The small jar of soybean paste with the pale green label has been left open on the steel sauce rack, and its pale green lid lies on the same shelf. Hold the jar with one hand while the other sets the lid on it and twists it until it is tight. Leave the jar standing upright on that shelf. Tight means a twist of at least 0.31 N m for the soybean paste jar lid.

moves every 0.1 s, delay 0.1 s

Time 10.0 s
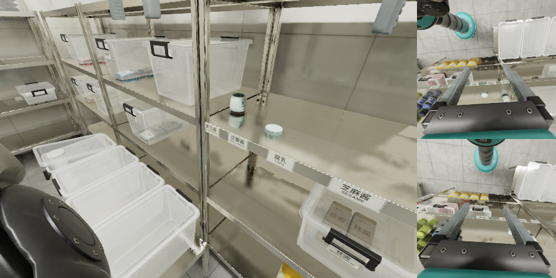C532 R539502280500600500427500568080e557467220 L474499323500600500427499568080e433473281

hold
R500502500 L500502500
R500507500e500508500 L500508500e500508500
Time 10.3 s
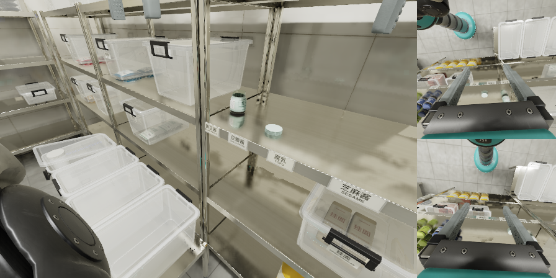C532 R539502280500600500427500568080e557467220 L474499323500600500427499568080e433473281

R500515500e500516500 L500515500e501516500
R500521500e500521500 L500521500e500521500
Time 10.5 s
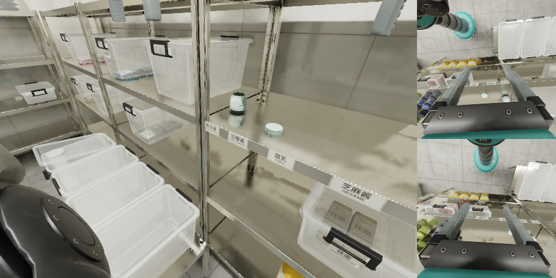C532 R539502280500600500427500568080e557466220 L474500323500600500427499568080e433472281

R500525500e502521499 L500525500e498522500
R500525500e502521499 L500525500e498522500
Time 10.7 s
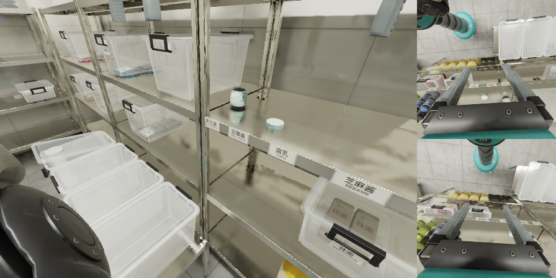C532 R539503280500600500427500568080e557466220 L474500323500600500427499568080e433472281

R500523500e501521499 L500522500e499521500
R500520500e500520500 L500520500e500521500
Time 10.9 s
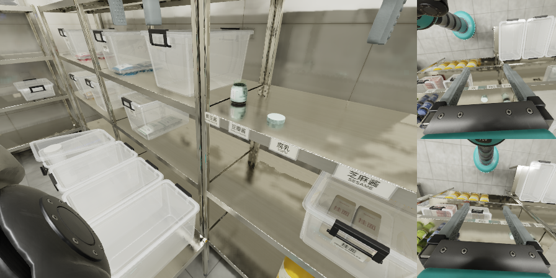C532 R539504280500600500427500568080e558466219 L474501323500600500427499568080e432473281

R500519500e500520500 L500519500e500520500
R500520500e500520500 L500520500e500520500
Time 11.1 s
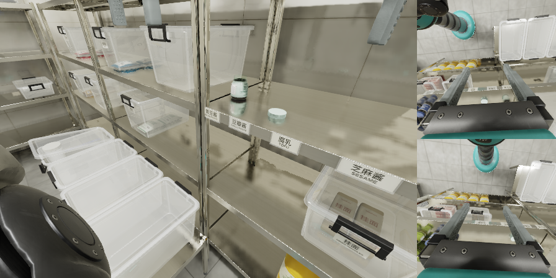C532 R539504280500600500427500568080e558466219 L474501323500600500427499568080e432473281

R500520500e500520500 L500520500e500520500
R500519500e499520500 L500519500e500520500
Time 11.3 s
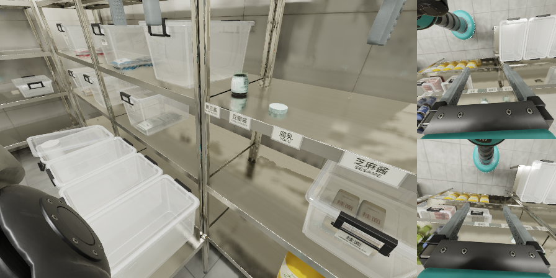C532 R539504280500600500427500568080e558466219 L474501323500600500427499568080e432473281

R500519500e499520500 L500519500e501520500
R500516500e498520501 L500516500e503519500
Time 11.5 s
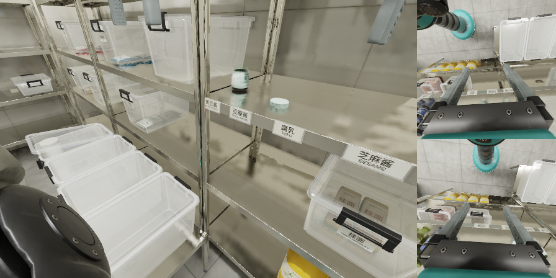C532 R539504280500600500427500568080e558466219 L474501323500600500427499568080e432473281

R500509500e497515502 L500509500e504513500
hold
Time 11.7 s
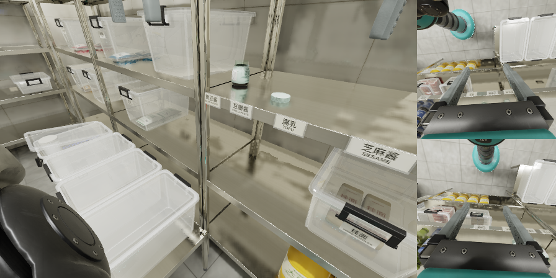C532 R539502280500600500427500568080e557466219 L474500323500600500427500568080e433473281

hold
hold
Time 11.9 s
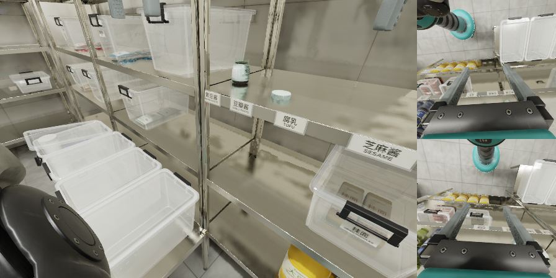C532 R539502280500600500427500568080e557467220 L474499323500600500427500568080e433473281

hold
R505504505503500499500 L498504502502503501500e495504503
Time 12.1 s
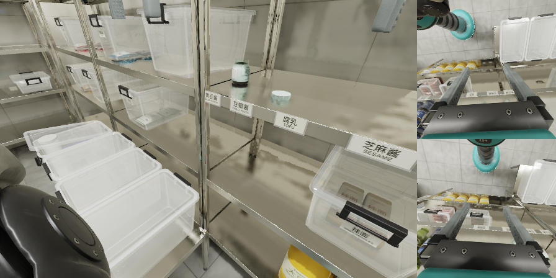C532 R539502280500600500427500568080e557467220 L474499323500600500427499568080e433473281

R512508511508500497500 L497507505505508503500e492507506
R523512521515499491500 L498509510508515505500
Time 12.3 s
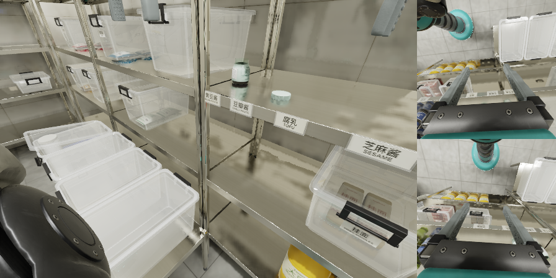C532 R540503282501600504427498568080e557467219 L474500323498600503429497571080e432474281

R534514531521498485500e518503486 L501510515510522507500
R541511542527495478500e523507488 L505511519511529509500
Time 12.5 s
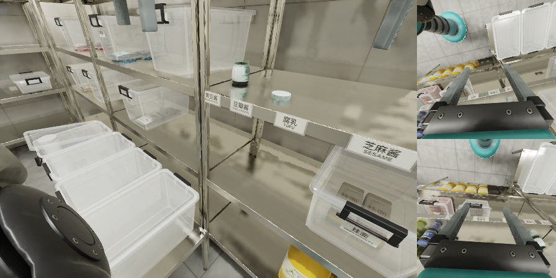C532 R546506287510598517426496567080e560467216 L473502326495599510440489579080e431475283

R544506550531492472500e523509489 L509511523512533510500
R538501555533489471500e520509492 L513510524512534510500
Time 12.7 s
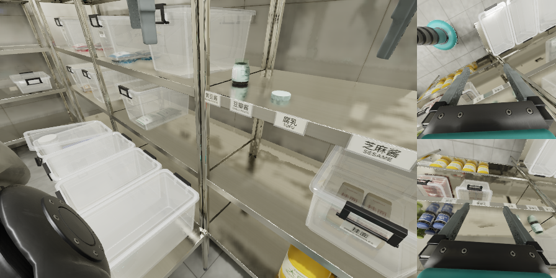C532 R556508297525589538422496563080e565469214 L475505331491598520461478590080e430477285

R528497557533486474500 L516508524512534510500
R515499556532487484500 L518507524512533510500
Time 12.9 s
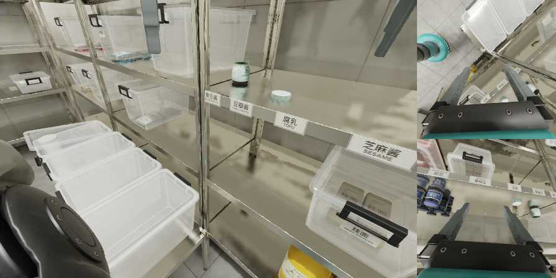C532 R563508309538570561416498555080e569471212 L478507336490595531488468594080e430478287

R504504554530488495500 L519506523511531509500
R497508546527494511500 L522505524512531509500
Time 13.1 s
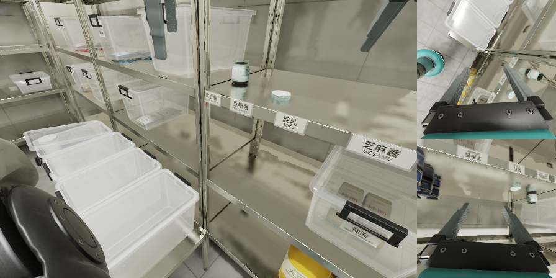C532 R566508322537550578411494545080e572472213 L482508341491591541514460591080e430479290

R494511537524501528500 L526505525513533509500
R495511530520505538500 L530505525514533510500
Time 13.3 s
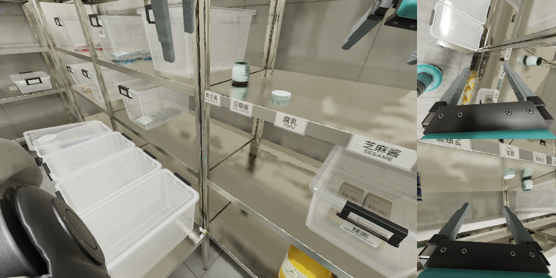C532 R565510331529539588412475540080e576476217 L487509347496586551538454580080e430481292

R495512525516507541500 L532504526516533511500
R496514522513509542500 L534504526517533511500
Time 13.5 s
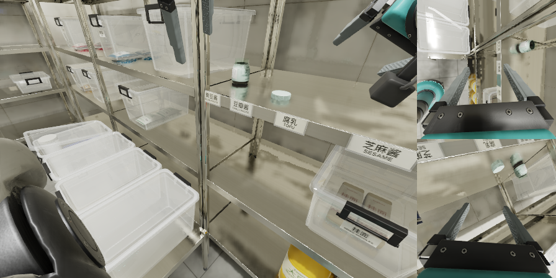C532 R563512337522534591426444538080e581483222 L494510352503580560560450562080e430483295

R496516520509511543500e513528521 L536504526518531511500
R496516519506512543500e508525520 L537503527520530511500
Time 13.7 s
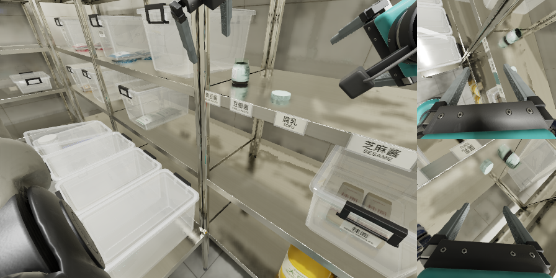C532 R562516342517533593451421537080e585490227 L501511358513572568578450538080e431485298

R496516518505512543500e506527520 L538503528522529512500
R495516518504512543500e505528519 L538504530524526514500
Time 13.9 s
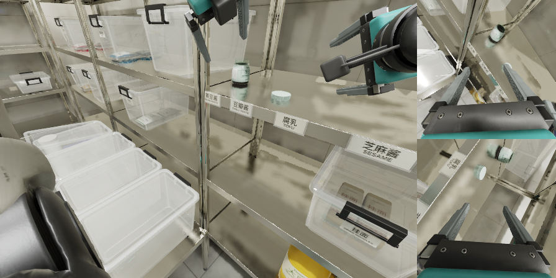C532 R561519346515535592483409537080e587495231 L510512364523563575588454512080e432487302

R495515519504512543500e503528518 L538505533526523515500
R494515520504512543500e500527519 L534507538528517516500
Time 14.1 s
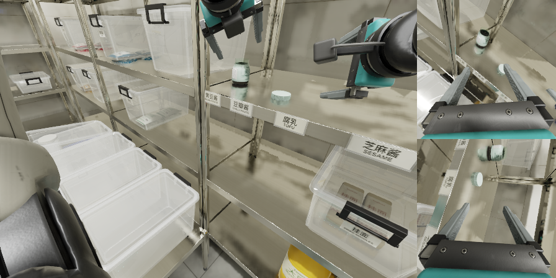C532 R560522350511537592518408535080e588501235 L518513371531551580593465487080e434488305

R493515520503513542500 L530510545529512517500
R492515521502513542500 L521516549523502514500
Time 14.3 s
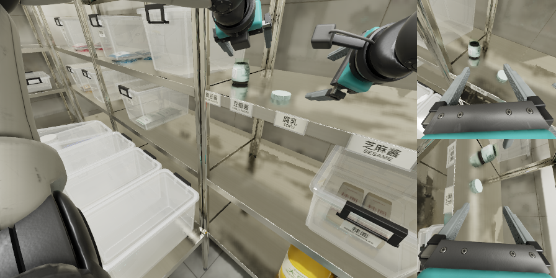C532 R559526354507538592550419530080e588507240 L526514380534538586594483470080e439488308

R492515523501513542500 L507523552515491508500
R492515525501513540500 L497526550509487503500
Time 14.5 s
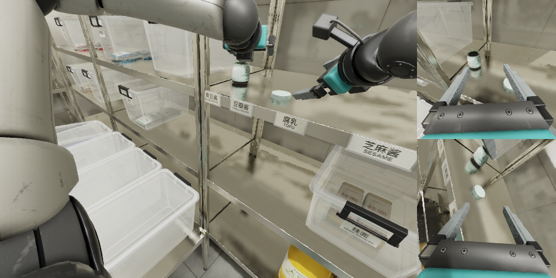C532 R557529359504540592576439523080e587513244 L530519391530528591595497469080e447488312

R491514526501513537500 L491526545505487500500e527521522
R490513525501512531500 L489522537503490499500e516524519
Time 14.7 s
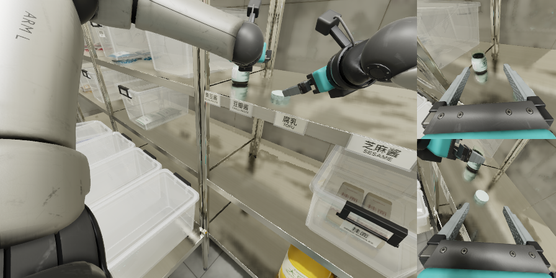C532 R555532365501541591593465515080e584519249 L529525401521523595598501478080e455490316

R491512524500509524500 L489519530502494499500e510518513
R493509518500506516500 L492513520501497499500e506511507
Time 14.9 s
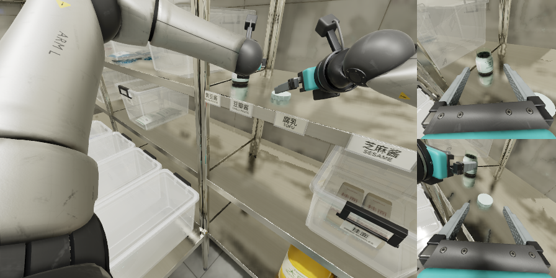C532 R553535370499541591599487507080e580524253 L526530409515522596599500484080e459496321

R496505512501504509500 L495508512
R498503506501502504500 L498504506
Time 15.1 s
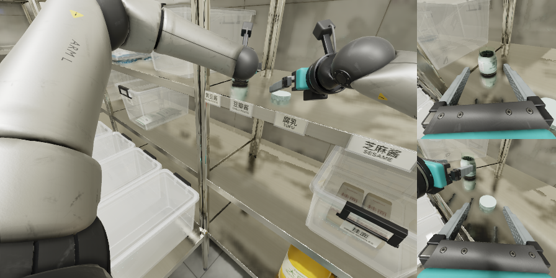C532 R552537374499541591600497503080e576526257 L525532413514521597599500486080e460498322

R500501502
R500500500500500500500
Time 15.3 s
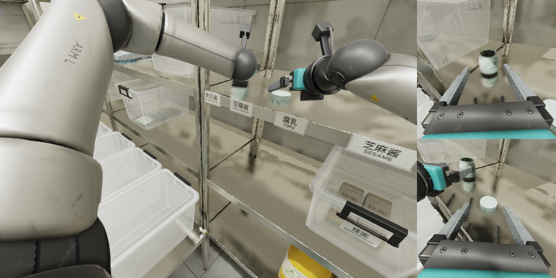C532 R551537375499541591600500502080e575527258 L524533414514521597599500486080e461499323

hold
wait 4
R501501502 L501501504
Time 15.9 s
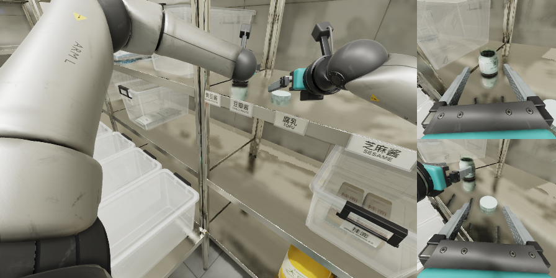C532 R551537375499541591600500502080e575527258 L524533414514521597599500486080e461499323

R502503505 L502503508
R502506509 L504506516
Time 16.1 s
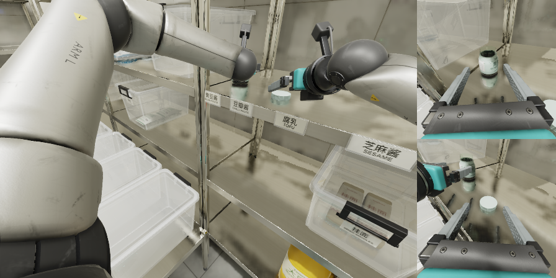C532 R552537375499540591600500502080e575527258 L525533414514521597599500486080e461499323

R503507512500501500500 L506507522500501500500
R503508514 L506507525
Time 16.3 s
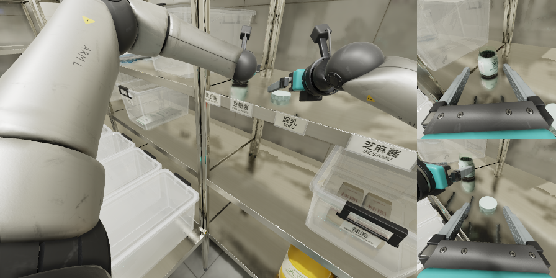C532 R552539377499541591600500502080e573528259 L525534418514521597599500486080e464500324

R502509515500501500500 L506507527
R501508515 L505507526
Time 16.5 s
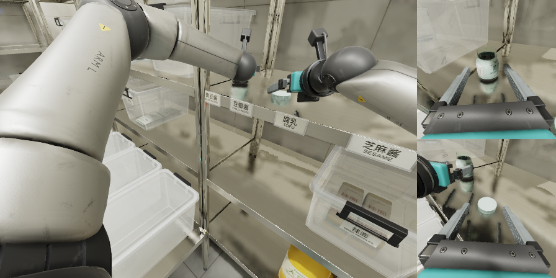C532 R553540380499541591600500501080e570528261 L527535423514521597599500485080e467502325

R501507514 L505506524500501500500
R501506511 L504504520
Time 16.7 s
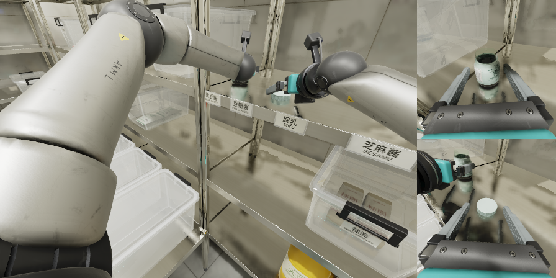C532 R553542384500541591600500500080e566529263 L528537429514521597599500485080e472505326

R500505508 L503503516
R500504506 L502503511
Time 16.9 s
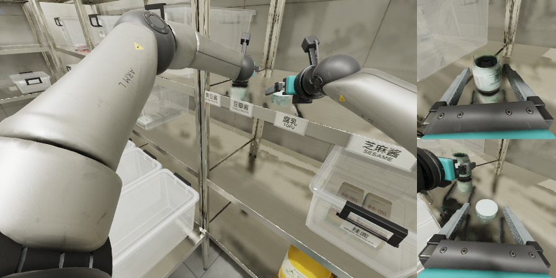C532 R553544386500541591600500500080e562529265 L529538434515521597599500484080e476508327

R500502504 L501502506
hold
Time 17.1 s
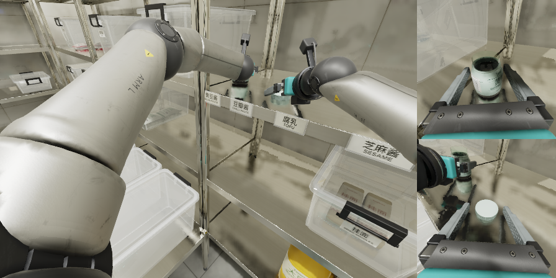C532 R553545388500541591600500500080e559530266 L529539436515521597599500484080e479510327

hold
R500500500500501500460 L500500500500500500460
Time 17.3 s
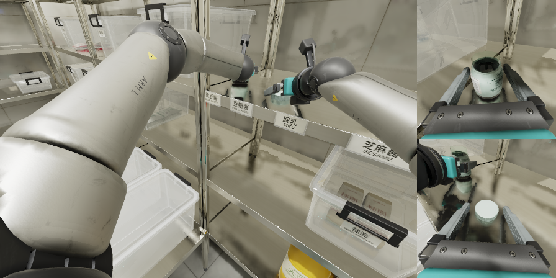C532 R553545388500541591600500500080e558530266 L529539437515521597599500484080e479511327

R500500500500501500460 L500500501500500500460
R500500500500500500460 L500500500500500500460
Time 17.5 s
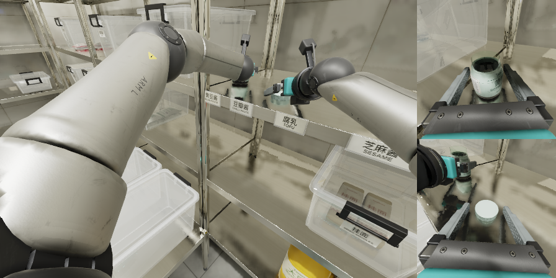C532 R553545388500540591600500500079e558530266 L529539437515521597599500484075e479511327

R501500500500500500460 L500500500500500500460
R501500500500500500460 L500500500500500500490
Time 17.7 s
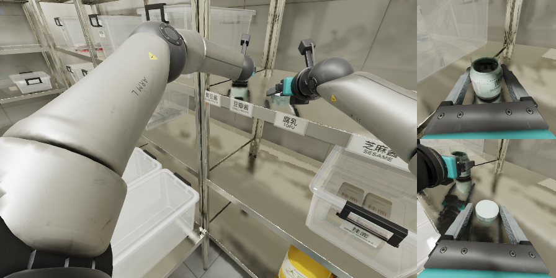C532 R553545388500540591600500500060e558530266 L529539437515521597599500484066e479511327

R500500500500500500490 L500500500500500500490
R500500500500500500490 L500500500500500500490
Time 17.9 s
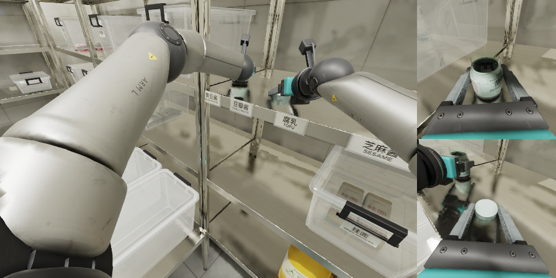C532 R553545388500540591600500500054e558530266 L529539437515521597599500484066e479511327

R500500500500500500490
R500500500500500500490
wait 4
R500496498 L500496500
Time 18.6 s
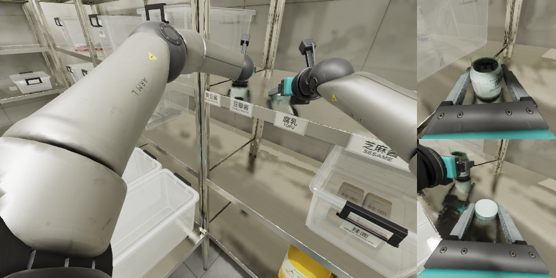C532 R553545388500540591600500500054e558530266 L529539437515521597599500484065e479511327

R500492496 L499491499
R501487489 L498483492
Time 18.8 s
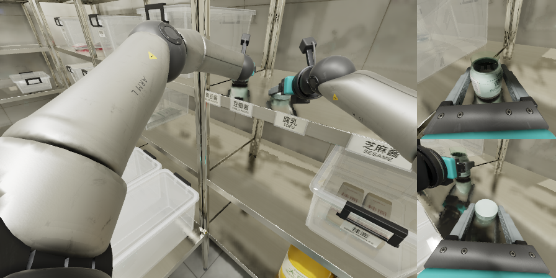C532 R553544388501540591600500499054e559529266 L529538437515521596599500484065e479510327

R501483481500498500500 L497480483
R502486470500495500500 L495483471
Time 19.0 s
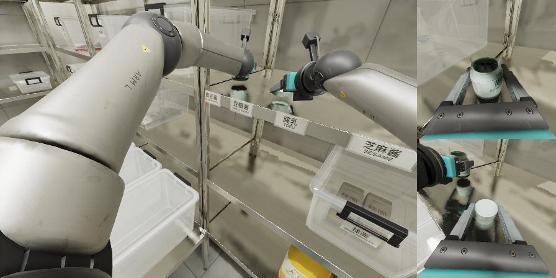C532 R553540385500540591600500500054e562528265 L529534435515521597599500484065e478508326

R502493461500492500500 L494491460e466482493
R502498455499489501500 L493496454500503500500e459487493
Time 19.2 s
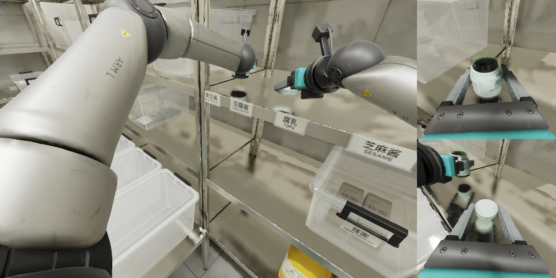C532 R554538378497540591600499504054e571527260 L528532427515521597599500484065e472503325

R501500453499487501500 L494498451500507500500
R501501452500485500500 L494499450501510500500
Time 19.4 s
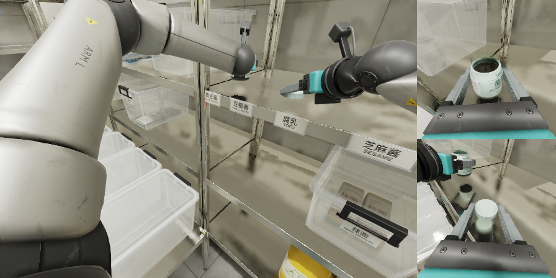C532 R554537368489541591599500513054e581529253 L526531417518521596598500481065e463500324

R501503451500484500500 L495500450500512500500
R500504452499483500500 L495500450500514500500
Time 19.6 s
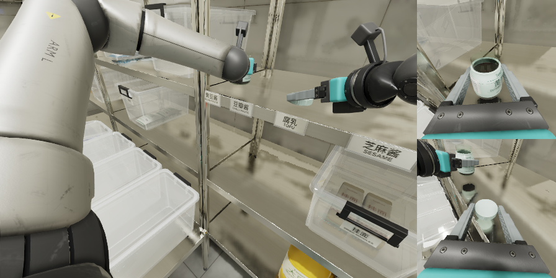C532 R555538357479540589597499523054e590531245 L525531406526521594596500473066e454499321

R500505452499483501500 L496500449500515500500
R500505452500484501500 L497501449500516500500
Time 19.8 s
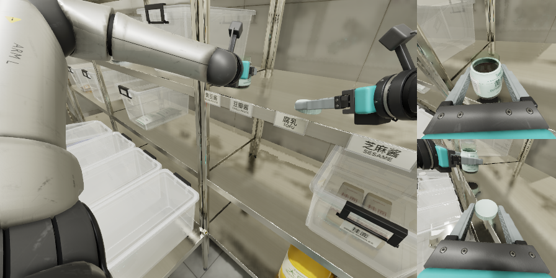C532 R555539346468541586594499535054e596533236 L524532395536521591593500463066e443501319

R500505454500486500500 L498501450500517500500
R500505464500489500500 L499502458501515500500e464539491
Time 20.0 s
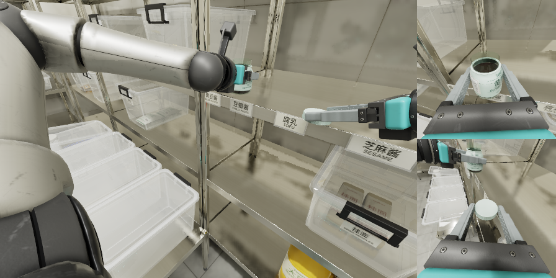C532 R556540336459541582589500545054e601536228 L523532384547521586588500452066e433505316

R499504476500493500500 L500504468501512500500e475543495
R500503482500495500500 L502506473500511500500e484555498
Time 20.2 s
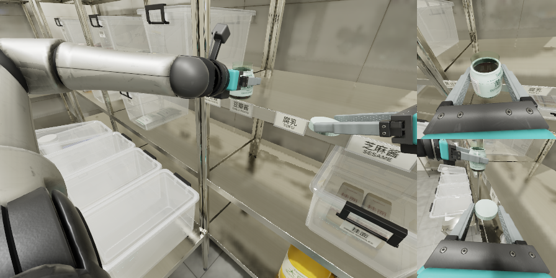C532 R556541329453541579586499551054e603538221 L523533375556521580582500443066e425514314

R500503482500496500500e502503492 L505509472500512500500e491576499
R500503481e504501484 L509519468501515500500e497582494
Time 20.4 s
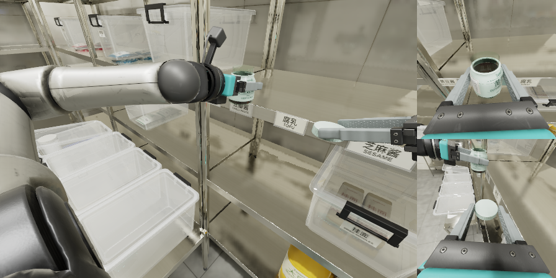C532 R556541325451541577584499554054e604539218 L524534369562521575577500436066e421525313

R500503482500498501500e504499483 L512532468501517500500
R500502486e502501489 L516536471501518499500
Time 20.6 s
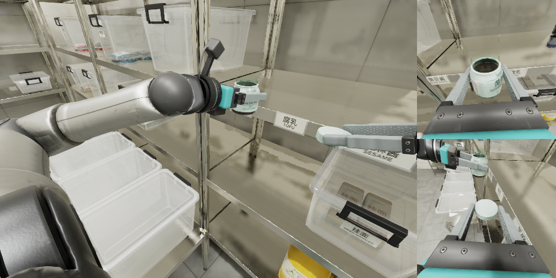C532 R556542320450541576584499555054e605540214 L526540362571521567569500428066e420543312

R500501492 L519538474500518500500
R501501497 L523535472500518500500
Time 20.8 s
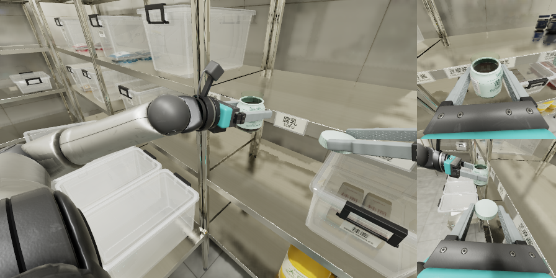C532 R556543318449540576583500556054e606540211 L530549356579521557558500419066e419554308

L527529467500518500500
L530519463500517500500e509497510
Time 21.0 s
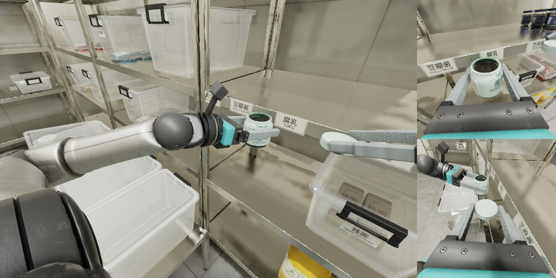C532 R556543317449540576583500556054e606540210 L536557349587521546547500411066e419556307

L531511461500516500500e514501513
L532504459500515500500e520508514
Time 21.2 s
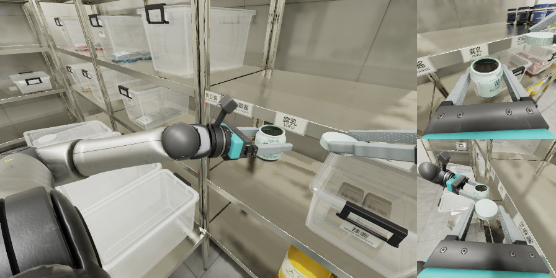C532 R556543317449540576583500556054e606540210 L542560341592521534535500406066e420555309

L531500460500513500500
L528499465500511501500
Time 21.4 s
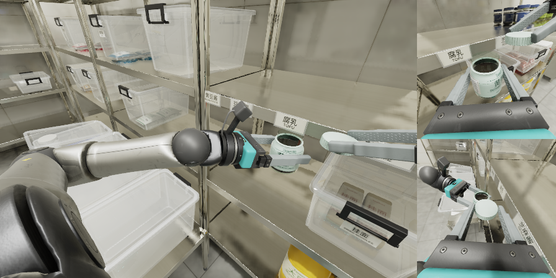C532 R556543318449540576583500556054e606540210 L550561332595520524525500403065e425557312

L523499470500509501500
L518499476500507500500
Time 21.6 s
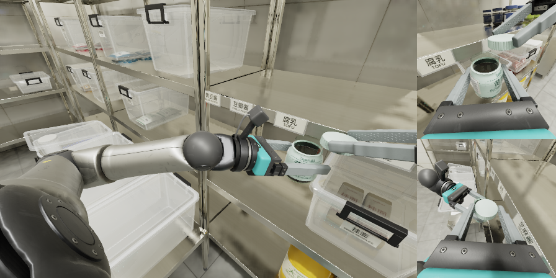C532 R556543318449540576583500556054e606540210 L556561325596521517517500401065e430561314

L514499481500504500500
L509499488500502500500
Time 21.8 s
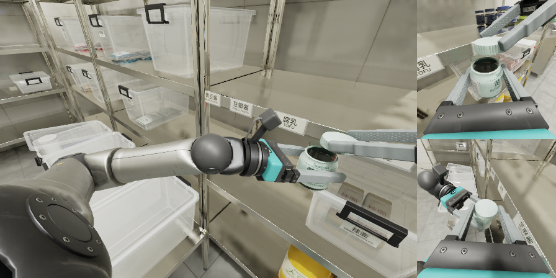C532 R556543318449540576583500556054e606540210 L559561320597521513513500401065e435564316

L505499493500502500500
L502499497
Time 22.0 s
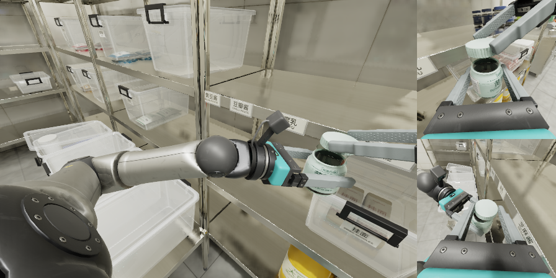C532 R556543318449540576583500556054e606540210 L561561318597521511511500401065e438566316

hold
hold
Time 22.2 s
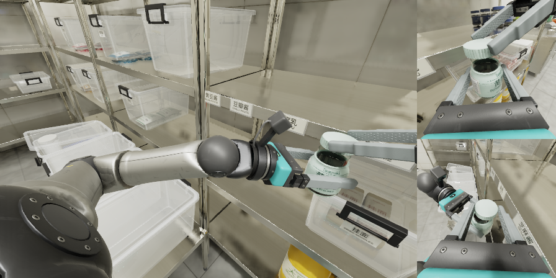C532 R556543318449540576583500556054e606540210 L562561317597521511511500401065e439566316

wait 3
R499500499 L500499500499500500500
R498501498500500499500
R497502497 L499500499499500500500
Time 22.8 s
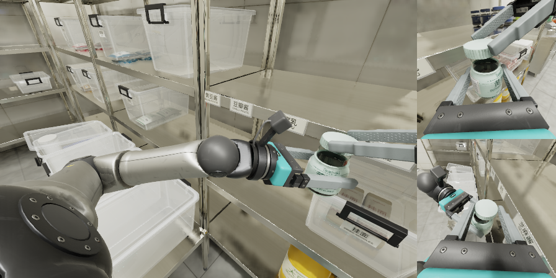C532 R556543317449540576583500556054e606540210 L562561317597521510511500401065e439566317

R497502497500500499500 L499500499498500501500
R498503498499500499500
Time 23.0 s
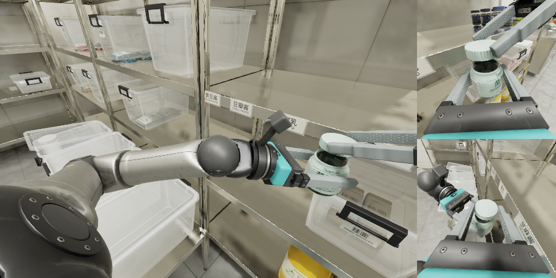C532 R555543317449541576583499556054e606540210 L562561317597521510511499401065e438566316

R499503499
R499502499500500499500
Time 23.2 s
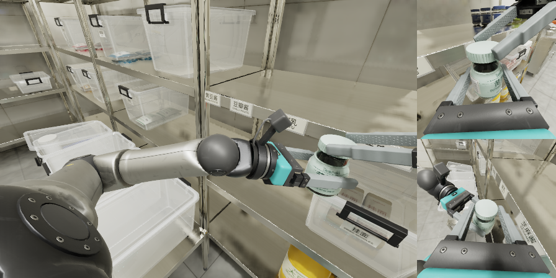C532 R555544316450542576583499556054e606540210 L562561317597522510511498401065e439565317

R499502499
R500502499
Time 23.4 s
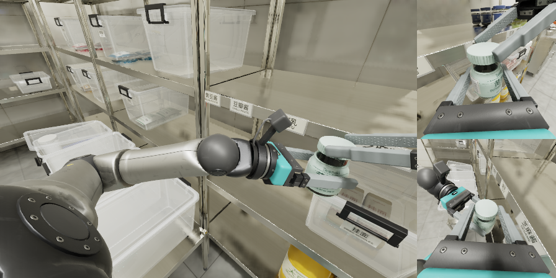C532 R554544316450542576583498556054e606540210 L562561317597522510511498401065e439565317

R500502500
R500503500
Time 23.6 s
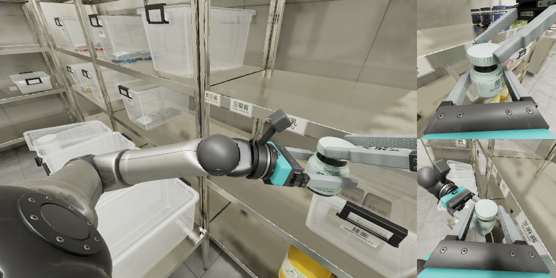C532 R554545316450542576583498556054e606540209 L562561317597522510511498401065e439565317

R500503500
R500503500
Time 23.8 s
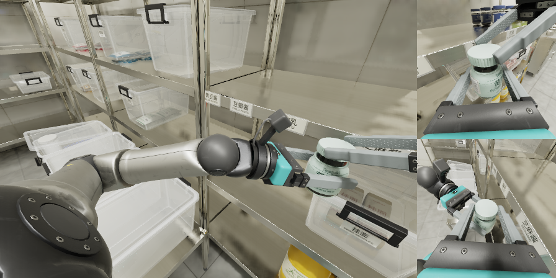C532 R554545316450542576583498556054e606541209 L562561317597522510511498401065e439565317

R500503500
R500503500
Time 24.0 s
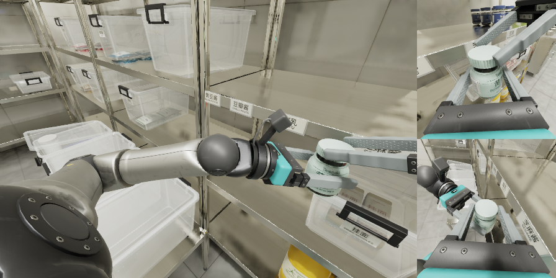C532 R554546316450542576583498556054e606541209 L562561317597522510511498401065e439565317

R500503499
hold
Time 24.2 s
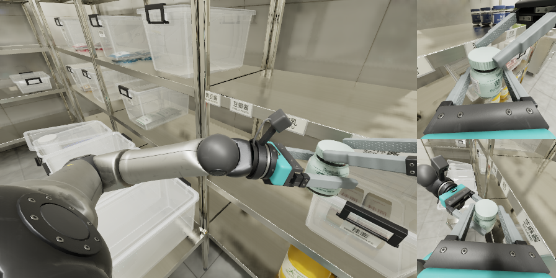C532 R554547316450542576583498556054e606541209 L562561317597522510511498401065e439565317

hold
R500501500
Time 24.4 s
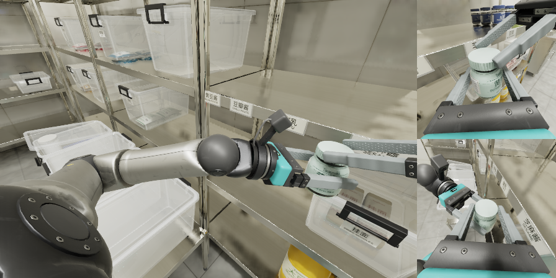C532 R554547316450542576583498556054e606541209 L562561317597523510511498401065e439566317

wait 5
R500501499500500500520
hold
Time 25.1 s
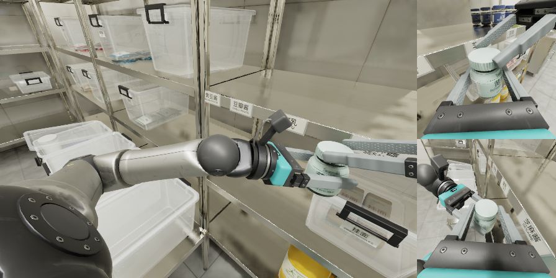C532 R554547316450542576583498556054e606542209 L562561317597523510511498401065e439566317

hold
hold
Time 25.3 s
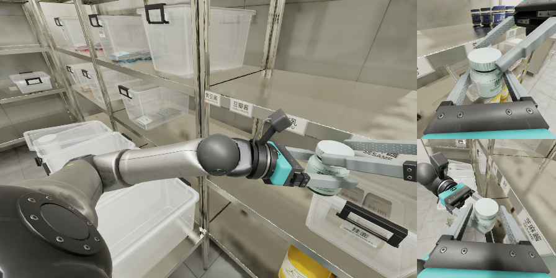C532 R554547316450542576583498556069e606542209 L562561317597522510511498401065e439565317

hold
hold
R499499500498500499500
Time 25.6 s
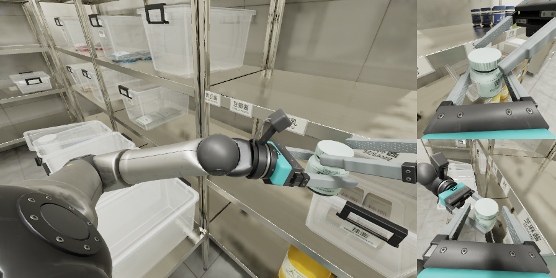C532 R554547316450542576583498556074e606542209 L562561317597522510511498401065e439565317

R499499500495500497500
R500500501491496494500
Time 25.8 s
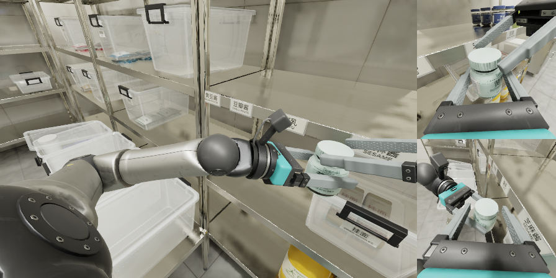C532 R554547316450543575583498556074e606541209 L562561317597522510511498401065e439566317

R500501501487488491500
R499501501485480488500
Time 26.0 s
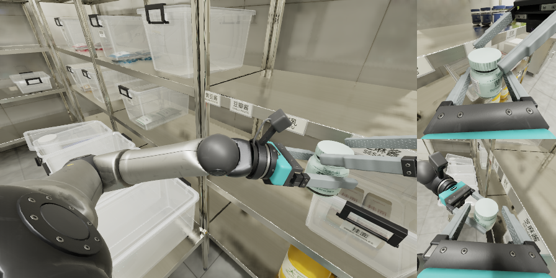C532 R554547316450550571582498558074e606538213 L562561317597522510511498401065e439566317

R498500500485474485500
R497500499486471483500
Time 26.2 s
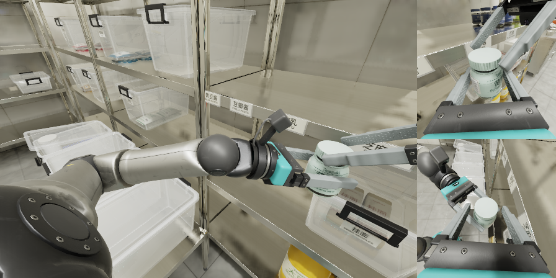C532 R554548316446562557572499569074e603534221 L562561317597522510511498401065e439566317

R498500498487469482500
R500501498489467479500
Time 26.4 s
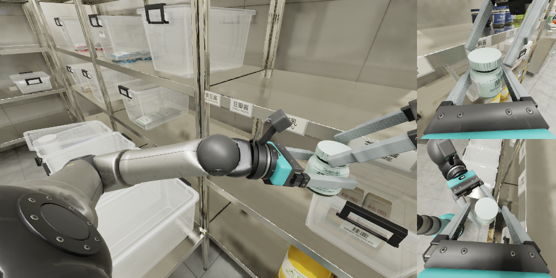C532 R554547316444574538555499584074e599528232 L562561317597522510511498401065e439566317

R501501499493465477500
R501501499496464477500 L499499499
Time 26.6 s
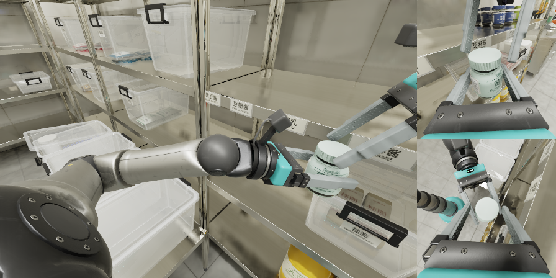C532 R553548316449584518532499595074e591522242 L562561317597522510511498401065e439566317

R502502499499463477500
R503502499503462477500e472478515
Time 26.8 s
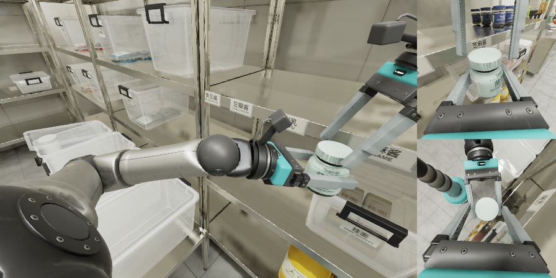C532 R553548316462592502504499600074e581516251 L562561317597522510511498401065e439566317

R502501500506461479500e483476503
R502501500507460484500 Le501504498
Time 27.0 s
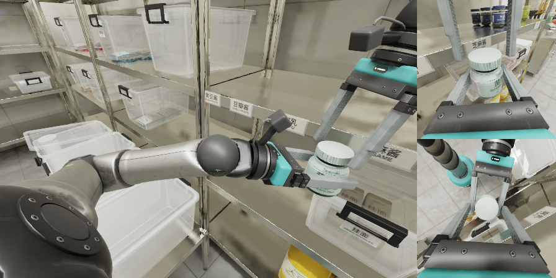C532 R554548316479598495475499597074e575512254 L561561317597522510511498401065e439566317

R502502500507459489500
R501502500505461493500
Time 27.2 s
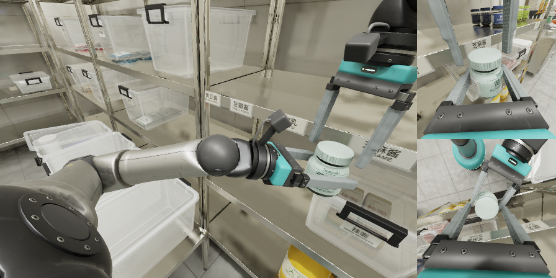C532 R554549316493600496447499585074e573508254 L561561317597522510511498401065e439566316

R500501500503466497500
R499500500501474500500
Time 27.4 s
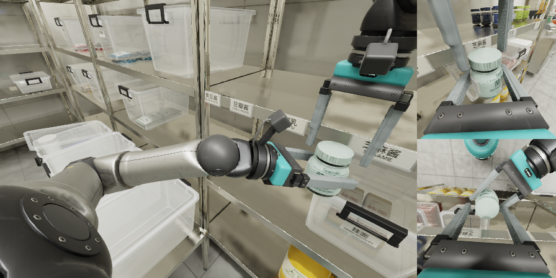C532 R554549316500600500424500565074e574507253 L561561317597522510511498401065e439567316

R500500500500483500500
R500500500499491500500
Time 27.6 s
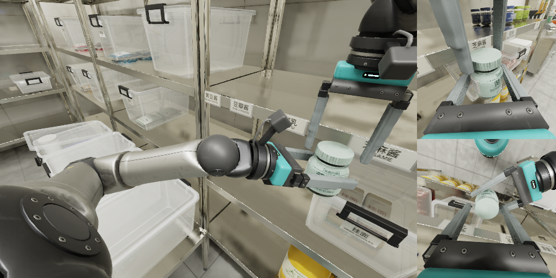C532 R554549316500600501412500547074e574508253 L561561317597522510511498401065e439567316

hold
hold
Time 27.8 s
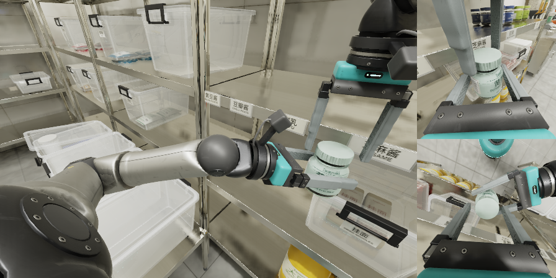C532 R554549316500600500409500540074e574508254 L561561317597522510511498401065e439567316

hold
hold
R500500500
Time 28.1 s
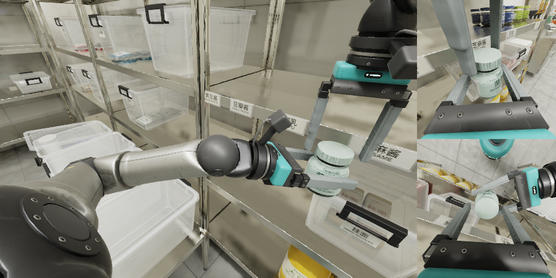C532 R554549316500600500408500540074e574508254 L561561317597522510511498401065e439567316

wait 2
R500501500
R500501501500500500460
R500501501500500500460
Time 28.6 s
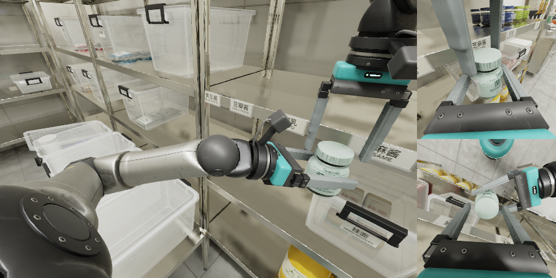C532 R554549316500600500408500540074e574508254 L561561317597522510511498401065e439567316

R500500500500500500460
hold
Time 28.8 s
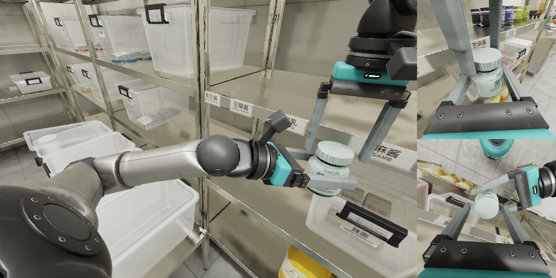C532 R554550316500600500408500540074e573508254 L561561317597522510511498401065e439567316

hold
hold
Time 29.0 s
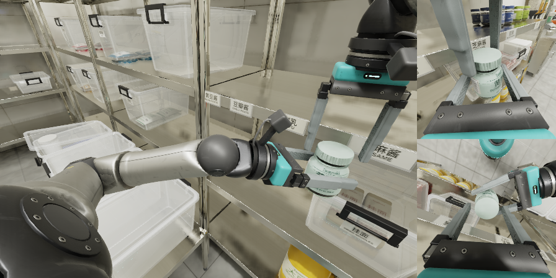C532 R554550316500600500408500540074e574508254 L561561317597522510511498401065e439567316

R499500500500500500460
R500500500500500500460
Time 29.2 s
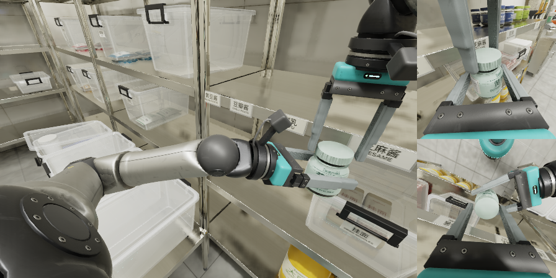C532 R554550316500600500408500540058e574508254 L561561317597522510511498401065e439567316

R500500500500500500460
R500500500500500500490
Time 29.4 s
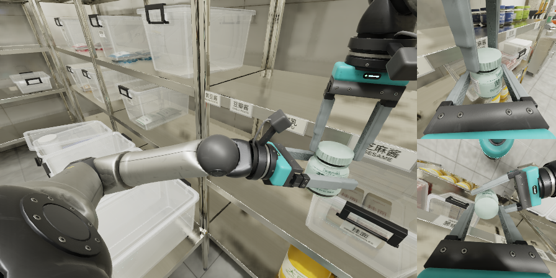C532 R554550316500600500408500540055e573508254 L561561317597522510511498401065e439567316

R500500500500501500490
R500500500500507500490
R500500500501515500500
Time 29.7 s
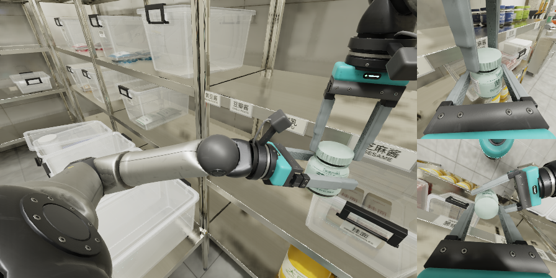C532 R554550316500600500409500541055e573508254 L561561317597522510511498401065e439567316

R500500500501528500500
R500500500500540500500e499494498 L500499500499499500500
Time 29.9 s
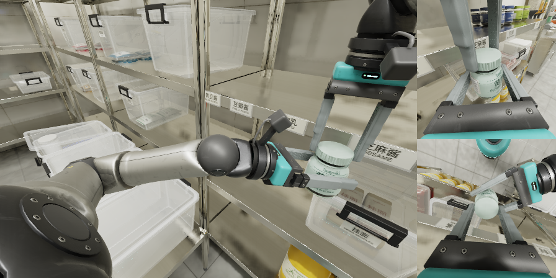C532 R554550316500600500414500550055e574508254 L561561317597522510511498401065e439567316

R500500500500546500500
R500500500501549500500
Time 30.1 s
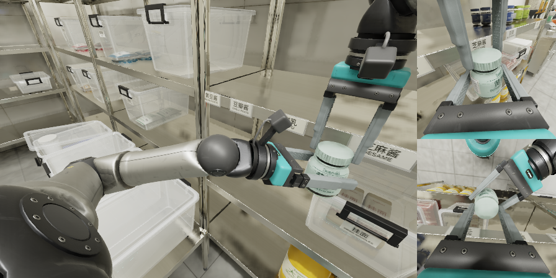C532 R554550316500600500432500573055e573507253 L561561317597523510511498401065e439567316

R500500500501550500500
R500500500501550500500
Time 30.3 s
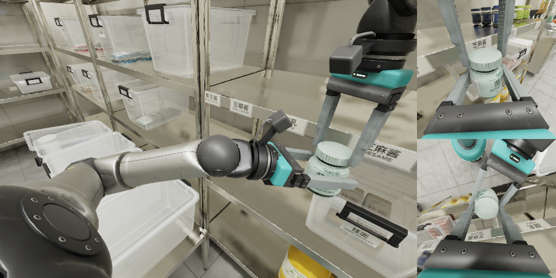C532 R554550316500600500463500593055e573506253 L561561317597523511511498401065e439567316

R499500500501549500500
R499500500501549499500
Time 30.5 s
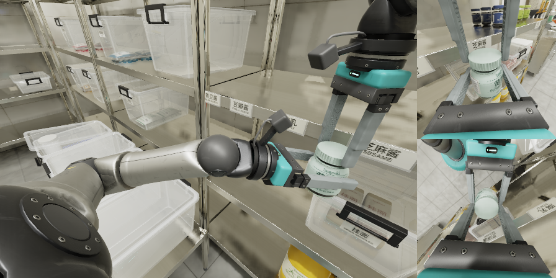C532 R554550316500600499501501600055e573505253 L561561317597523511511498401065e439567316

R500500500501550499500
R500500501501550500500 L500500500498500500500
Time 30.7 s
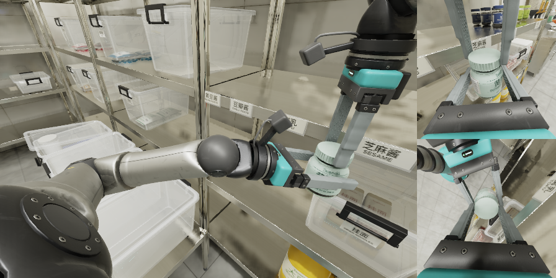C532 R554550316500600499537501593055e573504253 L561561317597522511511498401065e439567316

R500500501501550500500
R500500500502549499500e499491496
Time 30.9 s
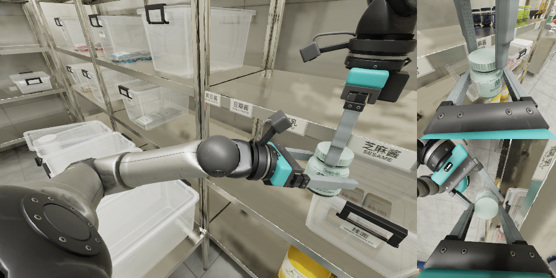C532 R554550316500600499569501572055e572504253 L562561317597522510511498401065e439567316

R500500500502550499500
R500500500501550499500
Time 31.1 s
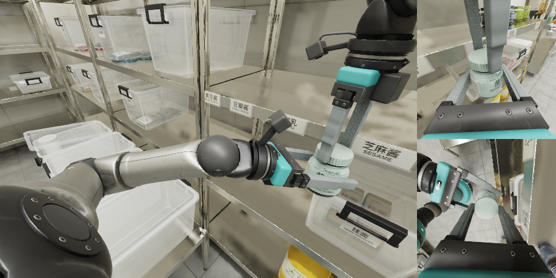C532 R554550316500600499591500542055e572502252 L561561317597522510511498401065e439567316

R500499501501549499500
R500500501501549499500
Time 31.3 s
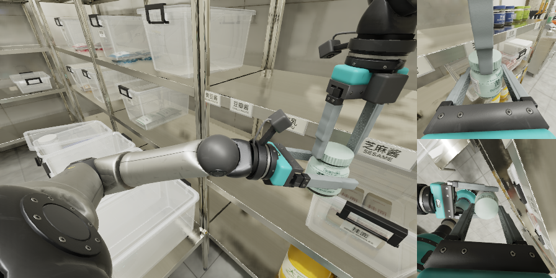C532 R554550316500600499600500505055e571501252 L562561317597522510511497401065e439567316

R500500500501550499500
R500500500501550499500
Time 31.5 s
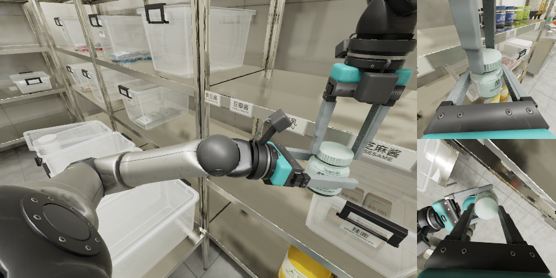C532 R554550316500600499595500468055e570500251 L562561317597522510511497401065e439567316

R500499500501550499500
R500499500501550500500
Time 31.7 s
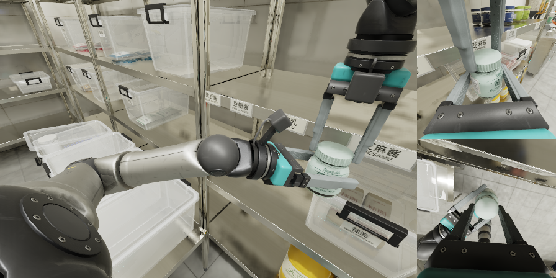C532 R554550316500600499576499435055e570498251 L562561317597522510511497401065e439567316

R500499500501549500500e496490496
R500500500501547499500
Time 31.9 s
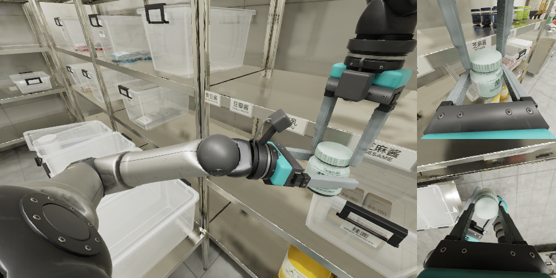C532 R554550316500600499547499412055e569497251 L562561317597523510511497401065e439567316

R500499500501543499500
R500500500501537500500
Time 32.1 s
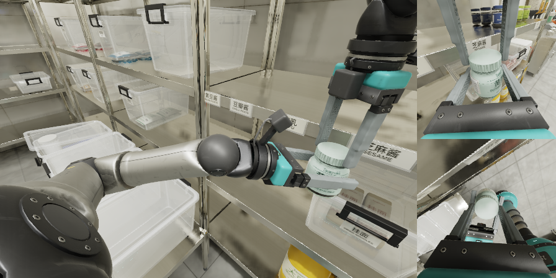C532 R554550316500600499513499401055e568495250 L562561317597523510511498401065e439567316

R500499500501530500500
R500499501501524500500
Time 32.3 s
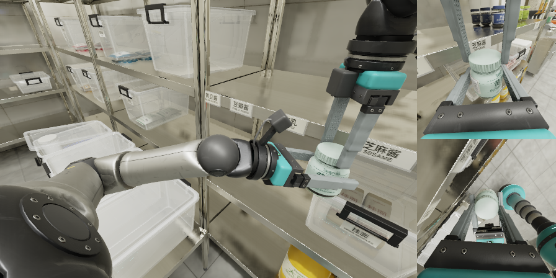C532 R554550316500600499485499401055e567494250 L562561317597523510510498401065e439567316

R500499501501517500500
R501499500501511500500
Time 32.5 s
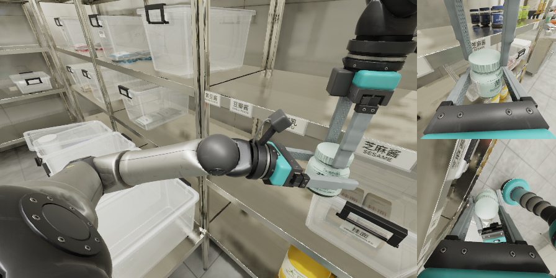C532 R554550316500600499468499405055e566494250 L561561317597522509510498400065e439566316

R501499500
R500499500501503500500
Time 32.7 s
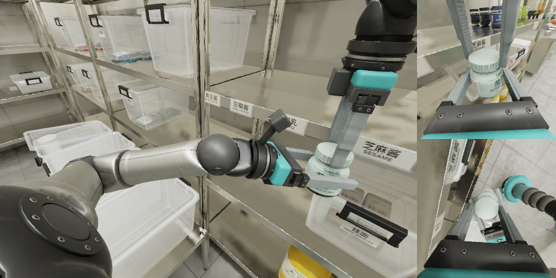C532 R554550316500600499461499408055e566493250 L562561317597522509509498400065e439566316

hold
hold
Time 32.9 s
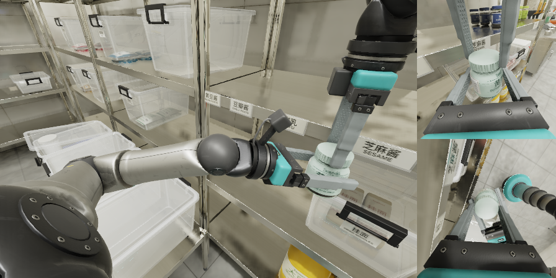C532 R554550316500600499460499408055e566493250 L562561317597522509509498400065e439566316

R500499500501502500525
hold
hold
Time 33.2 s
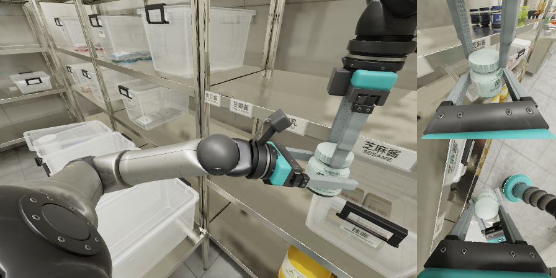C532 R554550316500600499460499408058e566493250 L561561317597523509510497401065e439566316

hold
hold
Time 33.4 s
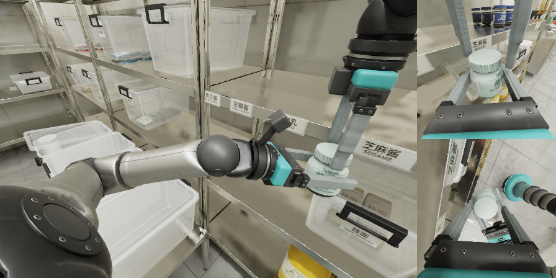C532 R554550316500600500459500409076e566493249 L561561317597523510511496401065e439567316

hold
R500496500 L500499500501500500500
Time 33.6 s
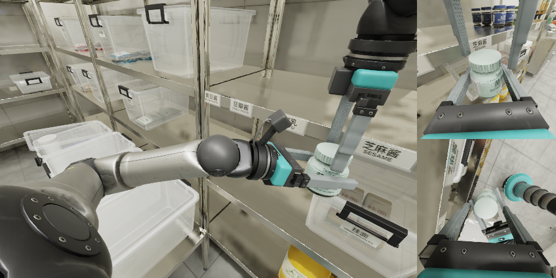C532 R554550316500600500459500409080e566493249 L561561317597523510511496401065e439567316

R500488500
R505480495
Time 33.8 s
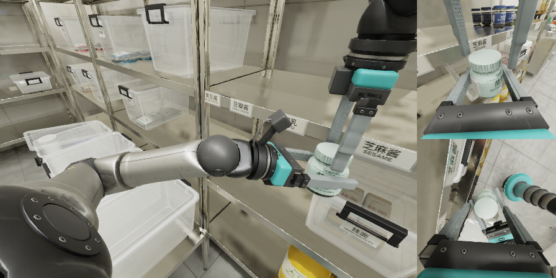C532 R554549316500600500458500409080e566493249 L561561317597523510511497401065e439567316

R516474484
R526476475 L500499499
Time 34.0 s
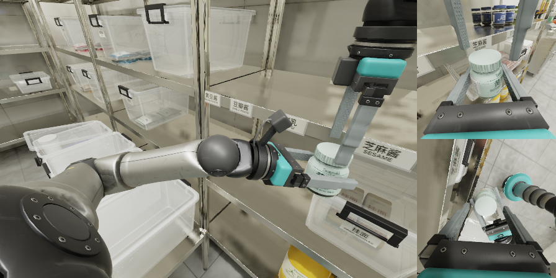C532 R555545315500600500459500409080e566492248 L562561317597523511511497401065e439567316

R531485469
R530493470 L500496500
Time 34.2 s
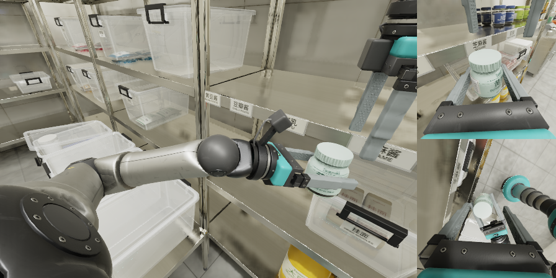C532 R561540310500600500459500409080e570488243 L562561317597523510511497401065e439567316

R525496476 L500491500
R518497483 L499481500
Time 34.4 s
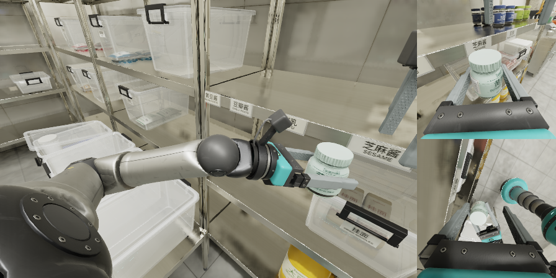C532 R568538303500600500459500409080e575487236 L562561317597523510511497401065e439567316

R511498489 L499469500
R506499494 L500460503500499500500
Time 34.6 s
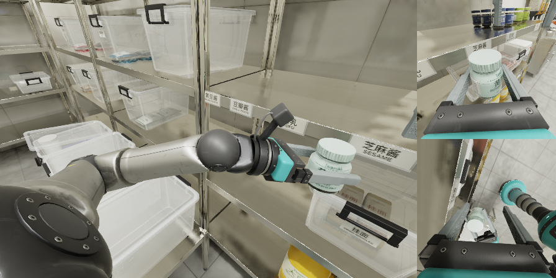C532 R572537299500600500459500409080e578486232 L561557317597523511511497401065e440565318

R502500497 L500454508501497500500
R500500499 L498455519501493500500
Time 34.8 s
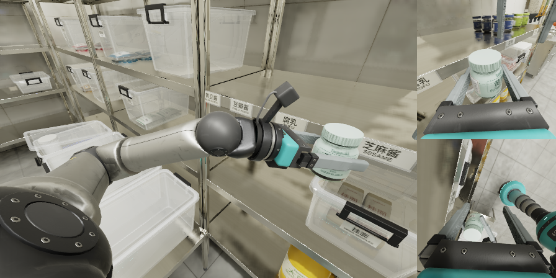C532 R573537298500600500459500409080e579486231 L562548318597523511512497401065e442561321

L495463533500489499500e511487509
L493476545500487499500e505492504
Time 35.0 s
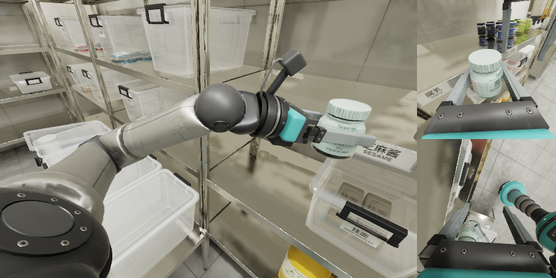C532 R573537298500600500459500409080e579486231 L561538321596523516517498401065e446557324

L491488552500485500500
L490496555500484500500
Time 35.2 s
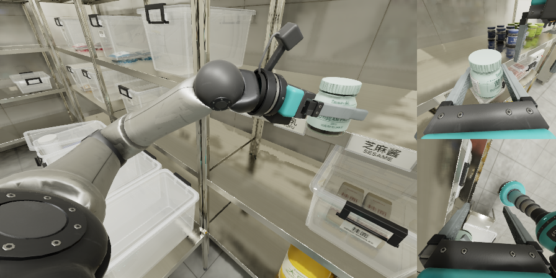C532 R573537298500600500459500409080e579486231 L560533331594523525527498404065e447555325

L490499555500482499500
L489499555500481499500
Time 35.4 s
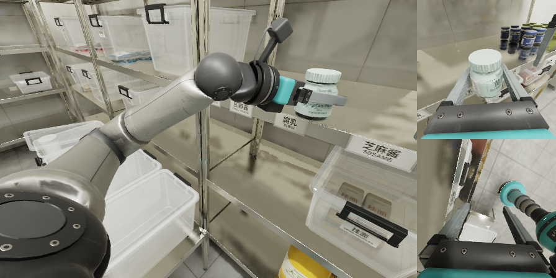C532 R573537298500600500459500409080e579486231 L557532343590523536538498408065e446554325

L488499554500480500500
L487499553500479500500e516505503
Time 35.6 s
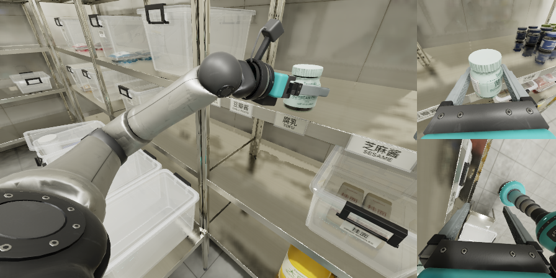C532 R573537298500600500459500409080e579486231 L555532356584522549551497414065e447554325

L486499552501479500500e518505503
L486499549501479500500e519504503
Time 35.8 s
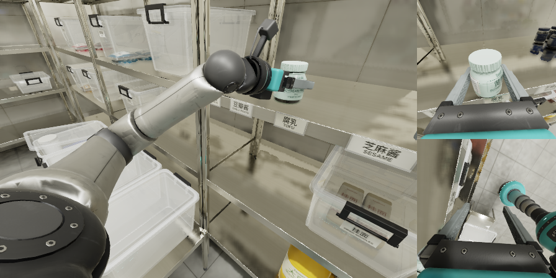C532 R573537298500600500459500409080e579486231 L552532368575523562564497423065e451555326

L485499548500479500500
L484498547500480500500
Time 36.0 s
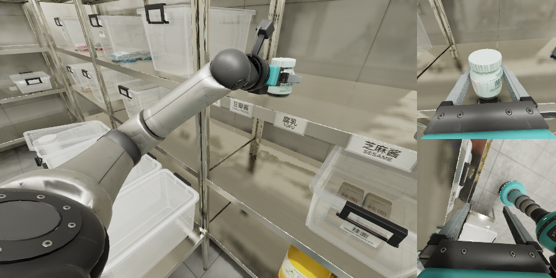C532 R573537298500600500459500409080e579486231 L549532379564523573575498434065e455556326

L483498547500480500500
L482499547500479499500
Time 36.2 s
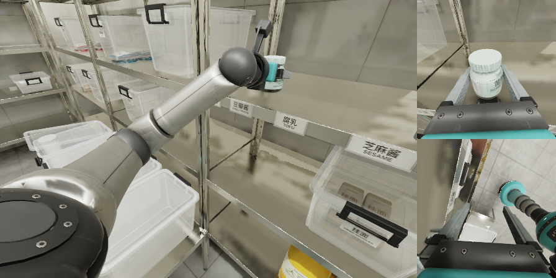C532 R573537298500600500459500409080e579486231 L545532389552523582585498447065e459556327

L482499549501479500500
L482499550501481500500
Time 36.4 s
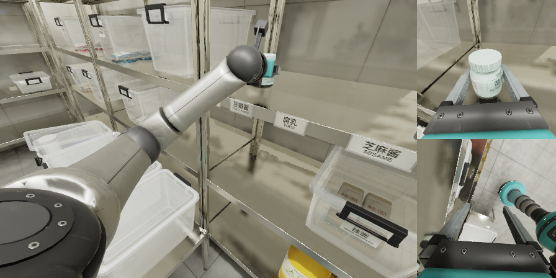C532 R573537298500600500459500409080e579486231 L541532400539523589592498461065e464555328

L483499549500483500500
L485499546500486500500
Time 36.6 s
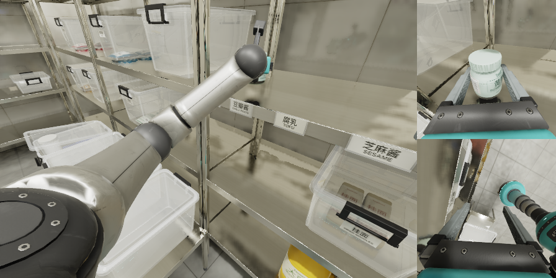C532 R573537298500600500459500409080e579486231 L537532411525522594597498475065e470553329

L487498542501489500500
L490500537501493500500
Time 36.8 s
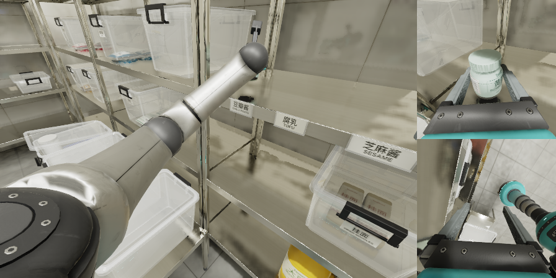C532 R573537298500600500459500409080e579486231 L533532422514523596599498486065e476550329

L493502531501497499500
L495505522
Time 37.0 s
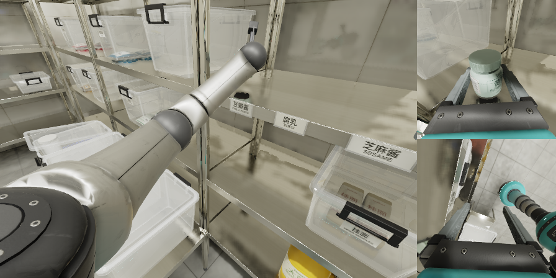C532 R573537298500600500459500409080e579486231 L530533430508523597600498492065e481546329

L498509512500500500500
L500510506
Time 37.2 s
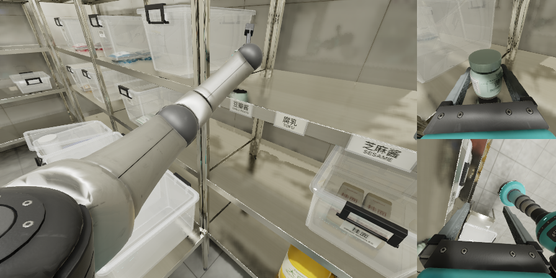C532 R573537298500600500459500409080e579486231 L529534436507522597600498493065e483544329

L501508502
hold
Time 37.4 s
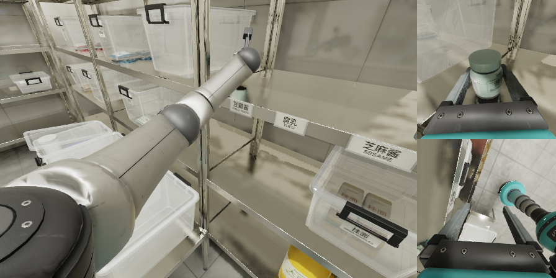C532 R573537298500600500459500409080e579486231 L529537437507523597600498493065e484544329

L500501499
hold
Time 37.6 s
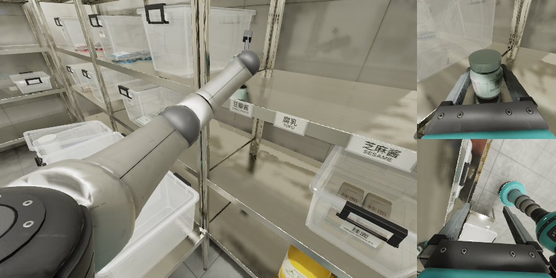C532 R573537298500600500459500409080e579486231 L529538437507522597600498493065e484545329

hold
hold
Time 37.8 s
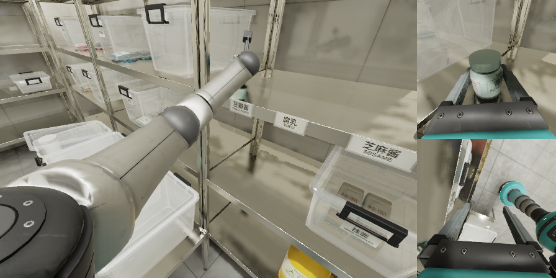C532 R573537298500600500459500409080e579486231 L529538437507522597600498493065e483545329

hold
L500500500
L500501500
L500501499
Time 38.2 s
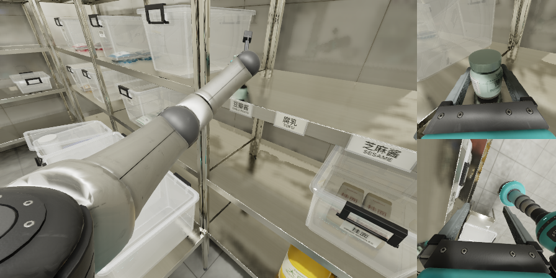C532 R573537298500600500459500409080e579486231 L529538437507522597600498493065e483545329

L500501499
L500501500
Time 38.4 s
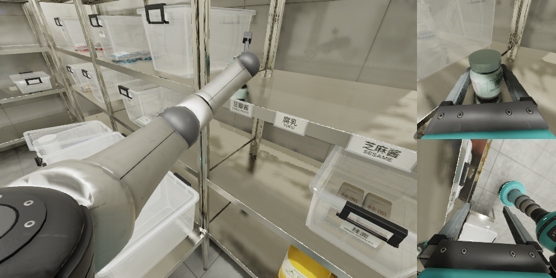C532 R573537298500600500459500409080e579486231 L529539437507522597600498493065e483545329

L500501500
L500501499
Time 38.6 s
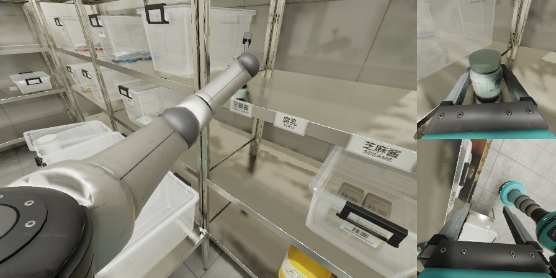C532 R573537298500600500459500409080e579486231 L529539437507522597600498493065e483545329

L500501499
hold
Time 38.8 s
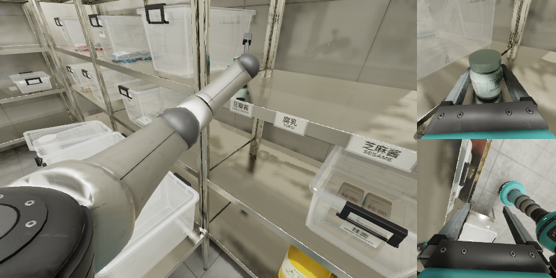C532 R573537298500600500459500409080e579486231 L529540437507522597600498493065e483546329

L500501500
L500502500
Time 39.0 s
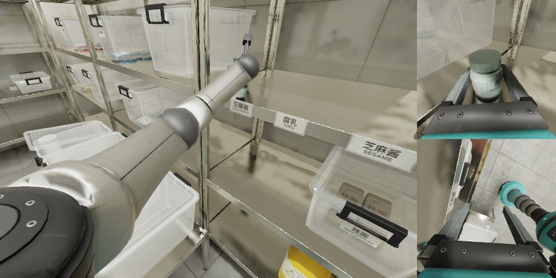C532 R573537298500600500459500409080e579486231 L529540437507522597600498493065e483546329

L500503500
L500499500
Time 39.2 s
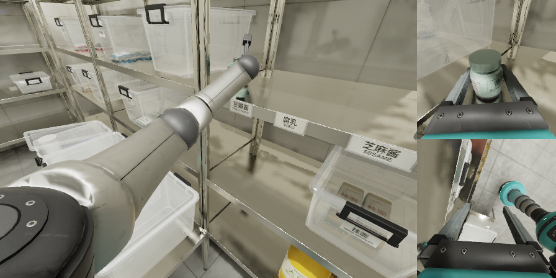C532 R573537298500600500459500409080e579486231 L529540437507522597600498493065e483546329

hold
hold
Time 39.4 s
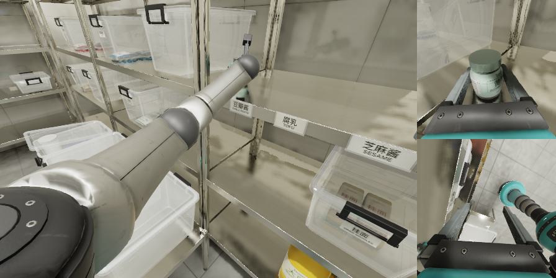C532 R573537298500600500459500409080e579486231 L529540437507522597600498493065e483546329

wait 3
L500500499500500500514
hold
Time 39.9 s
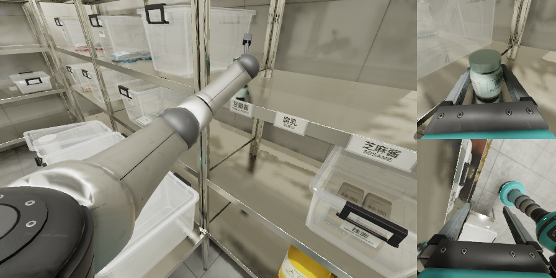C532 R573537298500600500459500409080e579486231 L529540437507522597600498493065e483546329

hold
hold
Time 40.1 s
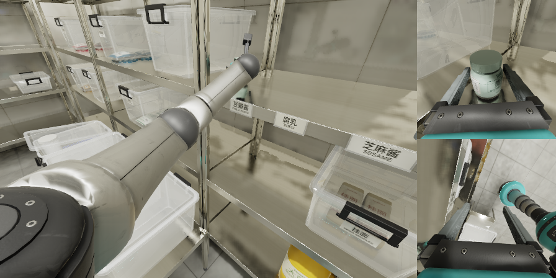C532 R573537298500600500459500409080e579486231 L529540437507522597600498493079e483546329

L500500498
L499498493
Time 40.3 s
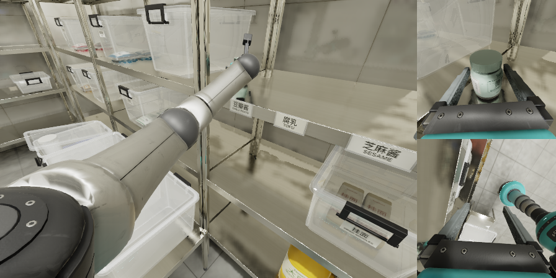C532 R573537298500600500459500409080e579486231 L529540437507522597600498493079e483546329

L498495485
L497493475
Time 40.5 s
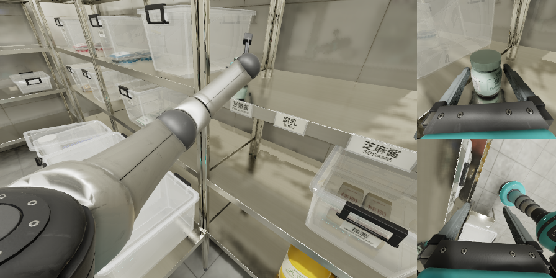C532 R573537298500600500459500409080e579486231 L529539435507522597600498493079e482547329

L497490466
L497488460
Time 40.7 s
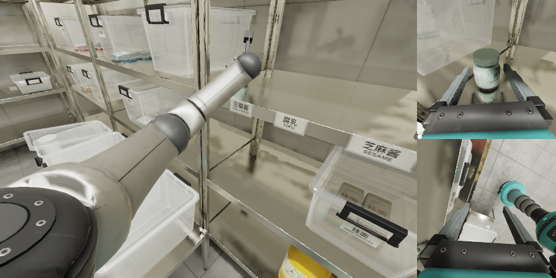C532 R573537298500600500459500409080e579486231 L528537428507522597600498493079e478549329

L497487460500500501500
L496489464
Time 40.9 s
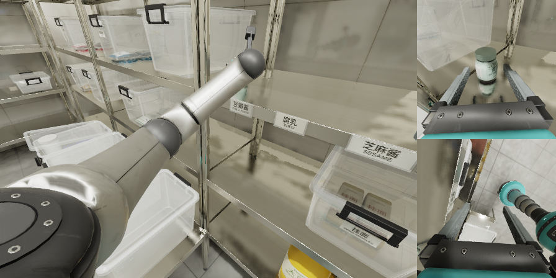C532 R573537298500600500459500409080e579486231 L528534419508522597600498493079e473552329

L497492472
L498495482
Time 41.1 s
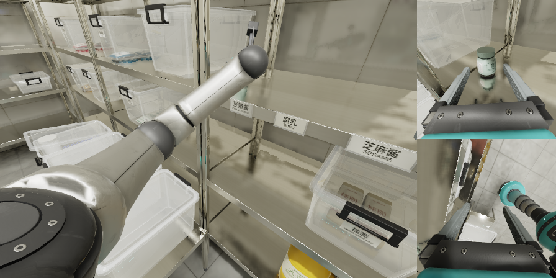C532 R573537298500600500459500409080e579486231 L527532412508522597600498493079e470553329

L499497490
hold
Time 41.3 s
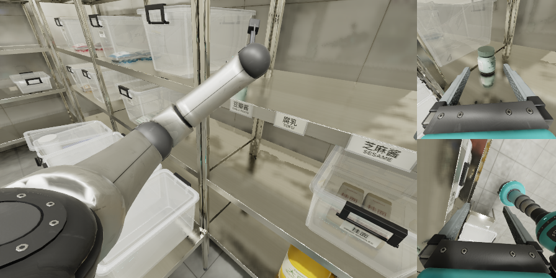C532 R573537298500600500459500409080e579486231 L527531409507522597600498493079e469553329

hold
hold
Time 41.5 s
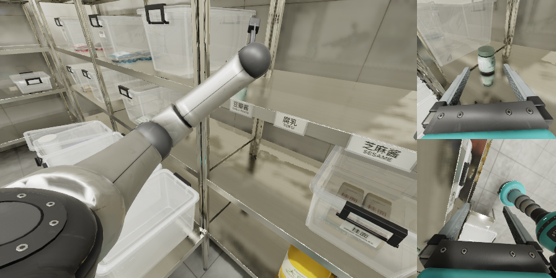C532 R573537298500600500459500409080e579486231 L526531408507522597600498493079e469553329

hold
hold
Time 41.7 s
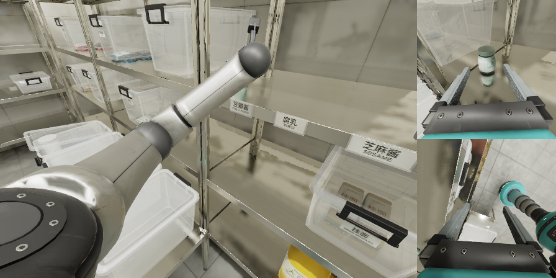C532 R573537298500600500459500409080e579486231 L526531408507522597600498493079e469553329

hold
hold
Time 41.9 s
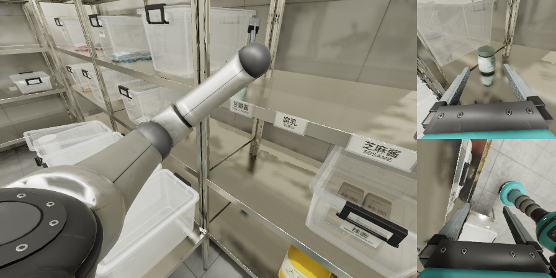C532 R573537298500600500459500409080e579486231 L526531408507522597600498493079e469553329

hold
hold
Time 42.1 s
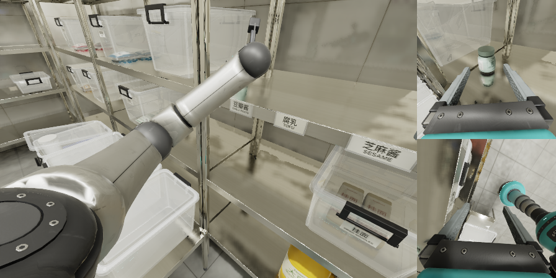C532 R573537298500600500459500409080e579486231 L526531408507522597600498493079e469553329

done
